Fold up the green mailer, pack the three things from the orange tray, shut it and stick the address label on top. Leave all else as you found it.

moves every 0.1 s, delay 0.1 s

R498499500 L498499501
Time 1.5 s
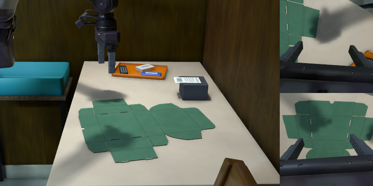C522 R473602558500600500464500593110e423513503 L466609640500600500464500593110e403528679

R498497500 L498497501
R499491501e502492503 L499492500e502493498
R499484501e503484503 L499485500e502486498
R498478500e502479503 L498478501e501481499
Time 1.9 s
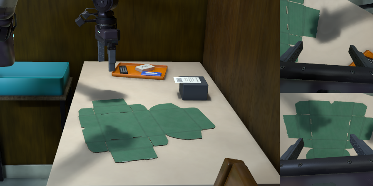C522 R473598558500600500464500593110e423510503 L466606640500600500464500593110e403525679

R498474500e500478503 L498474501e501479498
R498476501e501479503 L498476500e501479498
R498478501e502480503 L498478500e502481498
R499480500e502480503 L499480500e502482498
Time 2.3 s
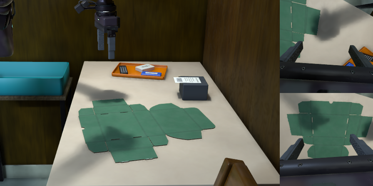C522 R473588558500600500464500593110e422500503 L466595640500600500464500593110e403515679

R499481500e502480503 L499481500e502482498
R498481501e503481502 L498482501e502482499
R498479501e503480502 L498480501e501481499
R498479500e502479503 L498479500e502481498
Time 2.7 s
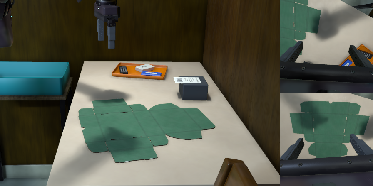C522 R473579558500600500464500593110e422491503 L466586640500600500464500593110e403506679

R499480500e503480503 L498480500e502481498
R499485500e505482502 L498485500e503484499
R498493501e505489502 Le503491500
R498498501 L499498501
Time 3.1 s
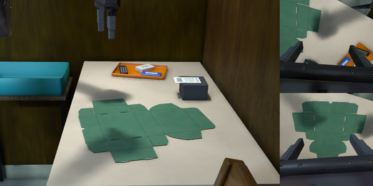C522 R473573558500600500464500593110e423484503 L466580640500600500464500593110e403499679

hold
hold
hold
hold
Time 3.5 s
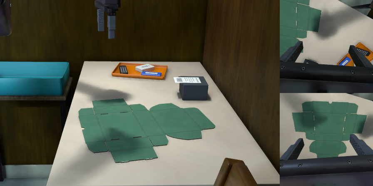C522 R473573558500600500464500593110e423484503 L466580640500600500464500593110e403499679

R498499499
R499499497500501499500
R501499494500502499500
R502499489501503499500
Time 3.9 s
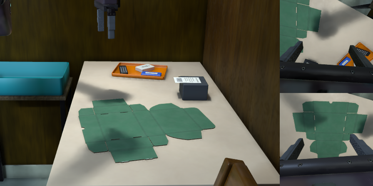C522 R473573556500600500465500594110e422485502 L466580640500600500464500593110e403499679

R502499485501505498500e494502492
R502500481501506498500e492502490
R502502479502507498500e491505488
R501504477502508498500e491509485 L498500501
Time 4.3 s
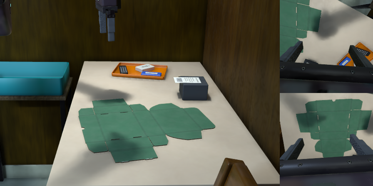C522 R475574548503600503473498596110e418487496 L466580640500600500464500593110e403499679

R500506475503508499500e490511483
R498509474503508499500e489513481
R496512475504508499500e489517480
R494515479504508500500
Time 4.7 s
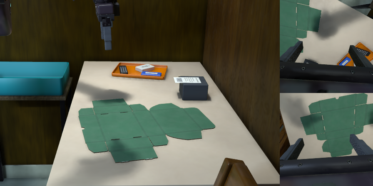C522 R475578537505600508486493599110e411494487 L466580640500600500464500593110e403499679

R492519482505508501500
R489522487505507501500
R487525493505505502500e495529483
R486528500506503503500e499533485
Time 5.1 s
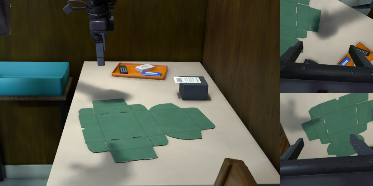C522 R471588531505599516496485599110e407505478 L466580640500600500464500593110e403499679

R484530507506501503500e502536487
R483530514505499503500e506537490
R482529522505497503500e510537494
R481528527505495504500e513537496
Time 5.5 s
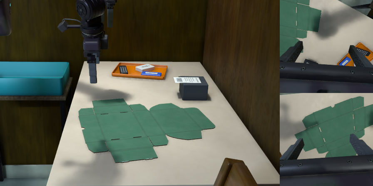C522 R464602537500597525496475597110e408520474 L466580640500600500464500593110e403499679

R480525532505493503500e517537502
R480522534503492502500e520532505
R479520535502490502500e523529509
R479517534501488501500e524527511
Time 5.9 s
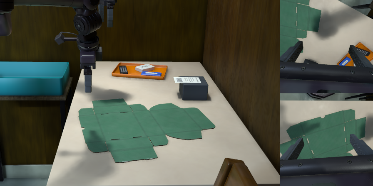C522 R456613552492595529485470594110e416534475 L466580640500600500464500593110e403499679

R480515532500487500500e525521514 Le501500498
R481512529499486499500e527513516
R480511528498484497500e529511520
R482509522496485496500e527507520
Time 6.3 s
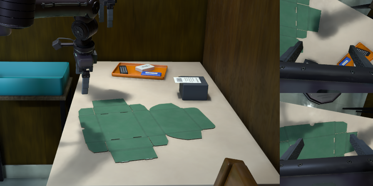C522 R449619565488596526465472589110e427541481 L466580640500600500464500593110e403499679

R485508516495486496500e526501521
R488506511495487496500e524496521
R491505507495488496500e520494518
R493504503495489495500e517493517
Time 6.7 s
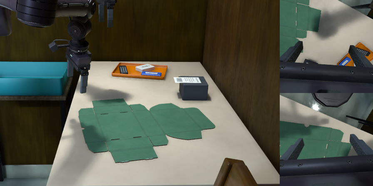C522 R444622570490598516446481582110e437540489 L466580640500600500464500593110e403499679

R495503501494489495500e517492518
R497502499494490495500e515490516
R499502498495492495500
R499501497496494496500e509492511
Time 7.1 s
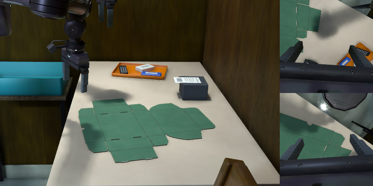C522 R443624570495600506433492574110e443536495 L466580640500600500464500593110e403499679

R500501496496495496500
R501500497497496497500e506492509 Le501501498
R499500497497497498500
R499499499
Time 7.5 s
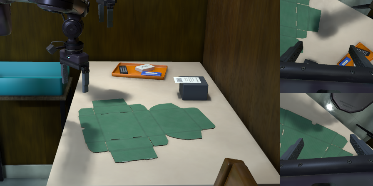C522 R444624568499600500428499570110e445533499 L466580640500600500464500593110e403499679

R499499500
hold
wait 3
R498499501
R497499501
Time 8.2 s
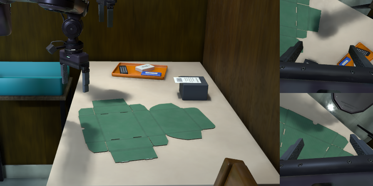C522 R444624568500600500428500569110e445533499 L466580640500600500464500593110e403499679

hold
hold
hold
B502496499
B506487496
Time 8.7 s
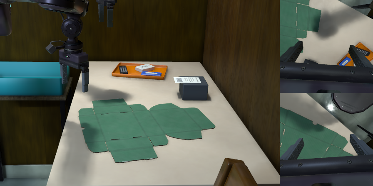C522 R444624568500600500428500569110e446533498 L466580640500600500464500593110e403499678

R500499500500499500500 B511476493
B515467491
B519459488
B522452486
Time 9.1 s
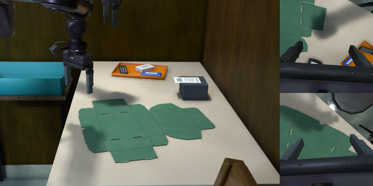C522 R452624558500600500429500570110e454533485 L476580629500600500466500594110e417499666

R499500498 B524448485
B524447485
B524447485
B523449485
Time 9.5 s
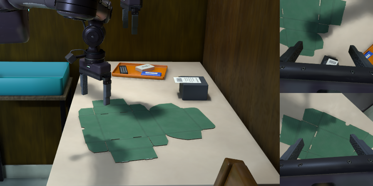C522 R469624534500600500432500574110e467533462 L497580604500600500470500595110e439499644

B521454487
B518460489
B514468491
B510478493
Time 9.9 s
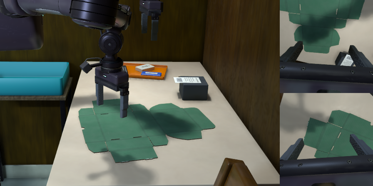C522 R483624514499600500435499576110e477533444 L513580583500600500474500597110e454499628

B506488496
hold
hold
hold
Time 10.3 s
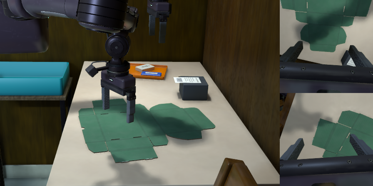C522 R485624510500600500436500577110e479533441 L516580578500600500475500597110e457499625

hold
hold
hold
hold
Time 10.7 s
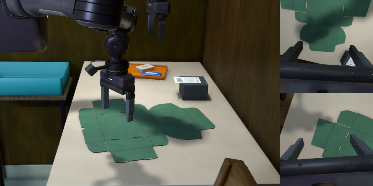C522 R485624510500600500436500577110e478533441 L516580578500600500475500597110e458499624

hold
hold
R493520503500500499460 L483512509500503500460e493497511
R489539503500501499460 L469526517500506500460e487500526
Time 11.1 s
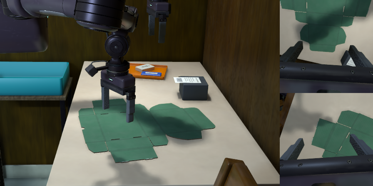C522 R485625510500600500436500577110e479534441 L515581579500600500476500597110e456498626

R491528503500501500460 L464531521500507500460e487507533
R496508502500500500460 L464530521499507500500e487511532
R498500501500500500460 L463530521500507500500e488516531
R499499500500500500460 L463530520500507500460
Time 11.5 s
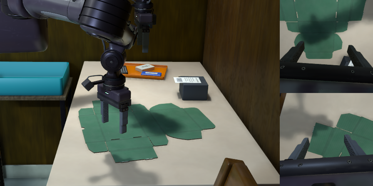C522 R482635511500600500437500577068e481538443 L500595588500600500486500599089e450503642

R499499500500500499469 L464530519500507500460
L464530520500507500463
R499499500500500500500 L464530520500507500500
L465530521500507500500
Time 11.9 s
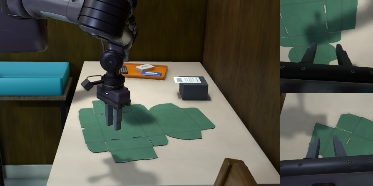C522 R482635511500600500437500577030e481538443 L485609598500600500497500600031e443510653

L465530520500507500500
L464530520500507500500e479525523
L464530520500507500500e475532525
L464530520500507500500e471535523
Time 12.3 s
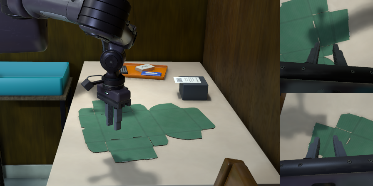C522 R482635511500600500437500577030e481538443 L470622607500600500508500600030e434520664

L465530520500507500500e467533521
L467527519500506500500e468528516
L479516511500504500500e481515508
L492505503e495506502
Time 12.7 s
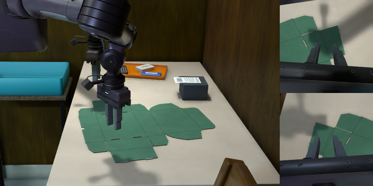C522 R482635511500600500437500577030e481537443 L455635616500600500518500598030e421532672

R500500499
L501499499
hold
hold
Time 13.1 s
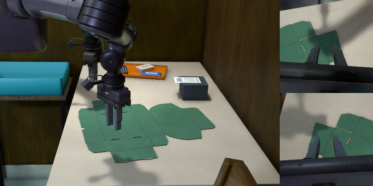C522 R482635511500600500437500577030e481537443 L455635616500600500519500598030e420532672

L498499500
hold
hold
hold
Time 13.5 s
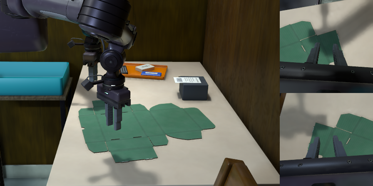C522 R482635511500600500437500577030e481537443 L455635616500600499518501598030e420532672

R495510500500506500470 L496509496500494500470
R490520500500512500500 L492519493501488500500
R488523500500514500500 L491523492501486500500e507520499
R488522500500514500500 L491522492500486500500
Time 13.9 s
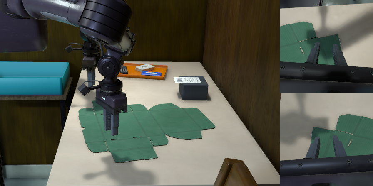C522 R479642511500600500449500586019e482542444 L453642614500600500504500600030e423537671

R488522500500514500500 L491522492500485500500
R488522501500514500500 L491522492500485499500
R489522501500514500500 L491522493500486499500e501519497
R490521500500513500500 L492521494500488500500e500520497
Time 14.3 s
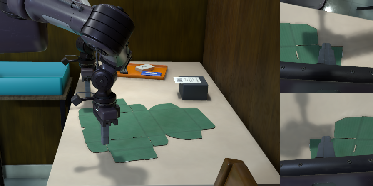C522 R474652512500600499469500595000e482548447 L449652611500600501482499598000e424545670

R493518501501508500500 L495518495500493500500e502515497
R497515502 L499515497
R499514501 L500514497
R499513501 L499513498
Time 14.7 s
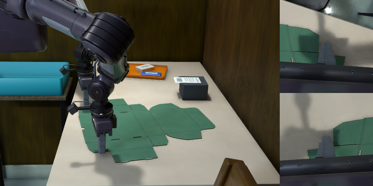C522 R473660512500600500475500597000e483552448 L448660609500600501475499597000e426551668

R499508500 L500507500
Re503500505
hold
hold
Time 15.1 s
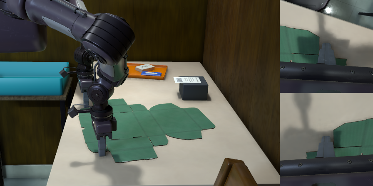C522 R473661512500600500475500597000e483552449 L448661609500600500476500597000e426551668

R497503507500500500500 L501503494
R495501512 L503501489
R495498513 L504498487
R497494507 L502494493
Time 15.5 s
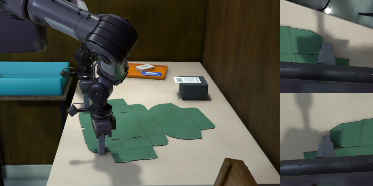C522 R472661515500600499475501597000e485553452 L449661607499600502475498597000e429552667

R497486507 L501486493
R495479509 L501479490
R495478512 L502478487
R496481512 L503481487
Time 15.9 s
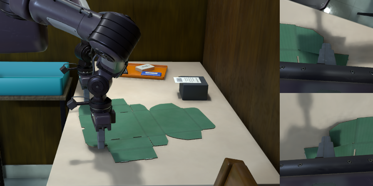C522 R472654516500600498475502597000e486551453 L449653605500600503475497597000e430550667

R499494501 L500494498e496495503
R503508489 L496508511e485496508
R503519487 L496519513
R500523493 L497523506
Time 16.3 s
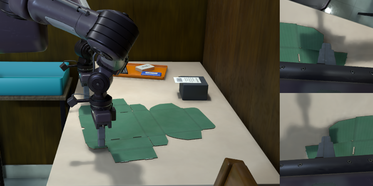C522 R472656514500600500475500597000e484551449 L448656608500600501475499597000e427549668

R498515501 L499515498
R498501507 L502501493
R497484510e507494510 L503484489
R495471513 L503471486
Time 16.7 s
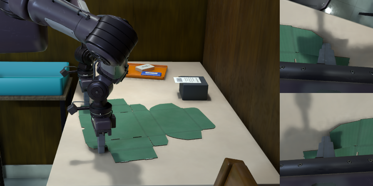C522 R472657515500600499475501597000e485552452 L449657606500600501475499597000e429551667

R493469522503500501500 L505470478497500499500
R491475529505500501500 L507475471495500499500
R490484534506500502500 L509483465493500498500e517498491
R489492535508500502500 L510492463492500497500e516501492
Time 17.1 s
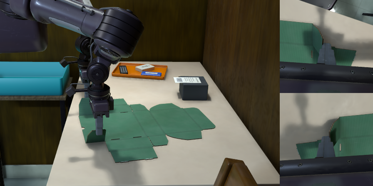C522 R469646527498600505475494597000e489550458 L452646594501600495475505597000e434548664

R489502535510500502500 L510502464490500497500
R489511532511500503500 L508511467490500497500
R491518527510500503500e497515502 L506519473490500497500
R493522521509500502500e496514501 L505523479491500497500
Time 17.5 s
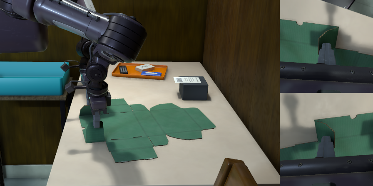C522 R465651541495598520476479595000e489555461 L455651580505598480476521595000e437554661

R495521513506500501500e497511503 L503521487495500498500
R497516507502500501500e499509506 L501516492
R498510504 L500510496
R499504501
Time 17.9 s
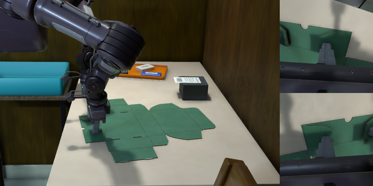C522 R464658546493597525476474594000e488560463 L456658576506597476476525594000e437559659

R500493496499500499500 L498493503
R501482492498500499500 L497482507502500501500
R504473486494500498500 L496474514506500502500
R505472479490500497500 L493471521510500503500e509479501
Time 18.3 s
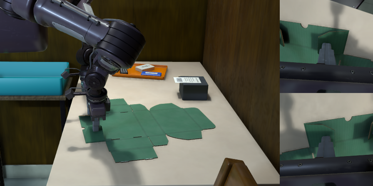C522 R465651542495598521476479595000e489556461 L456651579505598480476521595000e437555661

R507477472488500497500 L491476527512500503500e509479500
R509482468488500497500e500493496 L491483533512500503500
R514489464490500497500e493498484 L492490539510500503500
R520496461492500498500 L496496543508500503500
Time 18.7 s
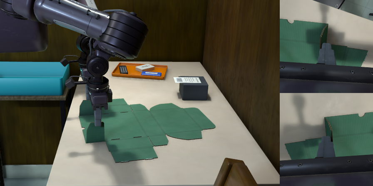C522 R469643529499600504475496597000e489552458 L453643594501600496475504597000e436547663

R527505465495500499500 L504504543
R533512470 L512511542502500500500
R535514473 L516514542
R536514474 L516515541
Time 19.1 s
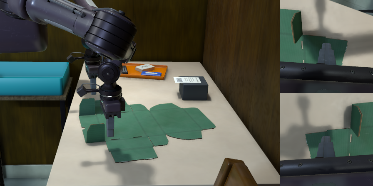C522 R483647514499600500475500597000e482549446 L458647613500600500475500597000e425545670

R536515474 L516514541500500500500e486497505
R534514475 L515513540e492495503
R530512477 L514512536e494499502
R524510481 L511510529e496502501
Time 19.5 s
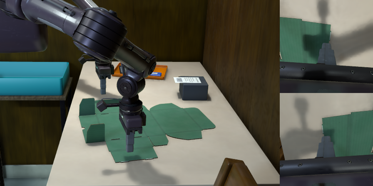C522 R498654503499600500475500597000e478548441 L466654630500600500475500597000e420543672

R513505489 L505505516e499501500
R504501496500500499500 L501501505e502501499
Le503500499
hold
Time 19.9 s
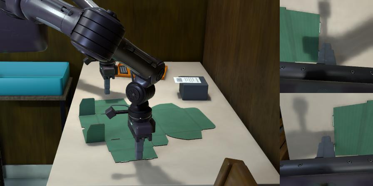C522 R502655500500600500475500597000e477548441 L468655634500600500475500597000e419544672

R498501501 L499500499
R498506501 L500506499
R498511501 L501512498
R498513501 L500513498
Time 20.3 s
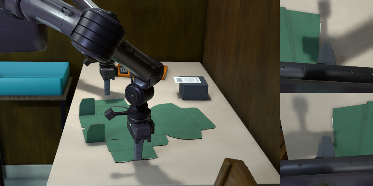C522 R501658500500600500475500597000e478549442 L468658634500600500475500597000e421545671

R498511502 L499511498
R497506506 L501506493
R496501511 L502501489500501500500
R496499511 L502498490
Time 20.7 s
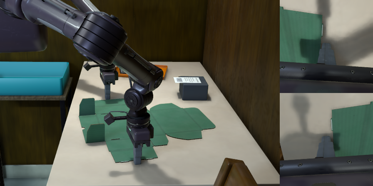C522 R501661502500600499475501597000e479551444 L468661631500600501476499597000e423547670

R498495507 L501495495
R498487508e503494501 L501487494
R497479509e503491501 L502479491
R494475513e504491503 L503474486
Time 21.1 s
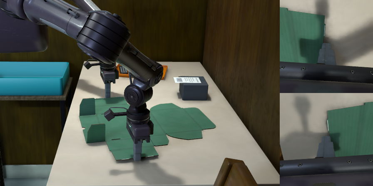C522 R501656503500600498476502597000e480549444 L469656631500600502476498597000e423545671

R494474517 L504473482
R494476520 L505476480
R495481517 L504481484
R499494501 L500494500e499494501
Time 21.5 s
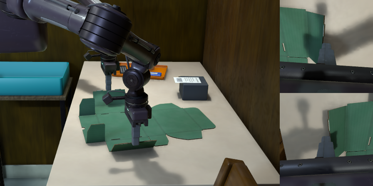C522 R499646509500600499475501597000e482546445 L470646624500600501476499597000e424542670

R504505484 L495506516
R506508474 L492508525
R507505476 L492504524
R507500501 L507500503
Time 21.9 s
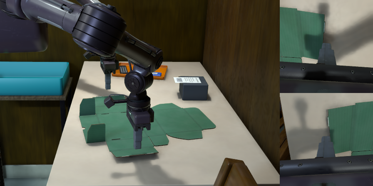C522 R501649500500600500475500597000e477545440 L468648633500600500476500597000e418541673

R509498529 L523499481
R514500541 L533500473
R518503540 L536503475
R523508532e520505536 L536508485e538504480
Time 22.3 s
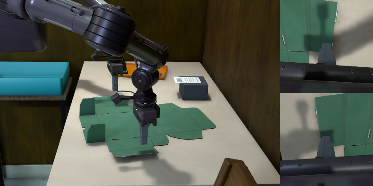C522 R508649515500600500475500597000e486548452 L481649624500600500476500597000e432544666

R527512523 L535512494e532506480
R527512517 L532512499e526509481
R522511513 L526511500
R512506507 L515506501
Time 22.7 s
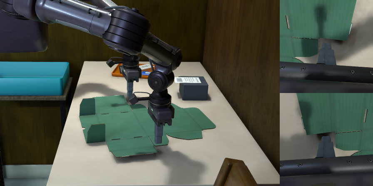C522 R520655523500600500475500597000e492551464 L496655622500600500476500597000e443547658

R503501502
hold
hold
hold
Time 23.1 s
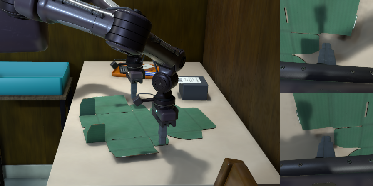C522 R521655524500600500475500597000e492551465 L496655622500600500476500597000e444547658

hold
R500500499
R500500499
hold
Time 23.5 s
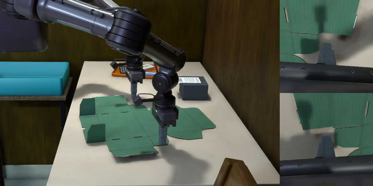C522 R521655524500600500475500597000e492551465 L497655622500600500476500597000e444547658

hold
hold
R500506501 L500505499
R500512502 L500512498500499500500
R500513502 L500514498
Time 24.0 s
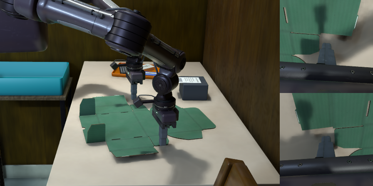C522 R522658524500600500475500597000e492553466 L497658622500600500476500597000e445549657

R499511502 L500511498
R497506506 L501505494
R495502510 L502501489
R495499511 L502497490
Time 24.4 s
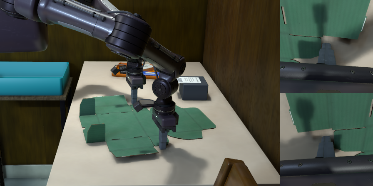C522 R521661526500600499476501597000e493554469 L498661619500600501475499597000e446551654

R496495508 L501493495
R497487509 L501486496
R496479510 L501480492
R495477512 L502477488e504490499
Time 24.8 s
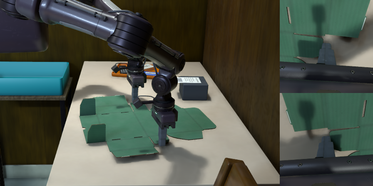C522 R521656528500600498476502597000e493553469 L498656619500600502475498597000e446549655

R495481512 L502480487e505490498
R499494501 L499494498
R502508488e498500494 L496509511
R503519487 L496520514
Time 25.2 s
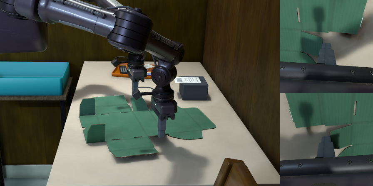C522 R521654527500600499475501597000e493551467 L498653619500600501475499597000e446546656

R501522494 L497523507
R498515501 L499514498
R497500506 L501500492
R496483510 L502483490
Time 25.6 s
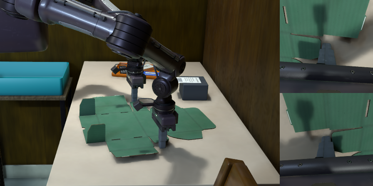C522 R521660527500600500475500597000e493554469 L498659619500600500475500597000e446550655

R495471513 L502472487
R493469522502500501500 L505470478498500499500
R491474529505500501500 L507474471495501499500e509491494
R489483535507500502500e504496511 L509483465493501498500e509495493
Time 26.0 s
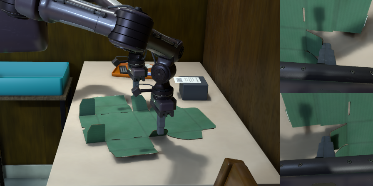C522 R519648535499600503475497597000e494550470 L500647611501600498475503597000e448545654

R489492536508500503500e503501513 L510492463492500498500
R489502535510500503500e501508511 L509502465490500497500
R489512533511500503500 L508511467489500497500
R490519527510500502500 L506519473490500497500
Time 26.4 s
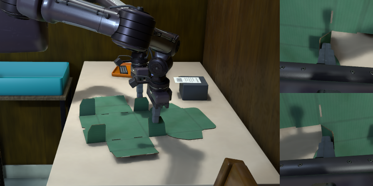C522 R515649551495598517476483595000e495553474 L504648595504599483476517596000e450548651

R493522520509500502500 L505522479491500497500
R495520513 L503520486495500498500
R497516508 L502516491
R498510503501500500500 L500510496
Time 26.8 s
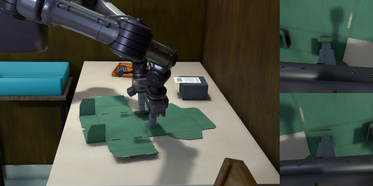C522 R513657558494597525476475594000e494559477 L505657588506597475476525594000e451555648

hold
R499493496499500500500 L498492503501500500500
R501483492497500499500 L497482507502500501500
R504473485494501498500e505482497 L495473514506500502500e501481505
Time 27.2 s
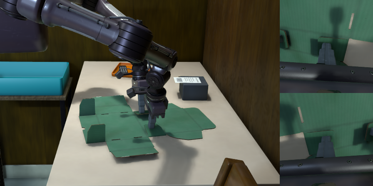C522 R514655556494597523476476594000e494558476 L505654590506597477476524594000e450554649

R505471478491500497500 L492471521510500503500e504476503
R507476472488500497500 L491476527512500503500
R510483468487500497500 L492483532512500503500
R519491468490500497500 L499491538510500503500
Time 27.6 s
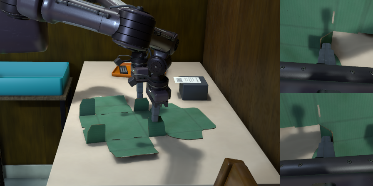C522 R517644545498600507476493597000e496550474 L502644601502600493476507597000e451545652

R528499472493500498500 L509499540507500503500
R538508483496500499500 L523508534504500502500
R545515496e504504528 L536515527
R547519501e505506540 L541519524
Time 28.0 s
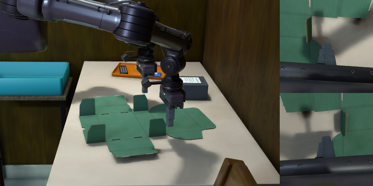C522 R533648536499600500475500597000e497549479 L513647616500600500476500597000e454545647

R547518502 L540518523
R541516501 L535515521
R532512501 L527512517e521514456
R517505501 L515506509e514508468
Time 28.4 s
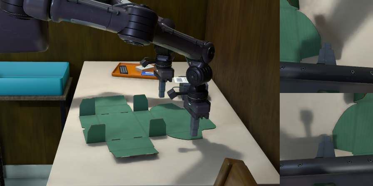C522 R552655537499600500475499597000e497553498 L529655625499600500476500597000e463551631

hold
R498498499 L498498500
hold
hold
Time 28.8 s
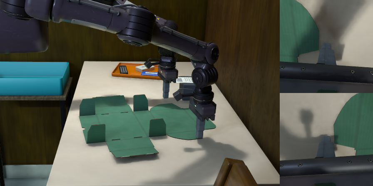C522 R554655537500600500475499597000e496554500 L531655626500600500476500597000e464551629

R498500499
hold
hold
L495499499
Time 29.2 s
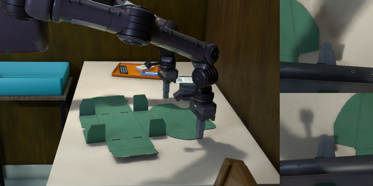C522 R554656537500600500475500597000e496554501 L531655626500600500476500597000e464551629

hold
L497498500
hold
hold
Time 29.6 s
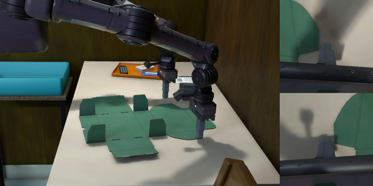C522 R554656537500600500475500597000e496554501 L531655626500600500476500597000e463551630

R497505499 L497506498
R497511499 L497512496
R497513499 L498513496
R497510501 L499510497
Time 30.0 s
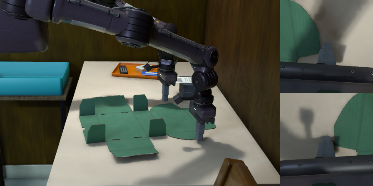C522 R554660537500600500476500597000e495557504 L531659625500600500476500597000e464554626

R494505507 L499505492
R492502512 L501500488
R492499512 L501498489
R494496508 L499494495
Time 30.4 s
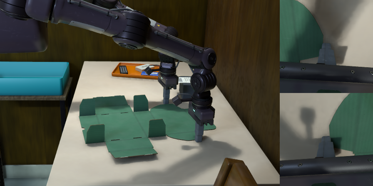C522 R554661539500600499476501597000e494558508 L531661622500600501475499597000e465556623

R494489509501499500500 L499488494
R492483509 L499482491
R491481511 L500480487
R492483510e503490503 L500483487
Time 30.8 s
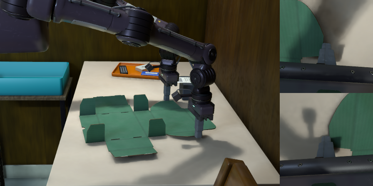C522 R553655541501600498476502597000e496555504 L532655621500600502475498597000e465551626

R496493500e502495501 L497494497498500499500
R500505490 L494506509
R501515488 L494515512
R499518494 L496518506
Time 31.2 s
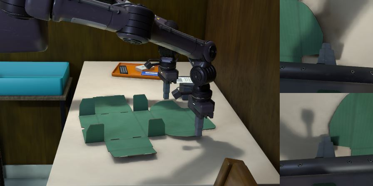C522 R554657538500600500475500597000e496555503 L531657623500600500475500597000e464552628

R496511501 L498511497
R495499506 L499499492
R494485507 L500485491
R493476510 L500476488
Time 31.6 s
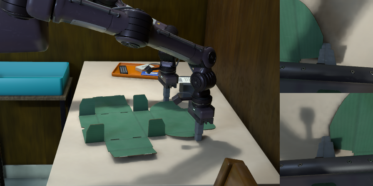C522 R553658540500600500475500597000e495555505 L531658622500600501475499597000e464553626

R492474518503500499500 L503474481498500498500
R490478524505500498500 L505478475497500495500
R489485529508500497500 L507485471495500492500e497492511
R489493531511500495500 L508493469493500490500e495497512
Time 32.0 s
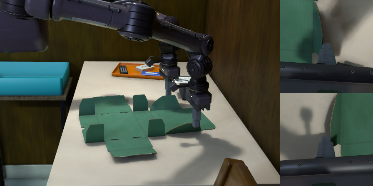C522 R551649550504600506476495597000e497551499 L534648612507600497475505597000e463547632

R490502530513500494500 L509502470493499488500
R492509528514501494500 L509509472492498487500
R493515523513502494500e497514488 L507515478492498488500
R495518517511502495500 L505518484493499490500
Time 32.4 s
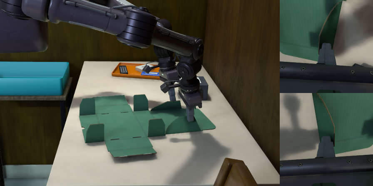C522 R548652562514596525476479595000e497555490 L538652600524596485475521595000e459552638

R496516511507501497500 L503516489496499494500
R497513507 L501513493
R498509503 L500508496500500499500
L499504499
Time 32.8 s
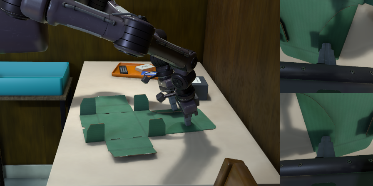C522 R548658565517594530476474594000e495559490 L539658597530594482476525594000e458556638

R498494497499500501500 L498494502501500501500
R499486494497499502500 L496485506502501503500
R502479487492499503500 L495478512504501507500
R503477482488498506500 L492477517507501512500
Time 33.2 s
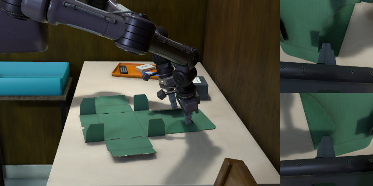C522 R548653562514596525476479595000e496556490 L538652600525596485476521595000e459553638

R504480477485498507500 L490480521509502514500
R501483474485497507500 L488484522509502514500e518485473
R487479483492487503500 L486482513505501509500
R472475495500476498500 L483479502502500503528
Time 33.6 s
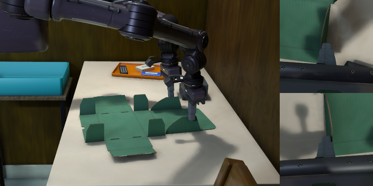C522 R547645554504600509467493594000e498548495 L534645608507600496476506597000e463545632

R464482503503474497500 L475487493504499495500
R463493509503477497500 L471496488506499488500e479509532
R462499513503477497540 L470501487507500486500e475519530
R458502514504474497540 L471503488507500485500
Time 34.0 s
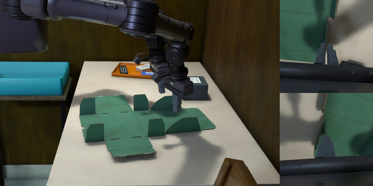C522 R531640558505599515434492575000e498545484 L522642604521598504475502597019e455547646

R453504513504471497540 L473503487506500487500
R450507509504470497540e499501493 L483501491504500493500
R449509506505469497540e499501493 L494500496501500498500
R449511505505469497540e499503495
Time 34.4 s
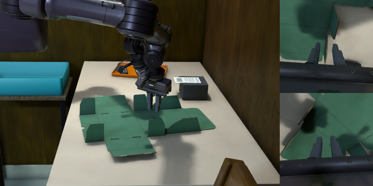C522 R510643563501597523407493537033e497546480 L515642601533594509475499597028e451549651

R450512506505470496540
R455515506505471497540
R461519505504473497528
R469522504504477497500
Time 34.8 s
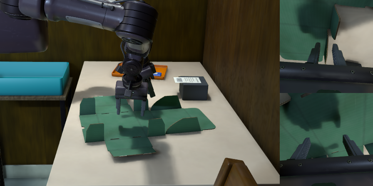C522 R490650566495596528400497493090e497549480 L515643601533594509475500597028e451549651

R478522503503481498500
R489513501501490499500
R497503500
R498500499500500500500
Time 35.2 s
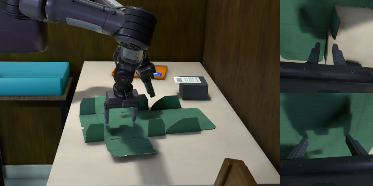C522 R485656567492595530403500475090e497552482 L515643601533594509475500597028e451549651

hold
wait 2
L500499500
L501499500
hold
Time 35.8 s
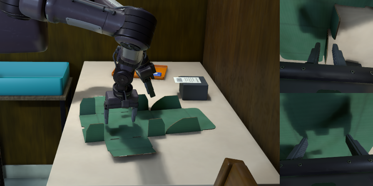C522 R484657567492595530403500475090e496553482 L515643601533594509475500597028e451549651

hold
R499500500 L499501500500500499494
R499505501500501500500 L503510501500501499500
R498511503500502500500e499506507 L507520502500502500500
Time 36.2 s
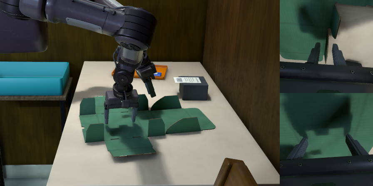C522 R484657567492595530403500476090e496553483 L516643601534594508475500597028e451550650

R498514502e499506507 L509525503
R499513500 L508525503500501500500
R499514499 L507522502
L507518503500500500478
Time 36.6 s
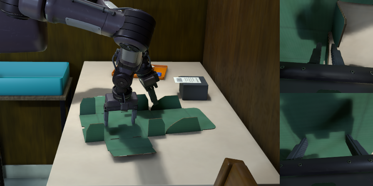C522 R484659568493595530403500477090e496554484 L519654602533594508478500597022e452555647

L504511502
hold
hold
L501501498
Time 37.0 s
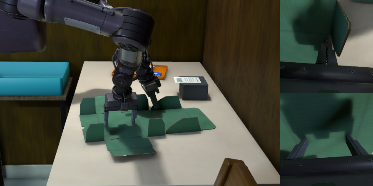C522 R484659568493595530403500477090e496554484 L521657603533594509477499597002e453556645

L501498498
L500494498e501494501
L498486497499500501500
L496479496499500502500
L490476495497500506500
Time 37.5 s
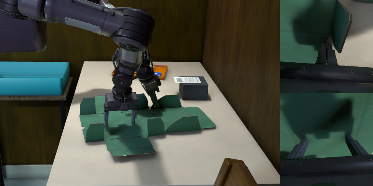C522 R484659568493595530403500477090e496554484 L520654603533594509477498597002e453554646

L484474493496500510500
R499514499 L476477491496501513500
L471481489496501513500
L469488489496500510500e499494503
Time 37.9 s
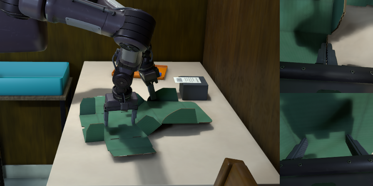C522 R484659568493595530403500477090e496554484 L514645602522597507477498597002e453550648

L470495489497500507500e497496505
L475500491
L483503493
L500504498
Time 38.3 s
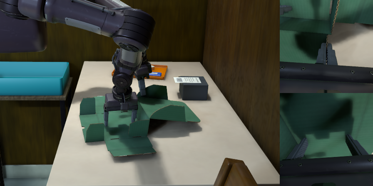C522 R484659568493595530403500477090e496554484 L505642599515599505477498597002e451548650

L516506502
L525511504
L524514504499500500524
L516513502
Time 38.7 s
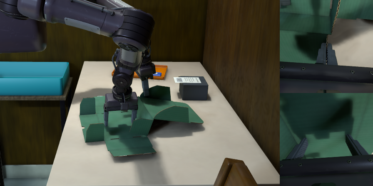C522 R484659568493595530403500477090e496554484 L513644601514599505477499597002e455550646

L507505499499500500500
L493480495
L480457495e492480515
L462465492500501500500e487482519
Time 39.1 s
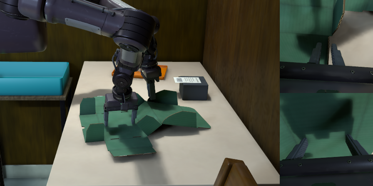C522 R484659568493595530403500477090e496554484 L513640600514599504478499597026e454546648

L449484488500504501474e484493519
L448496489501516502500e484498517
L454500490501530503500e488493512
L454503490502536504500e492486510
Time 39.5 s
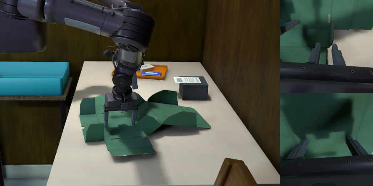C522 R484659568493595530403500477090e496554484 L492633596513599502495498600021e447543655

L452503490502536504500e493490507
L451503490502535504500e493497507
L451503490501535504500e494498505
L452503490501536504500
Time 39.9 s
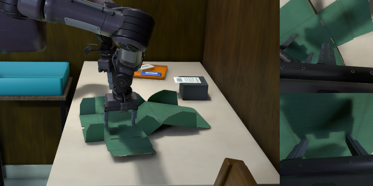C522 R484659568493595530403500477090e496554484 L471635592508600500549496587000e444540658

L452503490502536503500
L452503489502536503500
L453504490502534504500
L461512492502529503500
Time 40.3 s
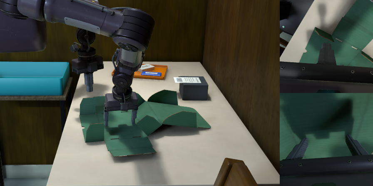C522 R484659568493595530403500477090e496554484 L449636588503600499588498548000e446542657

L472522494501522502500e509514491
L486531497500512502500e501521494
L498534500e494525499
L501522502500500500500
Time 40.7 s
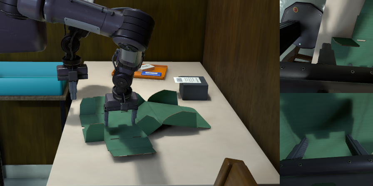C522 R484659568493595530403500477090e496554484 L439647586500600500598500522000e447552654

hold
hold
hold
hold
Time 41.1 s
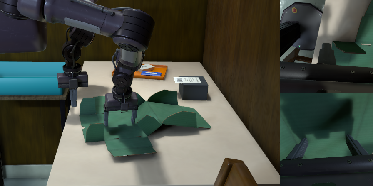C522 R484659568493595530403500477090e496554484 L439650586500600500597500522000e446553654

hold
L501500501
L502501501
hold
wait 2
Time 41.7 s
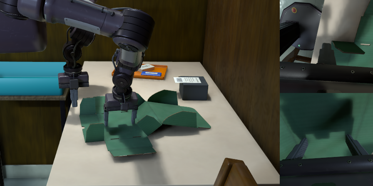C522 R484659568493595530403500477090e496554484 L440650586500600500597500522000e446552654

L506500502
L511499505
L511498505
L509496503
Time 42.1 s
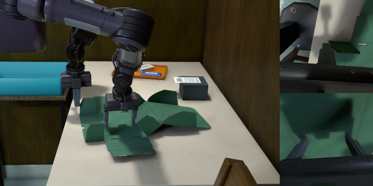C522 R484659568493595530403500477090e496554484 L443650587500600500598500522000e445551655

L511493503
L515491504
L520489506
L525489507
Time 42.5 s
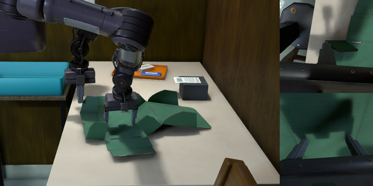C522 R485659568493595530402500478090e496554484 L447645588499600500598501522000e445548656

L529492507
L531496508
L531501508
L529506508
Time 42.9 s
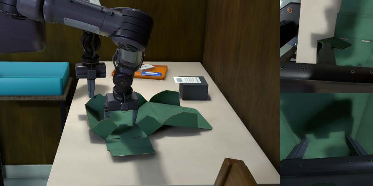C522 R485659568493595530402500478090e496554484 L459642591500600501598500522000e446544657

L524511507e503501497
L517514506e504501496
L509515504e503505496
R497513498 L503515503
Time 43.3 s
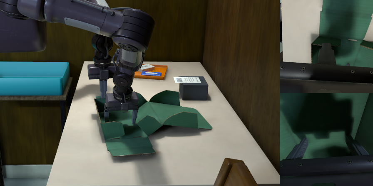C522 R485659568493595530402500478090e496554484 L469644593502600501597498522000e447543656

R497505499 L498514501
R498493499499499500460
R502471494494499502460
R508451488488499503460e507466508
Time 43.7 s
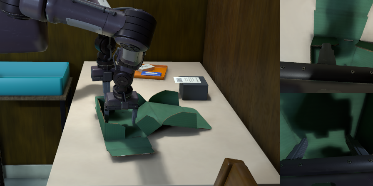C522 R485654567492596526403498478090e497551484 L470645593501600500597498522000e447544656

R517452477485498503500e506462507
R526461468484498504460e503465503
R532469463484499504468
R533476462485499504500
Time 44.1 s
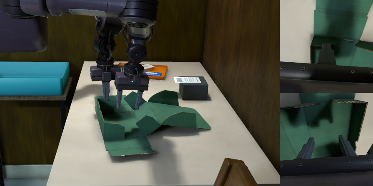C522 R495636554486599504404487477050e499536485 L470645593502600500597498522000e447544655

R527491465491499503500
R519505471
R510507482
hold
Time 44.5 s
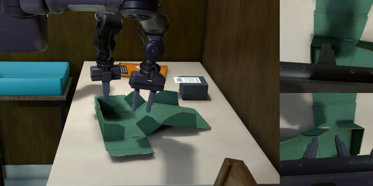C522 R504636542482598497404482477040e498534481 L470645593501600501597499522000e447543655

hold
hold
hold
hold
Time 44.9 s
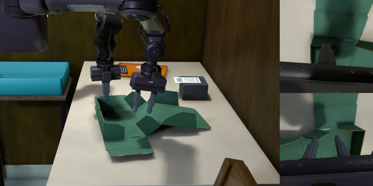C522 R504636542483598496404482477040e498534481 L470645593501600500597498522000e447543655

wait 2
R499507501500502499500
R498514500
R496511499500501500500
R492506498
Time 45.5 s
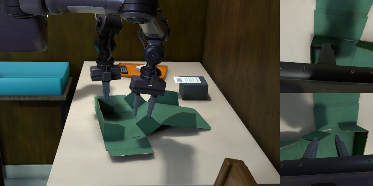C522 R504639542484599497404483479040e498536481 L470645593502600500597498522000e447543655

R486506496
R481508494
R476510494e500505497
R475511493
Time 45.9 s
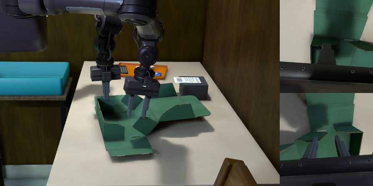C522 R497640541484599497403484479039e498536479 L470645593502600500597498522000e447544655

R476514493
R478516494
R484518495499501501500
R490519497 L494506501
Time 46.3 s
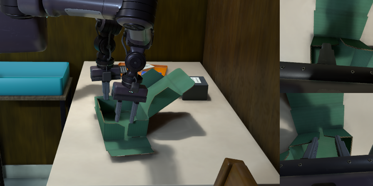C522 R488645539483599497404483480039e498540478 L470645593502600500597498522000e447544655

R496513498 L494494502500501502500
R496512498 L497481505500504502540
L508481518501517500540
L516490532502530499540
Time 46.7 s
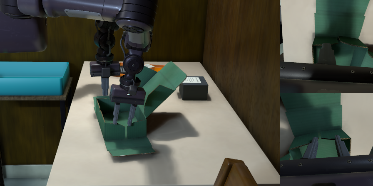C522 R487646539484599497404483480039e498541478 L470639597501600501599499510000e445540658

L518496539502535499540
L517498540502536499540e485485512
L513501540502537499530
L507504540502537499500
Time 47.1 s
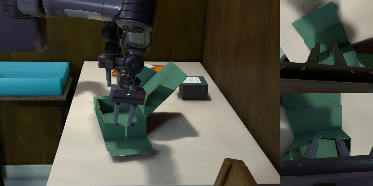C522 R487646539483599496404483480039e498540478 L478638614503600503590498457044e437534664

L501508540502536499500
L498510541502536499500
Re500507503 L496511541502537498500e471505513
Re500507504 L496513539502536498500e471510511
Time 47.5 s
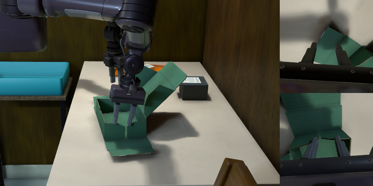C522 R487646539483599496404483480039e498540478 L479643633507600503554499416045e425534670

Re500507504 L496521533502530499500e480514507
L497529525502522499500
L498533512501512500500
L500532503
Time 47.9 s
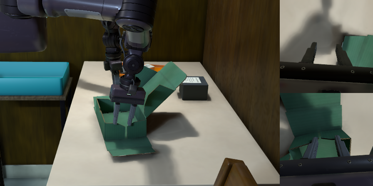C522 R487646539484599496403483480039e498540478 L477655644508600502523500403045e421540672

L500520499
hold
hold
L500499499
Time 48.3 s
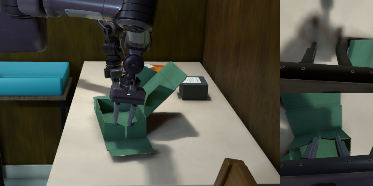C522 R487646539484599496403483480039e498540478 L477660644508600502522500403045e422542671

hold
hold
L500500498
hold
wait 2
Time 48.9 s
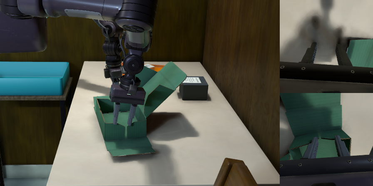C522 R487646539484599496403483480039e498540478 L478660644509600502523500403045e423542671

L499498491
L498497484500499500500
L499494486
L500490492500499499500
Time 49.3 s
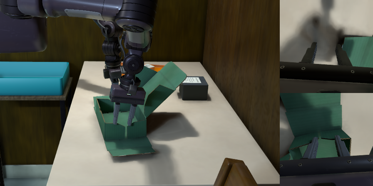C522 R487646539484599496403483480039e498540478 L477658640509600503524501403044e423542671

L501484491499500494500
L501479489498500488500
L502474484494500485500
L504472480490499484500
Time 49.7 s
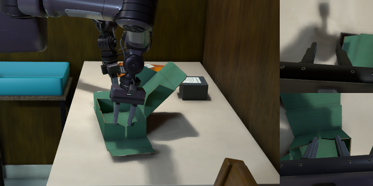C522 R487646539484599496404483480039e498540478 L478650636524597498524492403045e412540674

L506472476488498483500
L507474472488498483505
L509476465488497484500
R496512497500500502500 L511479458488497485513
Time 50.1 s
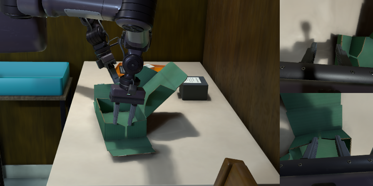C522 R488646539485599496403484480040e498540478 L480638624547587483523469408045e396540676

L512485457491497488500e507503500
L511491459495498492509e522503500
L510497462498499496500
L508503467
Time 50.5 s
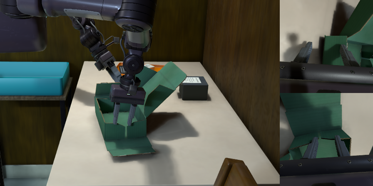C522 R487646539483599496404483480039e498540478 L485634606559578477522457412066e404541676

L506510473
L505516479500501500495
L504516483498501500500
L503513486497500500486
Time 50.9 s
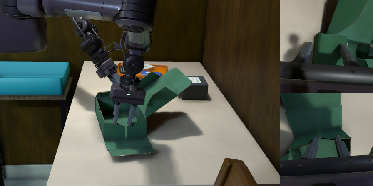C522 R487646539483599497404483480039e498540478 L487639596559577475521456413066e415546673

L503510487499500500500
L502508488502501501479
L501508494506501502500
L500510493509501503500
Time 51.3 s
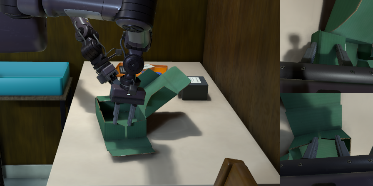C522 R487646539483599496404483480039e498540478 L488642594559578479522459411046e420549671

L500514495511501504500
L500514496513501505495
L500514497514501505500
L500515496514501505494
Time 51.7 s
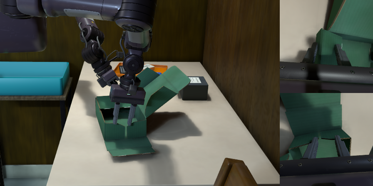C522 R487646539483599497404483480039e498540478 L487647594554584496524480405041e432552665

L500517498515500505500
L500518498516500505494
L500518503515501505500
L499516505513501504490
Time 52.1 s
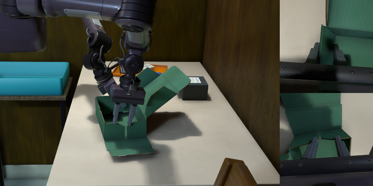C522 R487646539483599497404483480040e498540478 L487653595549586517523506403031e442562654

L499511507509500502477
L498507505505499501500
L499506505503499501500
L499506505502499501500
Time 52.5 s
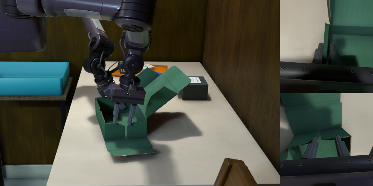C522 R487646540484599497404483480040e498540478 L486654597549585520522510403013e442562654

L499506504500498500500
L500506503498498500500
L500505502498499500500
L500505502499499500500
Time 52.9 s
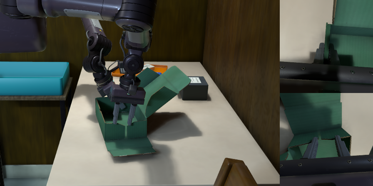C522 R487646540484599497403483480040e498540478 L486655597550585513523501403009e440558657

L500508502
L500511503503499501500
L500513503
L500514503502499502505
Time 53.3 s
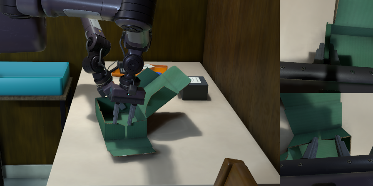C522 R487646539484599497403484480040e498540478 L487655597551585513523501403009e440558657

L500514503
hold
L500512503
hold
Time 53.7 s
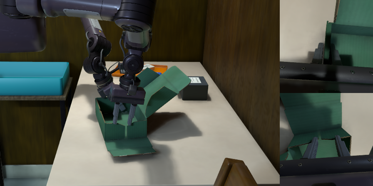C522 R487646539484599497404483480040e498540478 L486657597548587513523502403014e440559657

L502510503
L502512502
L502511502502500496500
hold
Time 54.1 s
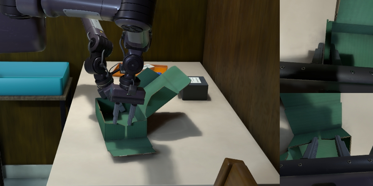C522 R487646539484599497403484480040e498540478 L486658597546588512523502403014e440559657

hold
L503508502503499495495e507499495
L503506501
hold
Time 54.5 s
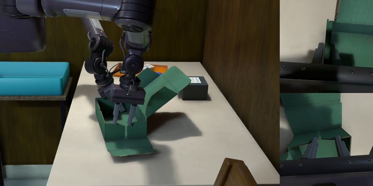C522 R487646539484599497403483480040e498540478 L486658597546588513523502403015e441559656

hold
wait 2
L503508501
L503510501
hold
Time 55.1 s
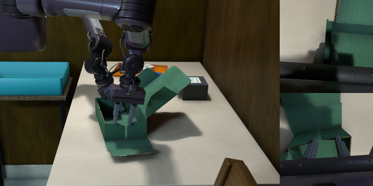C522 R487646539484599497403484480040e498540478 L486657597546588512523502403010e441559656

hold
L503506501503499495504
L503501501503500495495
L503500501503500495495
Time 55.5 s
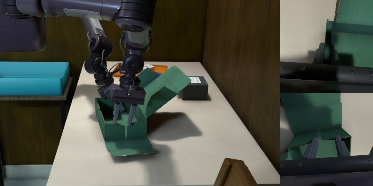C522 R487646539483599497404483480040e498540478 L486657597546588512523502403011e441559657

L503501500503500495494
L503503500502499496486
L503503500502499497500
hold
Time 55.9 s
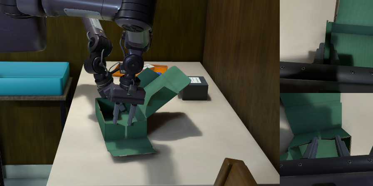C522 R487646539484599497403483480040e498540478 L486657597548587512523501403009e441558657

hold
R500500499500500500500 L500500499500500500500
hold
L500500499
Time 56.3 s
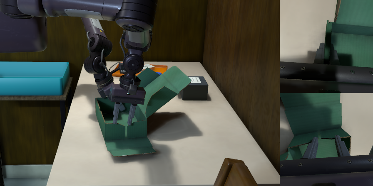C522 R488645539484599497403483480039e498540478 L486657596548587512524500403008e440558657

hold
hold
hold
L500502501503501499500
L500503502504501498500
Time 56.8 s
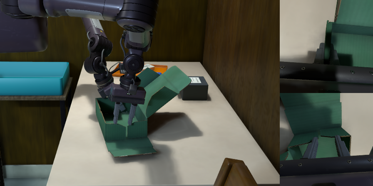C522 R488645539484599497403484480040e498540478 L486657596548587512523500403008e440558657

L500503503
L500503503504500498500
hold
L500504503504500498510
L500506503504500498506
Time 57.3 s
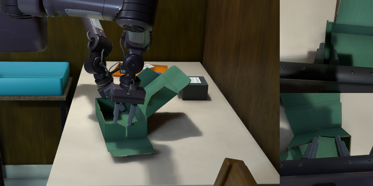C522 R488645539484599497403484480040e498540478 L486657596548587512523501403008e440558657

L500509503
L500512503
L500514503
hold
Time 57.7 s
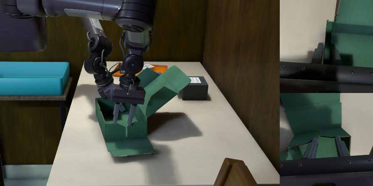C522 R488645539484599497403484480040e498540478 L486658596546588512523502403014e440559657

R500501500 L501511503503500496494
L502509503
L502506503
hold
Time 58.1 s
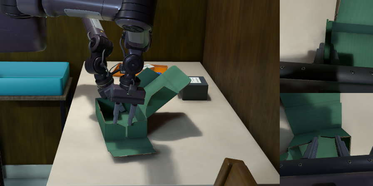C522 R488645539484599497403484480039e498540478 L486658596546588512523501403009e440559657

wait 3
L502508503
L502510503
L502511503
hold
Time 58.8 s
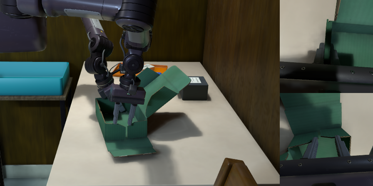C522 R488645539484599497403484480040e498540478 L486658596546588512523501403009e440559657

hold
L502506503504500495505
L502501502504500495495
L502500502504500495495
L502500502504500495495
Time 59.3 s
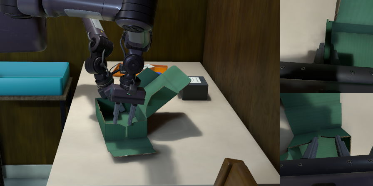C522 R488645539484599497404483480040e498540478 L486657596546588512523502403014e440559657

L501502501503500496486
L501503501
hold
hold
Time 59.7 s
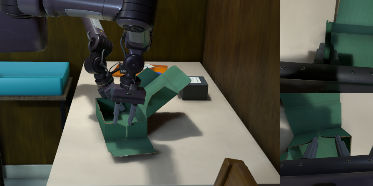C522 R488645539484599497404483480040e498540478 L486657596547587512523501403009e440559657

hold
R500500499 L500500499500500500500
hold
hold
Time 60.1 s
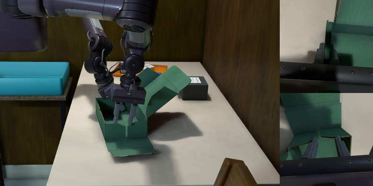C522 R488645539483599497404483480040e498540478 L486657596547587512523500403008e440558657

R499500500 L499500500
hold
L499500501502500499500
L499502501503500498500
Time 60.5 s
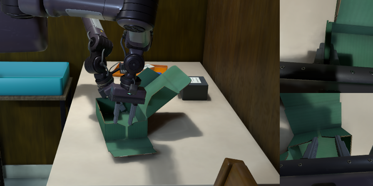C522 R488645539483599497404483480040e498540478 L486657596547587512523500403008e440558657

L499503502504500497500
hold
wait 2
L500505502504500497510
L500507502504500497506
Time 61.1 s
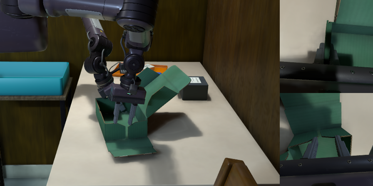C522 R488645539483599497404483480040e498540478 L486657596547587512523501403008e440559657

L500510502
L500514502
L500515502
L500513503
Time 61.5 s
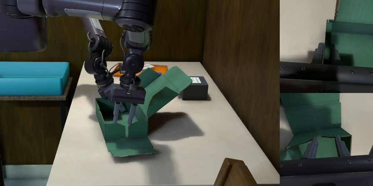C522 R488645539484599497403483480040e498540478 L486658596546588513523502403014e440559656

L500511503503500495495
L501507502
L501505502
hold
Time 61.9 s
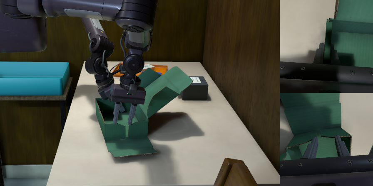C522 R488645539483599497404483480040e498540478 L486658596545588513523502403010e440560656

hold
L501505502
L501506502
L501510502
L501512502
hold
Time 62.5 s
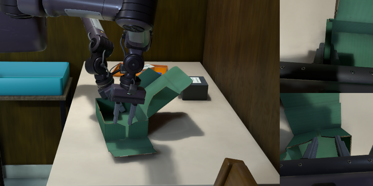C522 R488645539484599497403483480040e498540478 L486658596546588513524502403010e440560656

hold
R498488497500499500500
R499478493500496500505
R508482485501486499500
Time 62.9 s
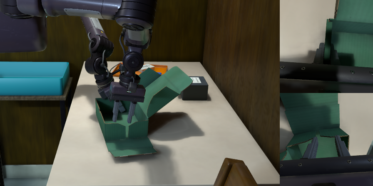C522 R487640537484599497404484477040e497537475 L486658596546588513524502403010e440560656

R518492478501474498500
R522497474502469497500
R522498474502469496500e495486483
R520500473502468496500e494486482
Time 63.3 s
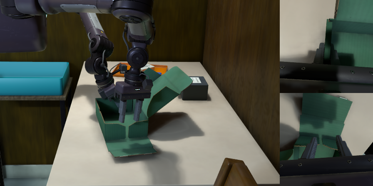C522 R496638526491599494422489439045e495531468 L486658596546588513524502403010e440560657

R518502473502468496500e492492478
R516505472502468496500e489502471
R513507471502468496500e485511465
R512508470502469496500e482512464
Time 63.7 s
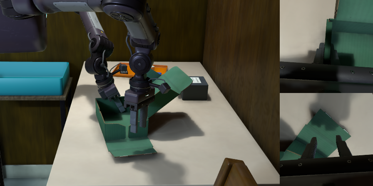C522 R503640513500600495460495408045e490532456 L486658596546588513524502403010e440560657

R513508470502469496500e480511465
R513508471502468496500e478506468
R511510473502469496500e478503473
R509519480502476497500e485511482 Le507501494
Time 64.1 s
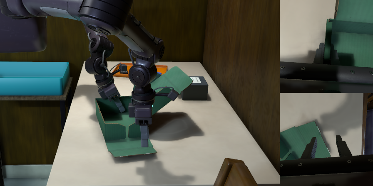C522 R508644499507600500506500400045e480535442 L486658596546588513524502403010e440560657

R507529486501485498500e493515493
R503532493500493499500e501516503
R500528499e505513507
R500516501
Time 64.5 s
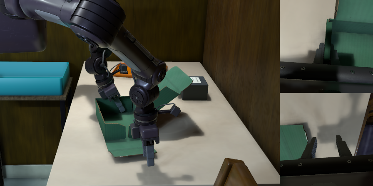C522 R509657495509600502520500402045e479541441 L486658596546588513524502403010e440560657

R500504501500500500500
hold
R499499501
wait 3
R500499502
hold
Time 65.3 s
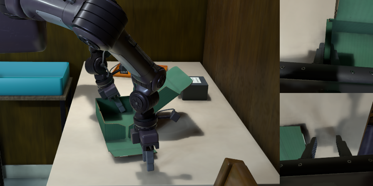C522 R509659495509600502520500402045e479542442 L486658596546588513524502403010e440560657

hold
R500500501
hold
R500500506
R499500514500499500500
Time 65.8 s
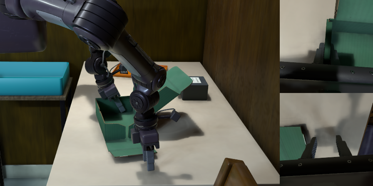C522 R510659496509600502520500402045e480542442 L486658596546588513524502403010e440560657

R499497516
R499493510500500499500
R499488508502500496500
R498483509505500493500 L501512502
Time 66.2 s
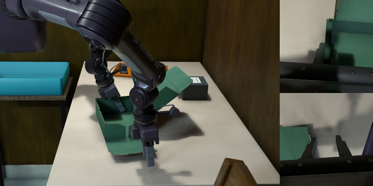C522 R509656500511599502521500402044e480541443 L486658596545588513524502403010e440560657

R497478513510500491500
R495474517515501491500
R494472522518501491500
R493474526519502491500
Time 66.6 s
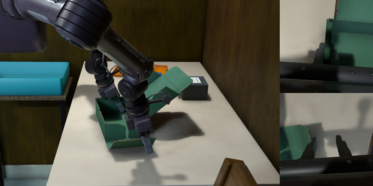C522 R508645506526594522521517404044e468539432 L486658596545588513524502403010e440560657

R491476531519503492505
R489477539518503493500
R489481543515503494513
R489488543511503495500e515505511
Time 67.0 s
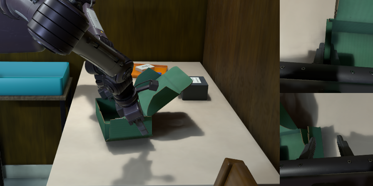C522 R504635522538582543519539410057e462541428 L486658596545588513524502403010e440560657

R490495540506502496509e524507518
R491500535e527508522
R492506530e526509523
R493513524e522511523
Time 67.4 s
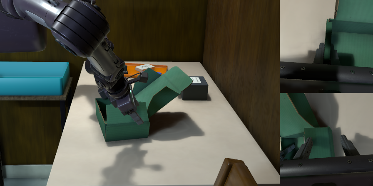C522 R501635538542578547519543412066e473544436 L486658596545588513524502403010e440560657

R494517518501500501494e516512520
R496516515502500501500
R496512513502499501485
R496508512500499500500
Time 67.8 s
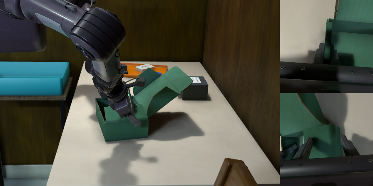C522 R499641545541577549518546413065e479549443 L486658596545588513524502403010e440560657

R497507510496500499479
R498509504492500498500
R497512504489499498500
R498515503486499498500
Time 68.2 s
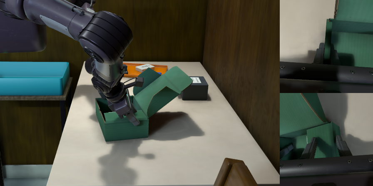C522 R499644545544580540519535408045e484551449 L486658596545588513524502403010e440560657

R499515502485499497496
R499514502485499497500
R500515502485500497495
R501516500484500496500
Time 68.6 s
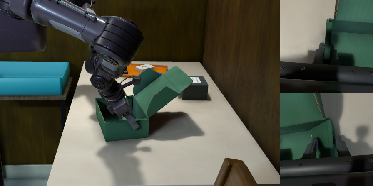C522 R499650545548585520521511403037e489558462 L486658596545588513524502403010e440560657

R501516498484499496493
R502515493484500496500
R502513493487500497477
R503508492492500498500
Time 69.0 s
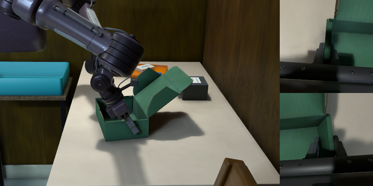C522 R499654543553585503522490403027e489567473 L486658597545588513524502403010e440560657

R503508491
R503508495496502500500
R503509495498502500500
R503509497501502501500
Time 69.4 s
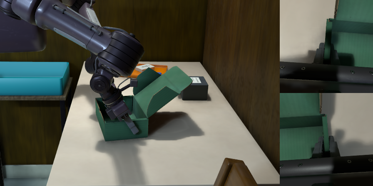C522 R499654542552585506523493403011e489564470 L486658597545588513524502403010e440560657

R502508498502503501500
R502508498501503501500
R502510498500502501500
R502512498498502500500
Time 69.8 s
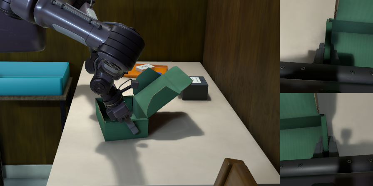C522 R499654542551586512523500403009e490561467 L486658597545588513524502403010e440560657

R502514497
R502517497
R502517497498502500504
hold
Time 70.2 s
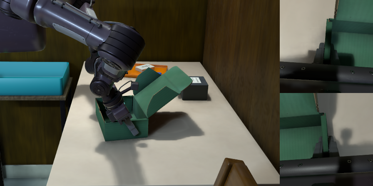C522 R499656542551585511523499403010e490561467 L486658597545588513524502403010e440560657

hold
R502510498498502500500
R503509498
R504511499
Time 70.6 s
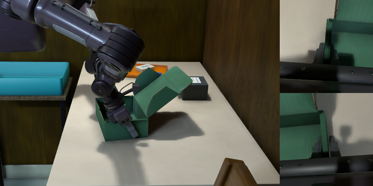C522 R499657542548587509523498403014e489562468 L486658597545588513524502403010e440560657

R504511499
hold
hold
hold
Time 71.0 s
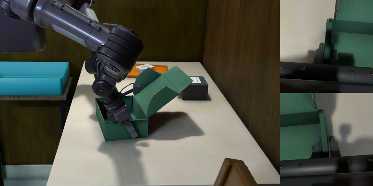C522 R499658542546588509522498403014e489563468 L486658597545588513524502403010e440560657

R504505500501501494512 L502506499502500494516
R503497501502501495500 L501497498501500494500
R493480499503501495500e500495495 L491478495500500494500
R481460495503501495500e498498490 L480458492500500494500
R473451490502501497500e497502495 L471451493500499496500
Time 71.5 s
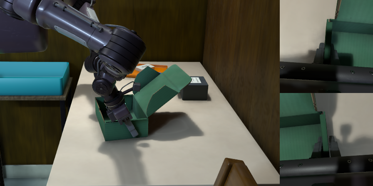C522 R497652541548587510522500402015e489562465 L484652596547587512524500403017e437558660

R475455484501502499500e504494504 L469455500500497499500
R489469471501509506500e507473493 L474469519497489505500e491487509
R502483457500518513500e502459470 L477484536493481511500e483469520
R507490447500521517500e488455453 L476490544491478514500e466463525
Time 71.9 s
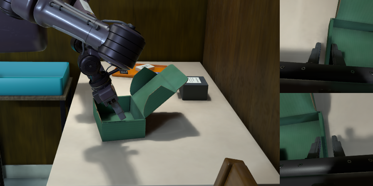C522 R489636532544590509512504401026e489553459 L471635601543590512535497406026e431552665

R506490445500521518500e474464444 L473490546490477515500e452470525
R503489445501521518500e463475445 L471490545490477515500
R502490445501521518500 L472490545490478514500
R504490446501521518500 L473490546490478514500
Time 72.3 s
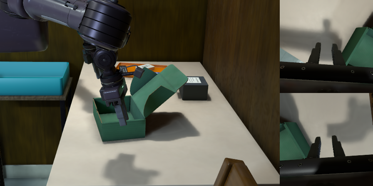C522 R490631508519598500479504402026e473540435 L461631621517598509565495424026e408541675

R505491451501519516500 L476491543491480514500
R503495470500511510500 L486495526494488509500
R501499490 L496499508498496503500
hold
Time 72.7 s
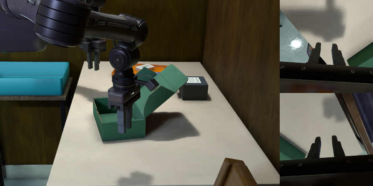C522 R491628491500600500457500410026e462538428 L453628636500600500582500442026e396539676

R499501500500500500500
R498500500 L498500499
hold
hold
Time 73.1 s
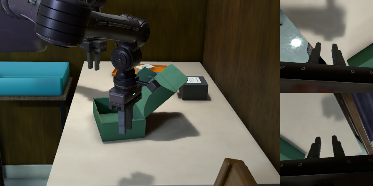C522 R492628491500600500457500410026e462538428 L453628636500600500581500442026e396539676

R499501499 L498501500
L498501501
hold
R499500499
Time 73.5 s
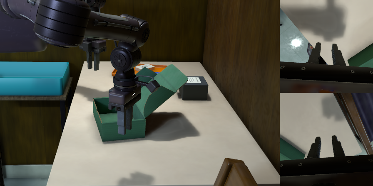C522 R492628491500600500457500410026e462538428 L453628636500600500581500442026e396539676

hold
hold
B500502496
B501509485
B502519470
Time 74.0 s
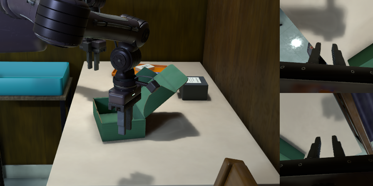C522 R491628490500600500457500410026e460538428 L454628636500600500581500441026e398539678

B504528455
B505535443
B506540436
B506542433
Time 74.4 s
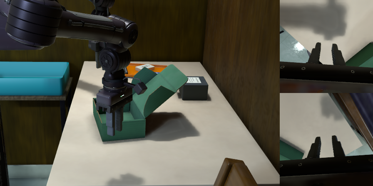C522 R481628490500600500444500417026e439538433 L466628639500600500571500430026e419539690

B506540433
B506537437
B505532446
B503525459
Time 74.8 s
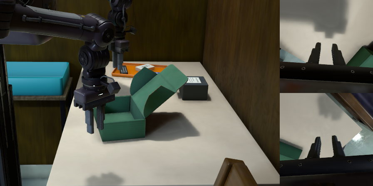C522 R468628491500600500428500430026e416538443 L482628641500600500556500417026e446539699

B502516473
B501507488
hold
hold
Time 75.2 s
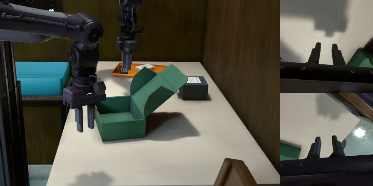C522 R463628492500600500424500436026e410538447 L488628641500600500550500413026e453539700

L512501520500496500540 B500500499
L523503544500492500540
L517504555500491500540
L505505557500491500540
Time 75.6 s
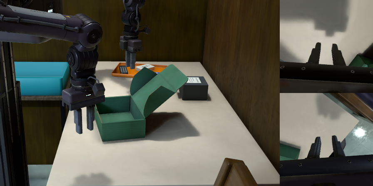C522 R463629491500600500423500436026e410538447 L495629651500600501556501417026e446537703

L500505557500491499540
L501504556500493499540
L505504556500495500540
L509504556500496500528
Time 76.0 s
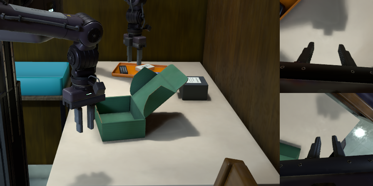C522 R463628492500600500423500436026e410538447 L497631677500600500566500425072e435535706

L511504556
L510505556
L510504556
L510503556
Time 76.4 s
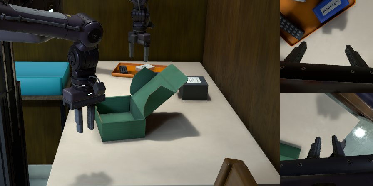C522 R463628492500600500423500436026e410538447 L503634702500600500568500426092e436535706

L510504555501502500500
L510504555501503500500
L510504552501503499500
L509504547500503499500e536507489
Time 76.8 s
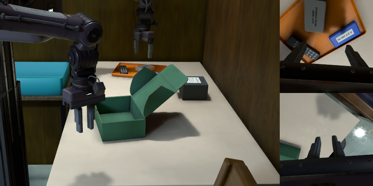C522 R463628492500600500423500436026e410538447 L509636727499600500565500424092e446539703

L506502533e533504488
L504496515
L498498502502500500500
hold
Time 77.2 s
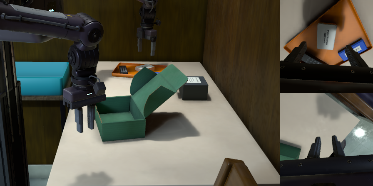C522 R463628492500600500423500436026e410538447 L512637739500600499563500423092e454540700

hold
L500499500500500500500
hold
L499503498500500500486
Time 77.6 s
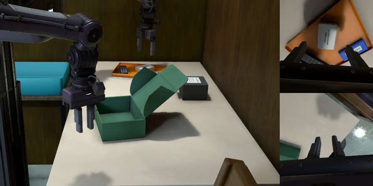C522 R463628492500600500423500436026e410538447 L512637739500600500563500423092e454540700

L497518496
L497533495500499500500
L498539496
L499537498
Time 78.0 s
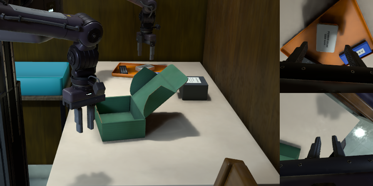C522 R463628492500600500423500436026e410538447 L511647737500600500564500423078e458545698

L499528499
L499517499500500500475
L498507499
hold
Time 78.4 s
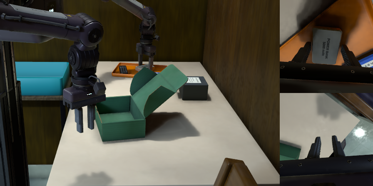C522 R463628492500600500423500436026e410538447 L511658737499600499564500423061e461551694

hold
L499497499
L499488500
L499477500500500499504
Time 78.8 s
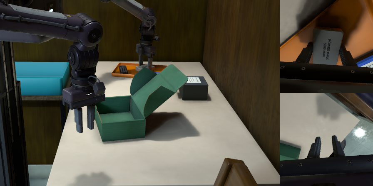C522 R463628492500600500423500436026e410538447 L511658737499600500564500423060e461549695

L498467499
L498465498
L499477498
hold
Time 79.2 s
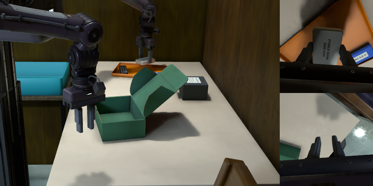C522 R463628492500600500424500436026e410538447 L511645737500600500564500423060e455543699

hold
hold
hold
hold
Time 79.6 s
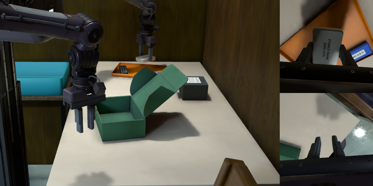C522 R463628492500600500423500436026e410538447 L511645737500600499564500423060e455543699

hold
hold
L499497499
hold
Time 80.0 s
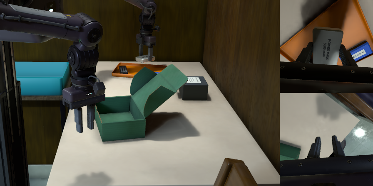C522 R463628492500600500423500436026e410538447 L511645737500600499564500423060e455543699

L499497498
hold
L499498499
hold
L498488498
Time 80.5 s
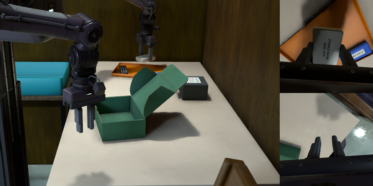C522 R463628492500600500423500436026e410538447 L511644737500600499564500423060e455543699

L497472496
L493470484500499500500
L487480466500497500500
L482488453500496500500
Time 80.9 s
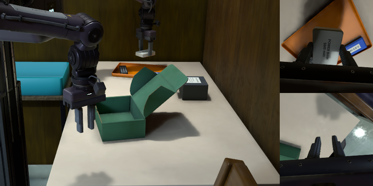C522 R463628492500600500423500436026e409538447 L509635732500600500565500424060e444538704

L480494445500496500500
L479498440500497500500
L479499438499498500500
L478499437e484499501
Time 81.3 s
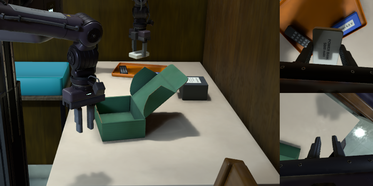C522 R463628492500600500423500436026e410538447 L500633708500600501569500428060e431535707

L477499438e490501501
L482499438e499501500
L494499437500503500500e517503499
L506499437500506501500
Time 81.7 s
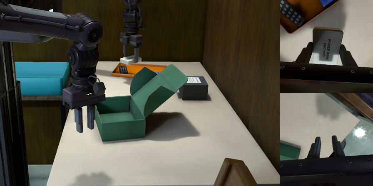C522 R463628492500600500423500436026e410538447 L491633681500600500569500428060e430535707

L514499438499509501500
L511500439499511500500
L494499440500513500500
L476498443500514500500e531503490
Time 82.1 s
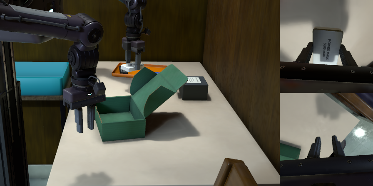C522 R463629492500600500424500436026e410538447 L495633654499600500558500418060e448538702

L465498446499514499500e527502488
L460498450499515499500
L456499454500516500500
L460500453500515501500
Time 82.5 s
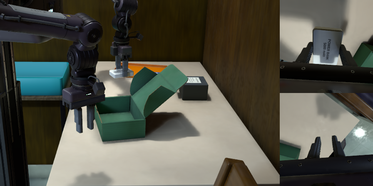C522 R463628492500600500423500436026e410538447 L478633631501600500537500407060e461541696

L478500447499511501500e557507456
L498499440499506500500e567493439
L512498439500502500500e562480429
L518498440e546483431
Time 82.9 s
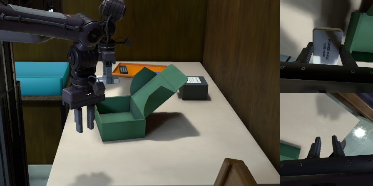C522 R463628492500600500423500436026e410538447 L471633607500600500524500403060e487539670

L519498440e533485433
L519499440e524490435
L520499440
L519503443
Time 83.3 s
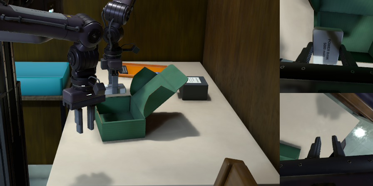C522 R463629492500600500424500436026e410538447 L479633579500600500524501403060e497535641

L516518452
L512533464
L506543483
L501544498
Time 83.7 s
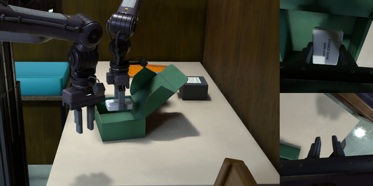C522 R463629491500600500423500436026e410538447 L485643559499600500524500403060e496544624

L499535503
L499524503500500500510
R499499501 L499512503500500500509
L499502501
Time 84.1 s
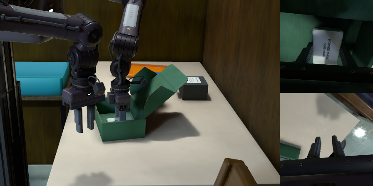C522 R463628492500600500424500436026e410538447 L485658560499600500524500403061e495551623

hold
hold
hold
hold
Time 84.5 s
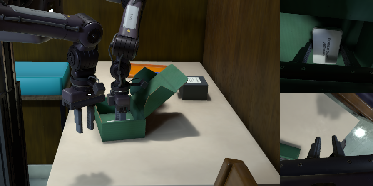C522 R463628492500600500423500436026e410538447 L485658559500600500524500403069e495551623

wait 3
L499500502
L499500503
hold
hold
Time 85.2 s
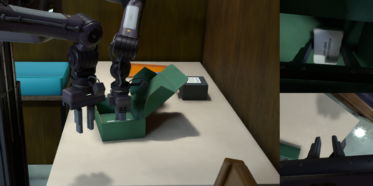C522 R463628492500600500423500436026e410538447 L485658560500600500524500403069e495551623

L499495501
L499473501
L499450503
L495445514
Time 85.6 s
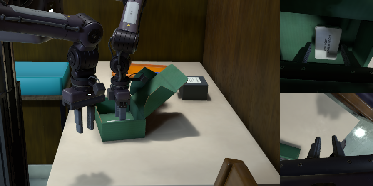C522 R463629492500600500424500436026e410538447 L485646560500600500524500403069e496545626

L489454528
L484473544
L481491556
L479499561
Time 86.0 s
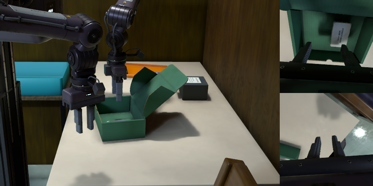C522 R463629492500600500423500436026e410538447 L480634578500600499524500403069e496538645

L478500561e483495555
L478499560e476494555
L479499559501500500507e470497558
L482500560e459498561
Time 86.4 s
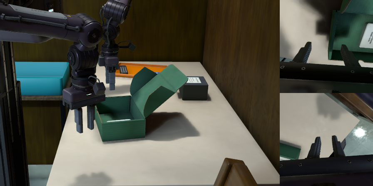C522 R463629492500600500423500436026e410538447 L471634605500600500524500403069e486536671

L489500560e446497561
L510500553500497500500e445495550
L532501546500495500500
L545501542500495500500
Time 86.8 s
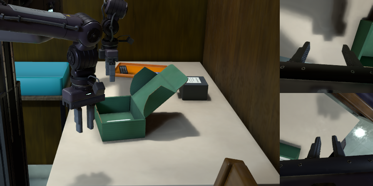C522 R463628492500600500423500436026e410538447 L476634628500600499528499404076e464534694

L548501540501495500500
L543501544501496500500
L534500549
L514500555500502499500
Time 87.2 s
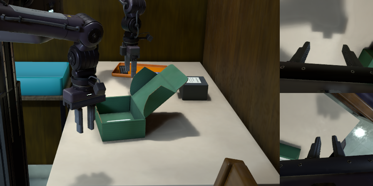C522 R463629492500600500424500436026e410538447 L496634647499600500533500406076e454535700

L496501558500505499500
L495502559501509500500
L504502558501512500500
L517502556501514500500
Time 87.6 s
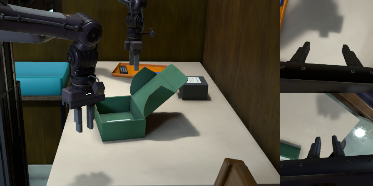C522 R463628492500600500423500436026e410538447 L497635673500600500521500402076e438537706

L526502555500515500500
L529501554500515499500
L529501554501516499500
L529501554501517500500e530495491
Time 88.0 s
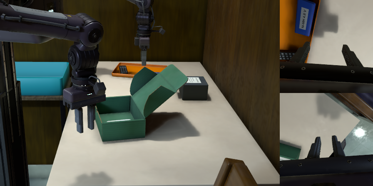C522 R463628492500600500424500436026e410538447 L511636698500600500498500400076e444537704

L527500550501516500500e535493489
L517498531501510499500
L505498510
hold
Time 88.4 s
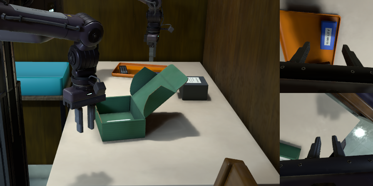C522 R463628492500600500424500436026e410538447 L519637712500600500482500402076e453535701

hold
L499499499
L500502501501500500490
L501516508508499499500
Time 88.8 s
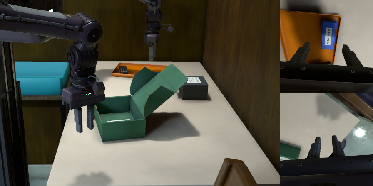C522 R463628492500600500423500436026e410538447 L519637712500600501482501402076e453535701

L501530515515498498500
L500531513511499498500
L500525506505500499500
L499518502
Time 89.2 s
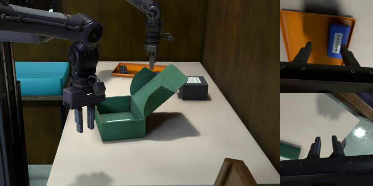C522 R463628492500600500424500436026e410538447 L520650717502599516484516403066e458538698

L499512501
L499506504
L500501508
L500501512
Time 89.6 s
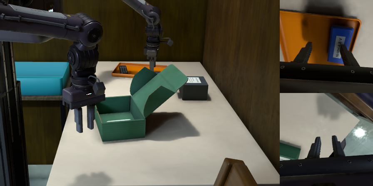C522 R463628492500600500423500436026e410538447 L520653719503599516484516403066e460539697

L500499511499500500500
L499488503496500500500
L498476493492500501500
L496474483490500501500
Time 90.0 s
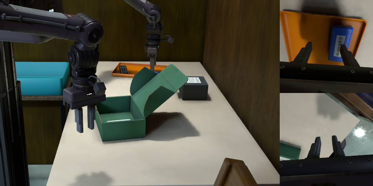C522 R463628492500600500424500436026e410538447 L521649720502600509484509402066e458538698

L496479479491500501500
L497488485495500501500
L499495494
hold
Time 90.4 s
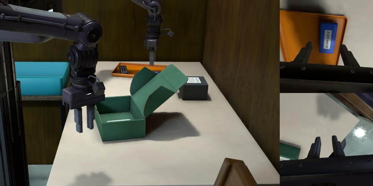C522 R463628492500600500423500436026e410538447 L520643714500600500484500401066e456537699

hold
hold
hold
L498499499
L498498498
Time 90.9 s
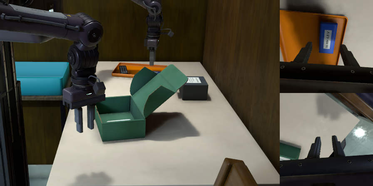C522 R463628492500600500424500436026e410538447 L520643714500600500484500401066e456537699

hold
hold
hold
L499510499
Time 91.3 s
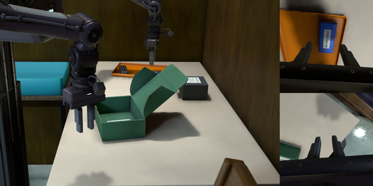C522 R463628492500600500423500436026e410538447 L519643714500600500484500401066e455537699

L498522498500499500500
L498526499
L499524499
L499520499
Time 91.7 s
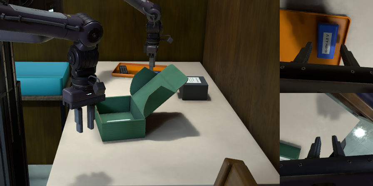C522 R463628492500600500423500436026e410538447 L519654714500600500485500401066e460540697

L499515499500500499477
L499508499
hold
hold
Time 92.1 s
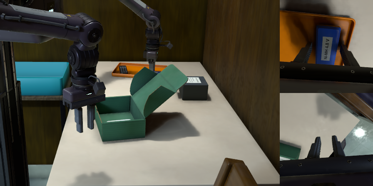C522 R463628492500600500424500436026e410538447 L519658714500600500485500401055e461542696

hold
hold
L499497500
L499488500
L499477499
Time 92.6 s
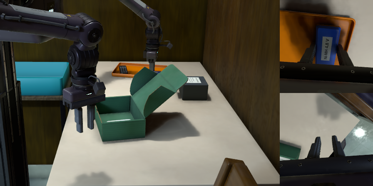C522 R463628492500600500423500436026e410538447 L519656714500600500485500401048e460541696

L499468499
L498465499
L499477499
L499492499
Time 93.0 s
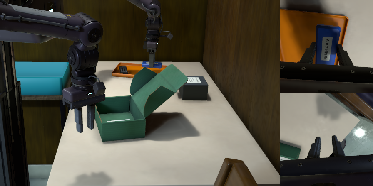C522 R463628492500600500423500436026e410538447 L519644714501600500485500401048e455537700

hold
hold
L499498499
hold
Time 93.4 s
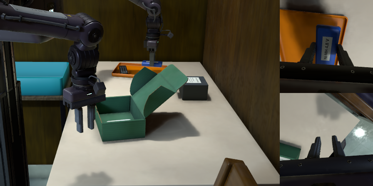C522 R463628492500600500424500436026e410538447 L519645714500600500485500401048e455537699

hold
L499497499
hold
hold
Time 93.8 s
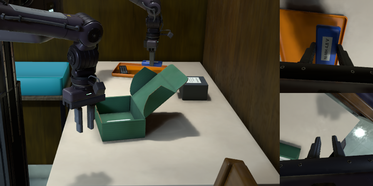C522 R463628492500600500423500436026e410538447 L519644714500600500485500401048e455537699

hold
L498482498
L496468493500499500500
L487471476500493500500
L477483459500487500500
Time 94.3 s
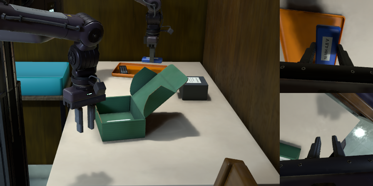C522 R463628492500600500423500436026e410538447 L518636711501600500487500401048e449536702

L472491450500485500500
L470496446500485500500
L470499445499486500500
L471500444499486500500
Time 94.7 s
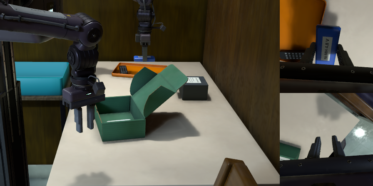C522 R463628492500600500423500436026e410538447 L505633690501600501510501400048e437537706

L474499443499487501500
L480499442500488501500
L497499442500489500500
Re501500499 L510499442499492500500e549493487
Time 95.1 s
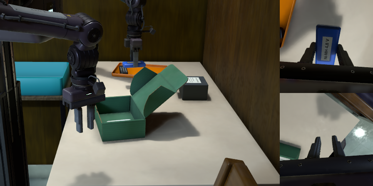C522 R463628492500600500423500436026e410538447 L495633665500600501529501404048e443537704

L501499443499496500500e546493485
L482499446e534495486
L464499451500502500500
L456498456500504500500
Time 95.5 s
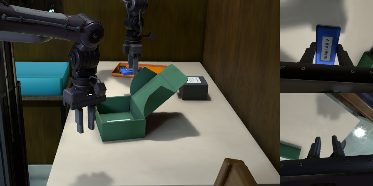C522 R463629492499600500424500436026e410538447 L492633640500600501533500406048e458534698

L452499461499505500500
L454499462499505500500
L469500455500504500500
L487500447500504501500e560502447
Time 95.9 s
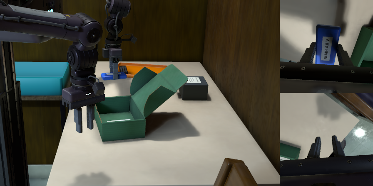C522 R463628492500600500423500436026e410538447 L471633623501600500526500404048e473536687

L505499443e554500439
L516499442500500500500
L519499442
L518501444e525498442
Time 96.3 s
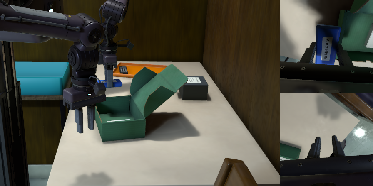C522 R463629492500600500423500436026e410538447 L474634597500600501524501403048e492538659

L515516454e516505449
L512533467e508519463
L506542484e502526478
L502544497e499525489
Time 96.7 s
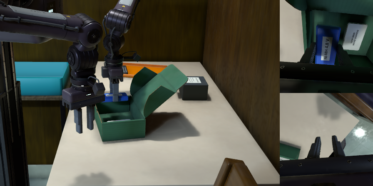C522 R463628491500600500423500436026e410538447 L479644578500600501524501403048e496544641

L500536503
L499525503499500499510
L499512502499500500509
L499502501500500500500
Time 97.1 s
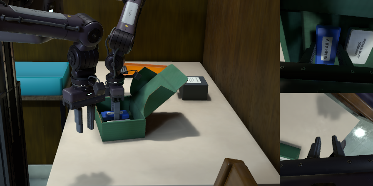C522 R463628492500600500424500436026e409538447 L479658578500600500524500403048e495551640

L499499501
hold
hold
hold
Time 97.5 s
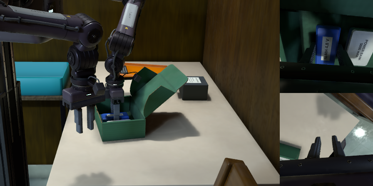C522 R463629492500600500423500436026e409538447 L479658578500600500524500403048e495551640

hold
hold
hold
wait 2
L500501502
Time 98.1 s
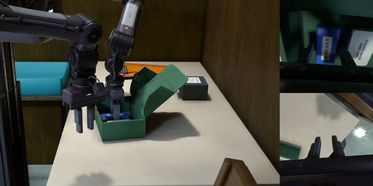C522 R463629492500600500423500436026e410538447 L479658578500600500524500403057e495551640

L500501503
hold
hold
L499472501
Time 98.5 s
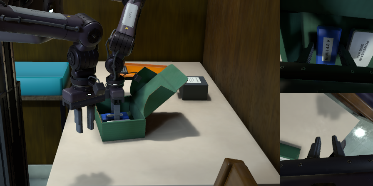C522 R463628492500600500424500436026e410538447 L480659579500600500524500403057e495551640

L499445503
L495442514e500466520
L489453528e495470530
L484472544e489479544
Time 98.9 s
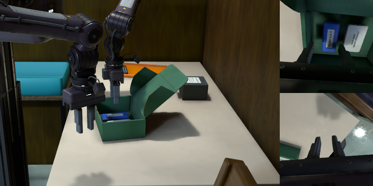C522 R463628492500600500423500436026e410538447 L478636584501600500524500403057e495538650

L480490557
L478498562
L480500562
L490501561500496500500
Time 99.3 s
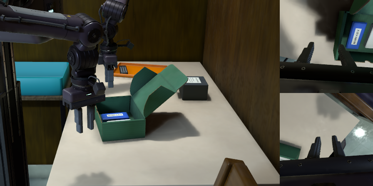C522 R463628492500600500424500436026e409538447 L470634611500600500524500403057e482535677

L504500559501490500514
L524500552501483500500
L540501546500478500500e462496524
L544501547500476500500
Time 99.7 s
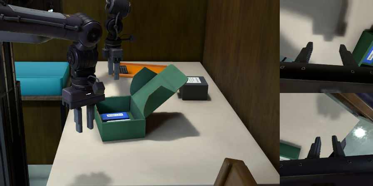C522 R463628492500600500423500436026e410538447 L480634634501600500546500411071e459534697

L538500551500477500500
L527500556500477500500
L516500560501476500500
L497501560501474500500
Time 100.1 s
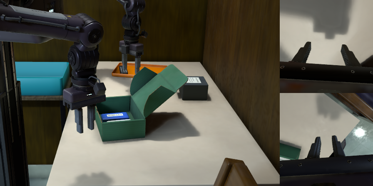C522 R463628492500600500424500436026e410538447 L494634658500600500575500434071e445536704

L479501557500473499500
L467501554500473499500
L463501553501473500500
L469502554501474500500
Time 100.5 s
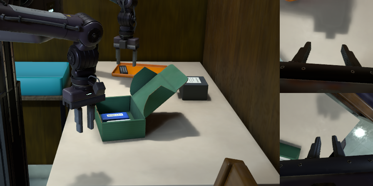C522 R463628492500600500423500436026e410538447 L483635683500600500595500470071e419539707

L479502556501476500500
L492502560500481500500
L502502562500485500500e502501500
L506501563500487500500e513503502
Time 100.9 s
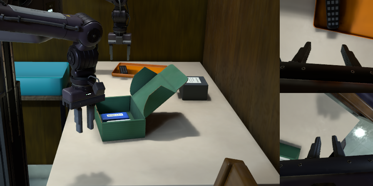C522 R463628492500600500423500436026e410538447 L479636710501600500600499501071e411540706

L506501558501488500500
L503500535501493500500
L500499511
hold
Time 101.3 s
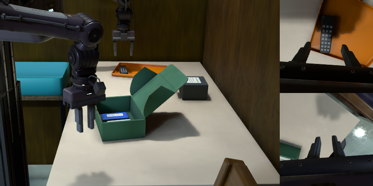C522 R463628492500600500424500436026e410538447 L482637727500600500599500512071e416539707

hold
hold
L500499499
L500499498
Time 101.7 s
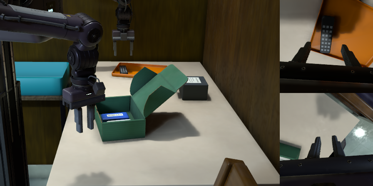C522 R463628492500600500423500436026e410538447 L482637726500600500599500512071e416539707

L500499497
hold
hold
hold
L499516500500500500482
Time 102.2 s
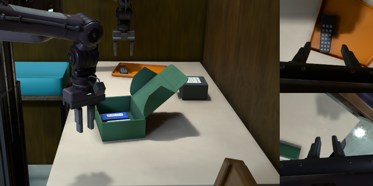C522 R463628492500600500424500436026e410538447 L482637726500600500599500512071e416539707

L500533501
L501539502
L500537501
L499528500e522495500
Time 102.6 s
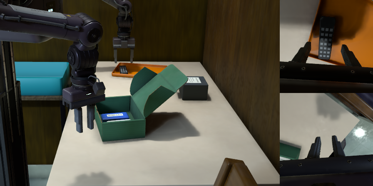C522 R463628492500600500423500436026e410538447 L483651726500600500599500512071e426539707

L498518499e517496499
L498508498e510498500
L499501499500500500468
L499499499500500500500
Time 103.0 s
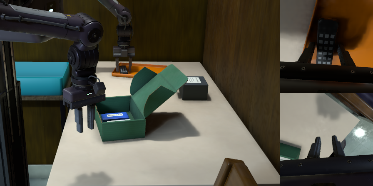C522 R463628492500600500423500436026e410538447 L482658726500600500599500512046e431537707

hold
hold
L499497499
L499488499
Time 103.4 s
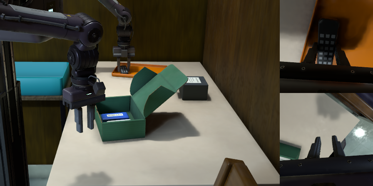C522 R463628492500600500423500436026e410538447 L482658726500600500599500512039e431537707

L499478499
L498469500
L498465499
L499477499
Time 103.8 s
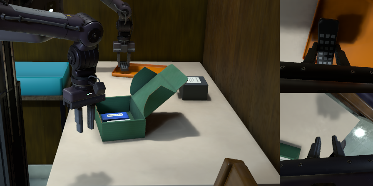C522 R463628492500600500423500436026e410538447 L482648726500600500599500512039e422536707

hold
hold
L499499500
L498496499
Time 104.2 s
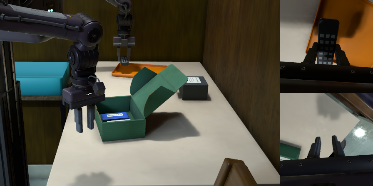C522 R463628492500600500423500436026e410538447 L483645726500600500599500512039e422536707

L498483498
L498470493500499500500
L496473474500494500500e481503498
L494483455500488500500
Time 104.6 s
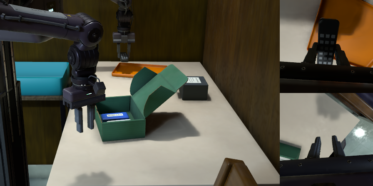C522 R463628492500600500424500436026e410538447 L482636724500600500599500514039e415536707

L493491444500486500500
L494497440500487500500
L498500439500488500500e503503500
L506500440499488500500e516506502
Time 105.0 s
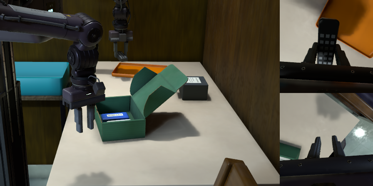C522 R463628492500600500423500436026e410538447 L479633699500600501594499533039e412537707

L521499445499490500500
L532499450499493500500
L534499450
L529499447500500500500
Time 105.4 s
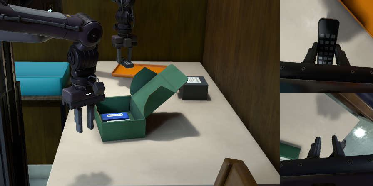C522 R463628492500600500423500436026e410538447 L489634675500600500589500545039e432537707

L516499444500503500500
L503498442500505499500
L487498443500506499500
L473499446499507500500
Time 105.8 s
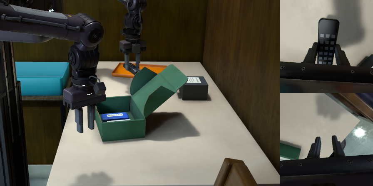C522 R463628492500600500424500436026e410538447 L493634650500600501591499541039e451537701

L464500451499507500500e528500489
L459500455500508500500
L459499457500508500500
L463499455499508501500
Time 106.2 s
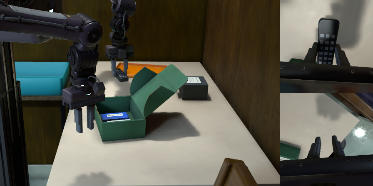C522 R463628492500600500424500436026e410538447 L476634629501600501596499529039e465538694

L483499450
L503500444e557503440
L514500441500500500500e553491433
L518499441e541486433
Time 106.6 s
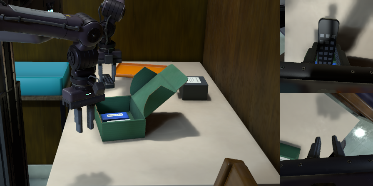C522 R463628492500600500423500436026e410538447 L471634606500600500597500524039e488539668

L518498443e529488437
L518500443e520496442
L517508447e513504448
L515517454
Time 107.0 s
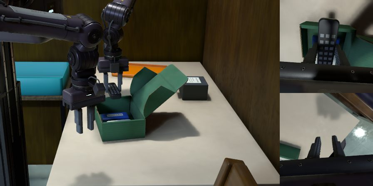C522 R463628492500600500424500436026e410538447 L479634579500600501597500524039e497537641

L509530473
L503538491
L500534500e497526496
L499524503500500500510
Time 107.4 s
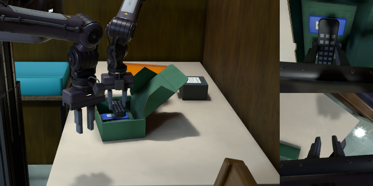C522 R463629492500600500423500436026e410538447 L482648569500600501597500524039e496547632

L499512503500500500509
hold
hold
hold
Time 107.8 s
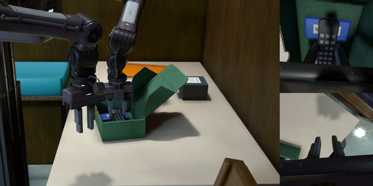C522 R463628492500600500424500436026e410538447 L482653569500600501597500524046e496549632

hold
hold
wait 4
L499500502
hold
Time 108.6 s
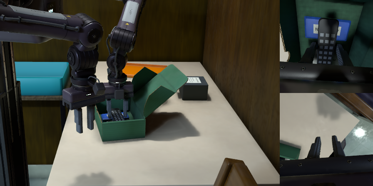C522 R463629492500600500423500436026e410538447 L482653569500600500597500524048e496549632

L499499502
hold
hold
L499486501
L499471501
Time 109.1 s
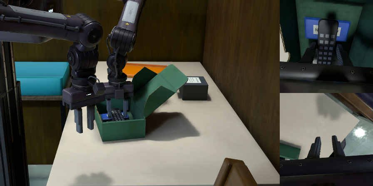C522 R463629492500600500423500436026e410538447 L482652569500600501597500524048e496548633

L499463501
L499461501e502477503
Re502500500 L500460501e502466501
L499460501e501462501
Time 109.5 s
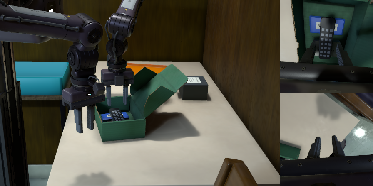C522 R463628492500600500423500436026e410538447 L482636569500600500597500524048e497536635

L499458501e498456500
L499454501e494449499
L498453501e491453501
L498457501e489459503
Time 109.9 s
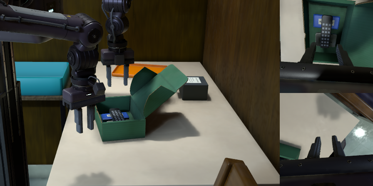C522 R463628492500600500423500436026e410538447 L482616569500600500597500524048e495516636

L499474501e492474502
L500491501
hold
hold
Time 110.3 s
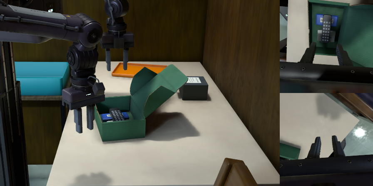C522 R463628492500600500423500436026e410538447 L482607569500600500597500524048e492509636

hold
hold
B496503504
B486510516
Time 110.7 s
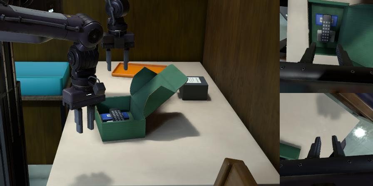C522 R463629492500600500424500436026e410538447 L482607569500600501597500524048e492509637

B474518531
B466523540
B466523540
B473518531
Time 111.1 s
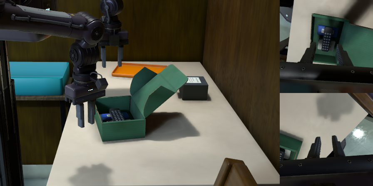C522 R461628509500600500430500428026e412538460 L472607588500600500594500534048e473509659

B487509515
hold
hold
hold
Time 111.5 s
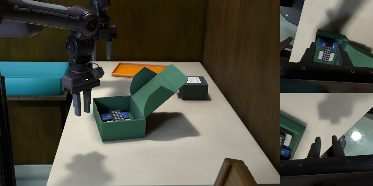C522 R459628516500600500433500426026e413538464 L467607596500600500593500537048e468509662

hold
hold
L494498505
hold
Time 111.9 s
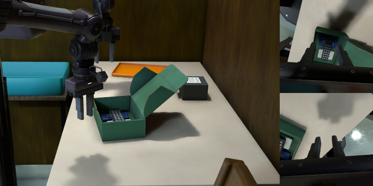C522 R459628516500600500433500426026e413538464 L467607595500600500593500537048e468509663

hold
hold
R515487511501504498514 L504515504491503497540
R529473524502508497500 L507529509481506493540
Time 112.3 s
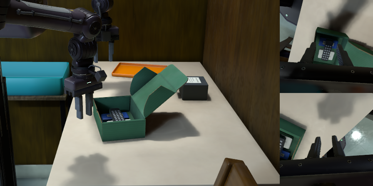C522 R460628516500600501432500426026e415538464 L468608594501600499593500536048e468511667

R534468531502509497500e535488512 L509533513477506492540
R535469530502510496500e533479515 L510533512477506492540
R535470525502510496500e530473516 L508532508478506492540
R534472523502509496500e530470521 L507531503480505493540
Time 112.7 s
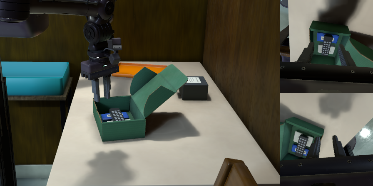C522 R477615528506600503423507437040e429529470 L472623599508593465596501527071e461527692

R535476526502509496500e531469525 L507533497488503495527
R537481530503510496500e531470529 L506533493
R539489532503510496500e531480531 L503521493499500499500
R538496533502509496500e531492532 L500507497
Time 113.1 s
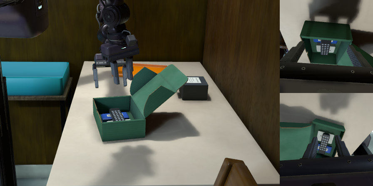C522 R494605539513599505415513450040e443517481 L475637597511587452597500523105e459537694

R537498535502509496500e530498533 L499500501
R537498536503509496500
R537504533503510496500
R537513528502510496500
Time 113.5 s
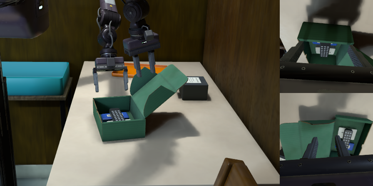C522 R512605554518598506409519463040e456518496 L475638597512587451597500524105e459537694

R537524521502509496500
R533530515503509496500
R519520507
R504506501500501498500
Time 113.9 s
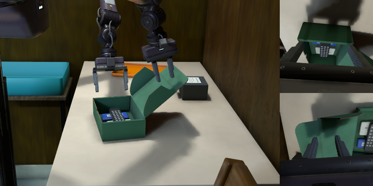C522 R527615563524597506406525477040e463525506 L475638597512587451597500524105e459537694

hold
hold
hold
hold
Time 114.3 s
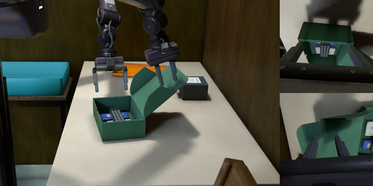C522 R527615563525597506406526476040e463525506 L475638597512587451597500524105e459537695

L501500499
R499500499
hold
hold
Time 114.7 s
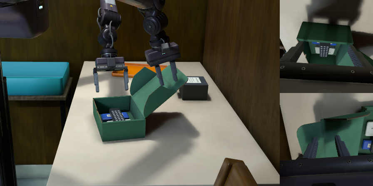C522 R528616563525597506406526476040e463525506 L476638597512587451597500524105e459537694

hold
hold
R510516503 L499508498
R521532506500501500500e511518525 L498517496
R524540508e512523532 L499519497e503516494
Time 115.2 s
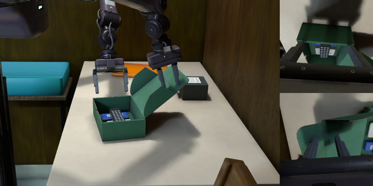C522 R532623564525597506406526477040e465529511 L475642596512587451597500524105e460540693

R523540507e509526531 L500516499e499518498
R515542505501500500500 L498510501e498513500
R507543502
R499543499 L498510502
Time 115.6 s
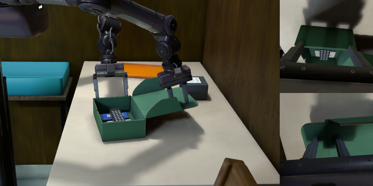C522 R540642566525597506406525477040e469541522 L476643595512585450597500524105e459544694

R493539498
R492530497
R494518498
R501494500
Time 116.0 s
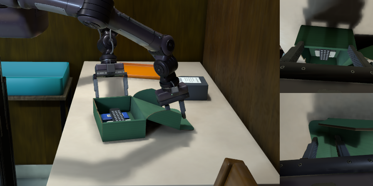C522 R538654565525597507406526478039e468548523 L476644595513585449597500524105e459544694

R509471502
R513456503501500498500e502473497
R512451503501500495500e501472491
R511450502501500494500e500474489
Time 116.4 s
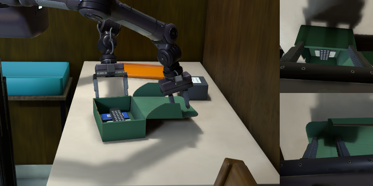C522 R542638566528596507407529478040e468539521 L476644595513585449597500524105e459544694

R511452503502500494500e498477492
R516454504502500494500e498478495
R520459505502500493500
R527476507502500494500
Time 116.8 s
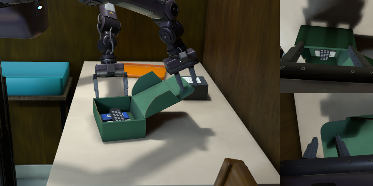C522 R549617568538592509410539478040e468529518 L476644595512585449597500524105e459544694

R532495509502500495500
R527511508
R517520505
R508515502500500499500
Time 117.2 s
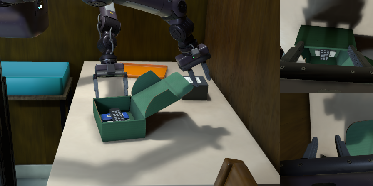C522 R561620571541590511412543479040e470534528 L476644595513585449597500524105e459544694

hold
hold
hold
hold
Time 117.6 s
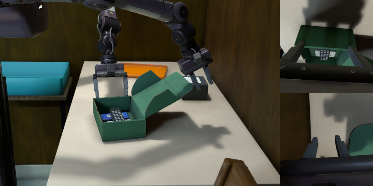C522 R561622571542590511413544479040e470535529 L476644595512585449597500524105e459544694

hold
R494494497
R487488496
R483490494
R482494494
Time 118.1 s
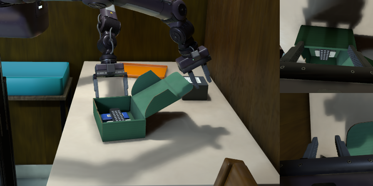C522 R558619570542590511413544479040e469532522 L476644595513585449597500524105e459544694

R483492494500500501500
R484488495499500502500
R482489495499500504500
R479492495499500505500
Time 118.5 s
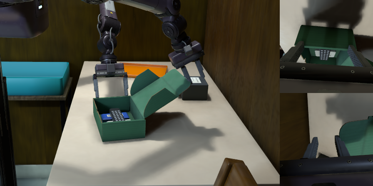C522 R552613568542590510412543479039e467527516 L476644595512585449597500523105e459544694

R477495494498500506500e498492496
R474496495498500507500e498491497
R469497493498500509500e497491495
R463499492498499511500
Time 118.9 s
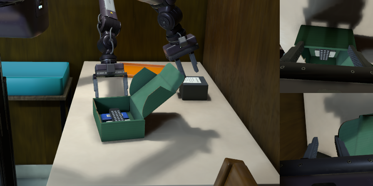C522 R544608566536593508410537479038e465522512 L475643595512585449597500523105e459544694

R459500491497499512500
R460497491497500513500
R461500490497500513500
R460504490497500512500
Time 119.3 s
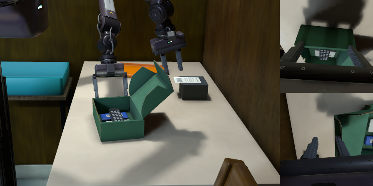C522 R528606562520598505405521477039e463519508 L475644595512585449597500523105e459544694

R460506490497500511500e496491496
R461507490497500510500e496489497
R461509490498500509500e495497490
R461512490499500507500
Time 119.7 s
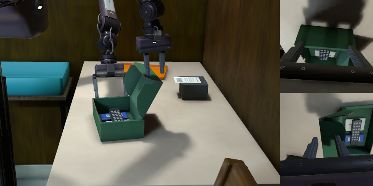C522 R511607558505600501403505477040e460516504 L475644595512585449597500523105e459544694

R463513490500500502500
R464515490501500498500
R466518490502500494500
R470519491503500490500
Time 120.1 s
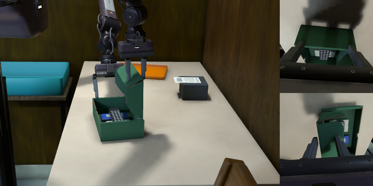C522 R495613555505600502403505476040e454519493 L475644595512585449597500523105e459544694

R474520492504500486500
R477521493504500484500
R480523494505500483500
R482526495505500484500
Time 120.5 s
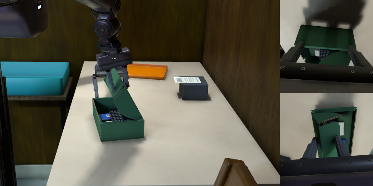C522 R484620552526596506407527477040e445526481 L475644595512585449597500523105e459544694

R485527496504500486500
R487526496503500489500e479527482
R490524497501500496500
R491522497499500504510
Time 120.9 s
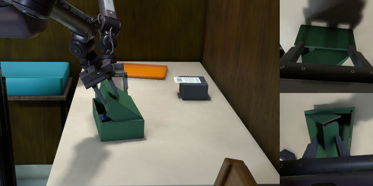C522 R476631550544589511413545479040e437536474 L475644595512585449597500523105e459544694

R493518497497500511500
R493516497495500516517
R493514498494500517500
R492513498495500518500
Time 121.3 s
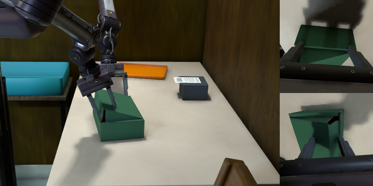C522 R473638549527596507407528477057e444537480 L475644595512585449597500523105e459544694

R494511498495500517500
R495509498495500515500
R497508499497500511500
R499509500499500506500
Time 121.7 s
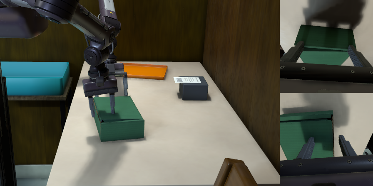C522 R470643549504600501403504476057e451538486 L475644595512585449597500523105e459544694

R499506500499500503500
hold
hold
R499484500e500489498 L498491506
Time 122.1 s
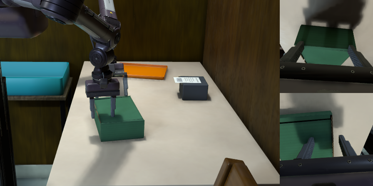C522 R470644549500600500403500477057e452538487 L475644595512585449597500523105e459544694

R498468501 L497474509
R499474501 L498475504
R497490501 L496490501
hold
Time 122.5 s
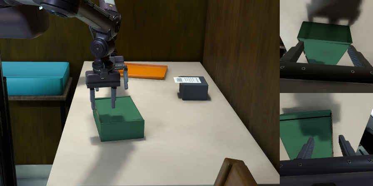C522 R470635549500600500403500477057e451533486 L475636598512587451597500524105e457539697

hold
hold
hold
R499500500 L498500501
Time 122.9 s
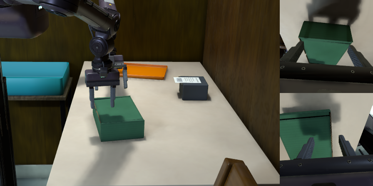C522 R470635549499600500403500477057e451533486 L475636597512587451597500524105e457539697

hold
L498500500
hold
hold
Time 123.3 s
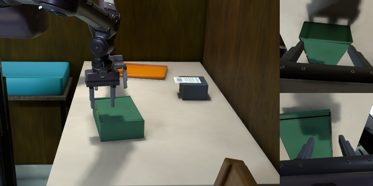C522 R470635549500600500403500476057e451533486 L474636597512587451597500524105e457539697

hold
B498504501
B492514505
B485527509
B479538513
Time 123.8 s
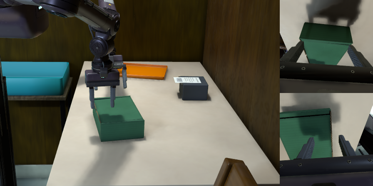C522 R469635553499600501403499476057e449533493 L473636601512587452597500524105e453539704

B475545516
B474547516
B476543514
B481533511
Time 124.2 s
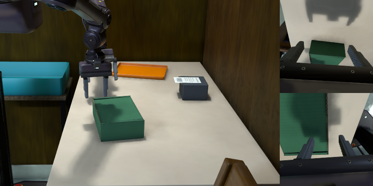C522 R460634580500600500404500471057e443533517 L461636628515586452596500529105e437539728

B488520508
B496507503
hold
hold
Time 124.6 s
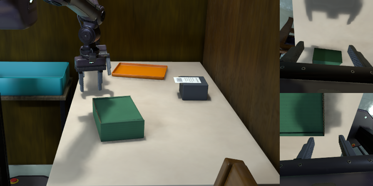C522 R456635588500600500405500469057e441533523 L456636637516586452595500531105e433539733

hold
hold
hold
hold
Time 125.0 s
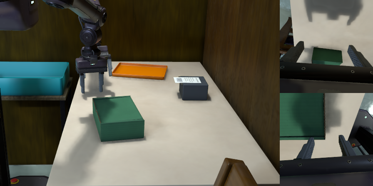C522 R456635587500600500405500469057e442533523 L457636636515587452595500531105e432539734

hold
hold
hold
R511496484501501500478 L519500504506500491500
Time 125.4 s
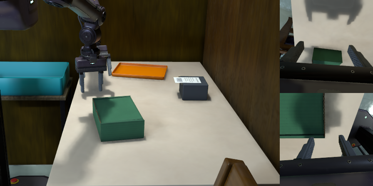C522 R456635587500600500405500469057e441533523 L457636636515587452595500531105e432539734

R524492468503502501500 L540500509511499482460
R529491461504502501500 L547500508513499479460e516497483
R529492461504502501500 L547500508513499479460e517496482
R529491463503502501500 L548500509513499479500e516499480
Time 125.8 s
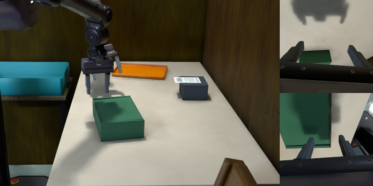C522 R466632574498600505404500472057e431531512 L474637638538586466591471529099e438538727

R528491464503501501500 L547500511513499479460e514503480
R528491464503501500500 L546500511513499479460e515504480
R528491464503502500500 L546500510513499479467
R528490464503502501500 L547499509512499479500e510513481
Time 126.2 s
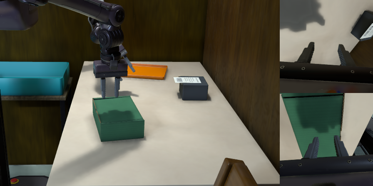C522 R479628557497599510403500474035e426530508 L496637642565574482576439522042e444539717

R526491466503502501500 L547500510512499479500e510514478
R515495480 L546501511513499478500e511515474
R504498495 L545501511513499478500e509522473
L541502510511499479500e508524470
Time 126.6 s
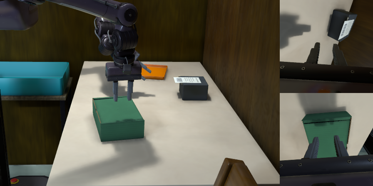C522 R488626544496599514403500476035e426529508 L517637645586551494551414509030e448547707

L536505508509499479500e506526464
L530510505506499479500e501537461
L524513503502500480500e494545463
L512509501500501487500e493533475
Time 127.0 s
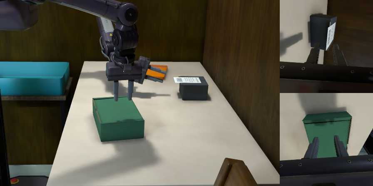C522 R488626545497599514403500476035e426529508 L533641647598522501522402499030e448561692

hold
L498499501
hold
hold
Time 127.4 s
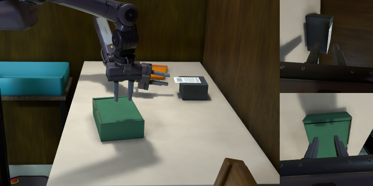C522 R488626545497599514403500476035e426529508 L535642647599514500514401500030e447564690

hold
hold
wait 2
L511499502500499499486e495512498
R499498501 L523499502e491520496
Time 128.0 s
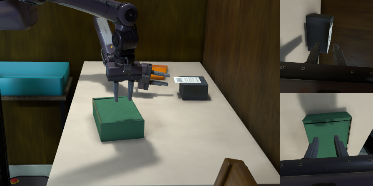C522 R488626545497599514403500476035e426529508 L536642647599514500514401500030e446566689

L524499502e491520493
L520499502499500500475e492517491
L511499502
hold
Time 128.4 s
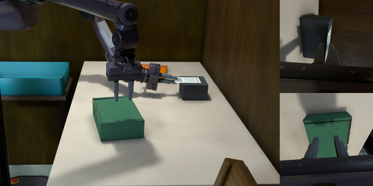C522 R488625545497599514403500476035e426529509 L546641647599513501513401501001e444571688

hold
L501503501
L501499502500500503500
L502493502500500505500e503493511
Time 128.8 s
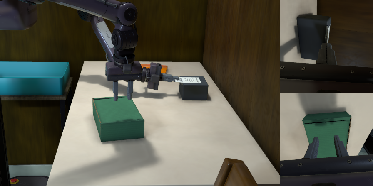C522 R488625545497599514403500476035e426529509 L546641647599513501513401501000e444571688

L502489501500500504500e502492513
L499483500500500504500e503489515
L496468498500500504500
L492458495499502505500
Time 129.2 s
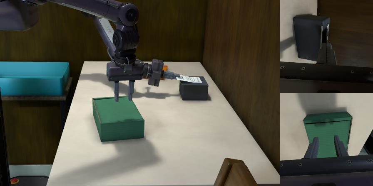C522 R488626545497599514403500476035e426529508 L547636647598520502520402500000e446564697

L484468485500508504500
L476485476500515501500
L470496469500519500500e496499513
L467499465500520500500e491511514
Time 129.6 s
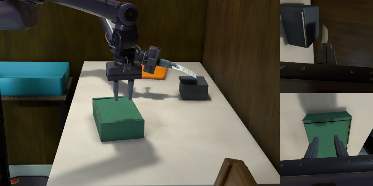C522 R488625545497599514403500476035e426529508 L539625639596524486524403496000e446557706

L465500464500520500500e491512512
L465500464500520499500e492510509
L466500464500520499500e496505504
L466501464499521500500e497504503
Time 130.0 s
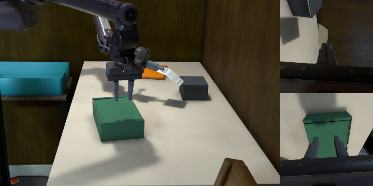C522 R488625545497599514403500476035e426529508 L523625623587524458521403489000e443560711

L466500463499521500500e497505502
L465500464500520500500
L466500464500520500500
L466500464500520500500e502501494
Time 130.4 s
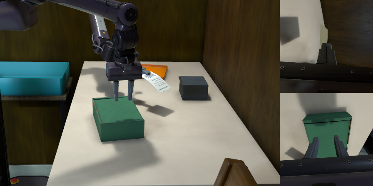C522 R488625545497599514403500476035e426529508 L508625607570524433517403483000e443561711

L465500464500520500500e501504494
L465500464500520500500
L467500465500520500500
L468499465500520500500
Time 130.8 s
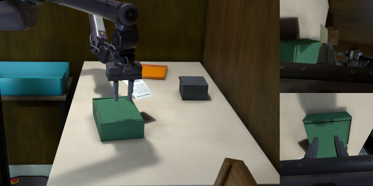C522 R488626545497599514403500476035e426529509 L492626591546524415511403479000e444561707

L469500467500519500500
L472500472500516500500
L482499484500509500500
L493498496500503500500
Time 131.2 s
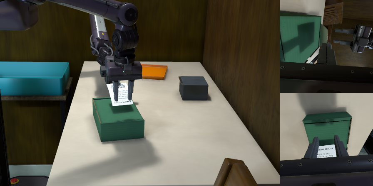C522 R488626545497599514403500476035e426529509 L480626578523524406505403477000e446561700

hold
hold
L500500501
hold
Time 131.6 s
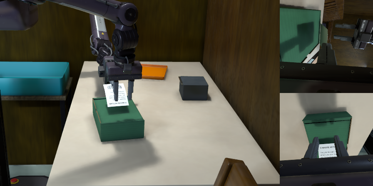C522 R488625545497599513403500476035e426529509 L479626578522524406505403476000e446561700

R496505507 L499504498
R491515518500501500500 L500511494e501507486
R490522522500502500500 L501517493e499513483
R492524520 L501520495e496516486
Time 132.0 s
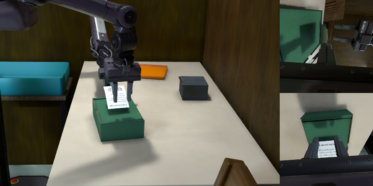C522 R486630550497599514403500477035e428531510 L479629575522524405505403476000e446564696

R494523515 L500521500e494518491
R496520509 L498520504e491520496
R497517505 L497515505e491516500
R498515503 L498507504
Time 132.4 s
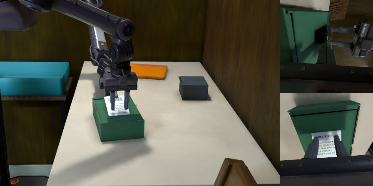C522 R484640555497599514402500478035e431535512 L480639575522524405505403476000e443572694

R498510501
R499504499
hold
hold
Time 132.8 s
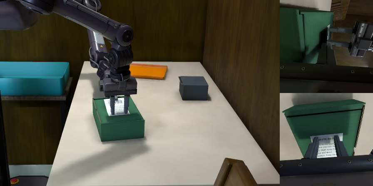C522 R484643556498599514403501478035e431536512 L480640576522524406505403476000e442572694

L499499501500500500512
R498504499 L499498501
L499497501
hold
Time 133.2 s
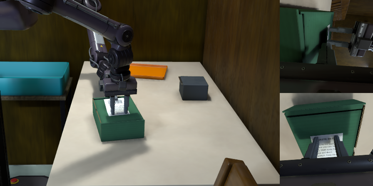C522 R484643556498599514403501478035e431536512 L480639576522524406505403476000e442572694

L499498502
L498497505
L493496523501500500500
L488497544502500501500
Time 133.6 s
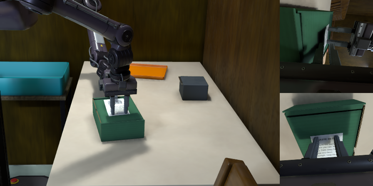C522 R484643556498599514403501477035e431536512 L479638577522524406505403476012e443570698

L487497552504500501500e491484545
L488502547507501502500e491483539
L491516533511501503500e495488522
L495527517513500504500e497499506
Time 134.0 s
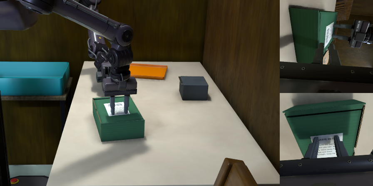C522 R484643556498599514403501478035e431536512 L474639598521533408507406468012e440564714

L500524500511500503500e501505493
R497504500 L503516490507500502500
R495504509 L501508490
R493504518 L500502497501500500500
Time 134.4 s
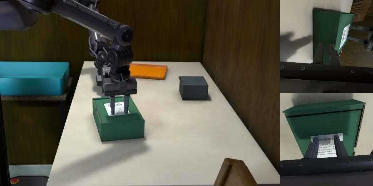C522 R484643556498599513402501478035e431536512 L474649598520546414510411455012e440566710

R490504526
R489504529e511502511
R490504529e511502512
R491504528e511504512
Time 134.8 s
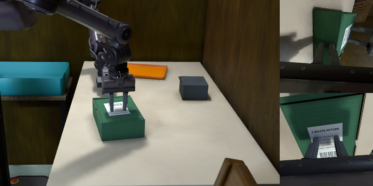C522 R483643565499599512402501479035e435536515 L474649598520547414510412455012e440565711

R489504529e512504513
R489504529
R489504530
R490501528
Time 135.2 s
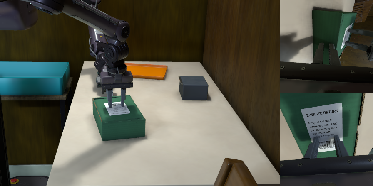C522 R481643574499599512402501479035e438537519 L474649598520547414510412454012e440565711

R493489517 L500499497
R496477503
R499480496
hold
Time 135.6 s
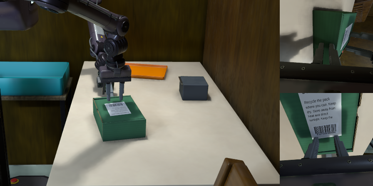C522 R479637580497599513402500478035e438535519 L475649598520547414510412455012e441566711

R499498500
hold
R499499501
hold
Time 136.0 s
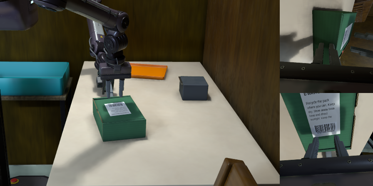C522 R479636579497599514402500478035e438535519 L475649597520547414510412454012e441566711

R501496490500500500524 L497495508501500500500
R506489472 L494487520503500501500
R509483460e484490483 L493478525505500501540
R510482457e485489486 L493470520505500501540
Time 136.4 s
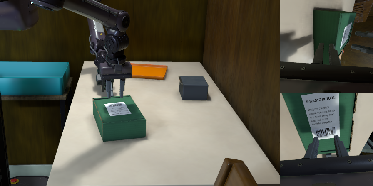C522 R481633571497599514403500478045e433532514 L473645603520550415511413452012e440559718

R511483457 L495466514505500501540
R510483457 L497464511505500501540e500468512
R510483457 L497472508504500501534
R511483457 L498487504
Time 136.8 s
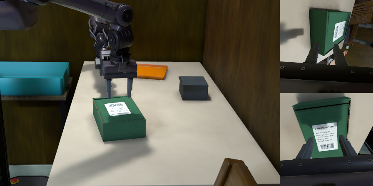C522 R485626551497599514403500478059e425529508 L472630609520556420512417445048e439546724

R510483458 L499497501
R510482458
R507486468
R503493486
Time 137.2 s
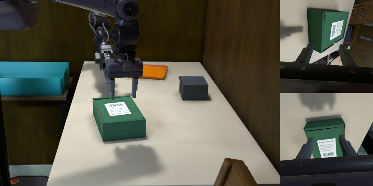C522 R489619532497599514402500478059e422528506 L472629609519557420512418444060e439546725

hold
hold
hold
hold
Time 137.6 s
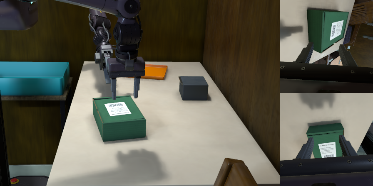C522 R490618530497599514403500478059e422528506 L472629609519557420512418444060e439546725

hold
hold
hold
hold
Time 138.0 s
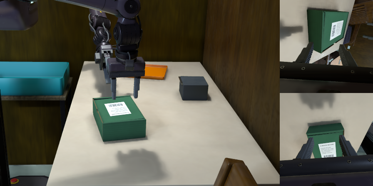C522 R490618530497599514403500478059e422528506 L472629609519557420512418444060e439546725

hold
hold
hold
hold
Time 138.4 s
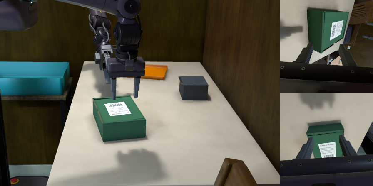C522 R490618530497599514403500478059e422528506 L472629609519557420512418444060e439546725

done
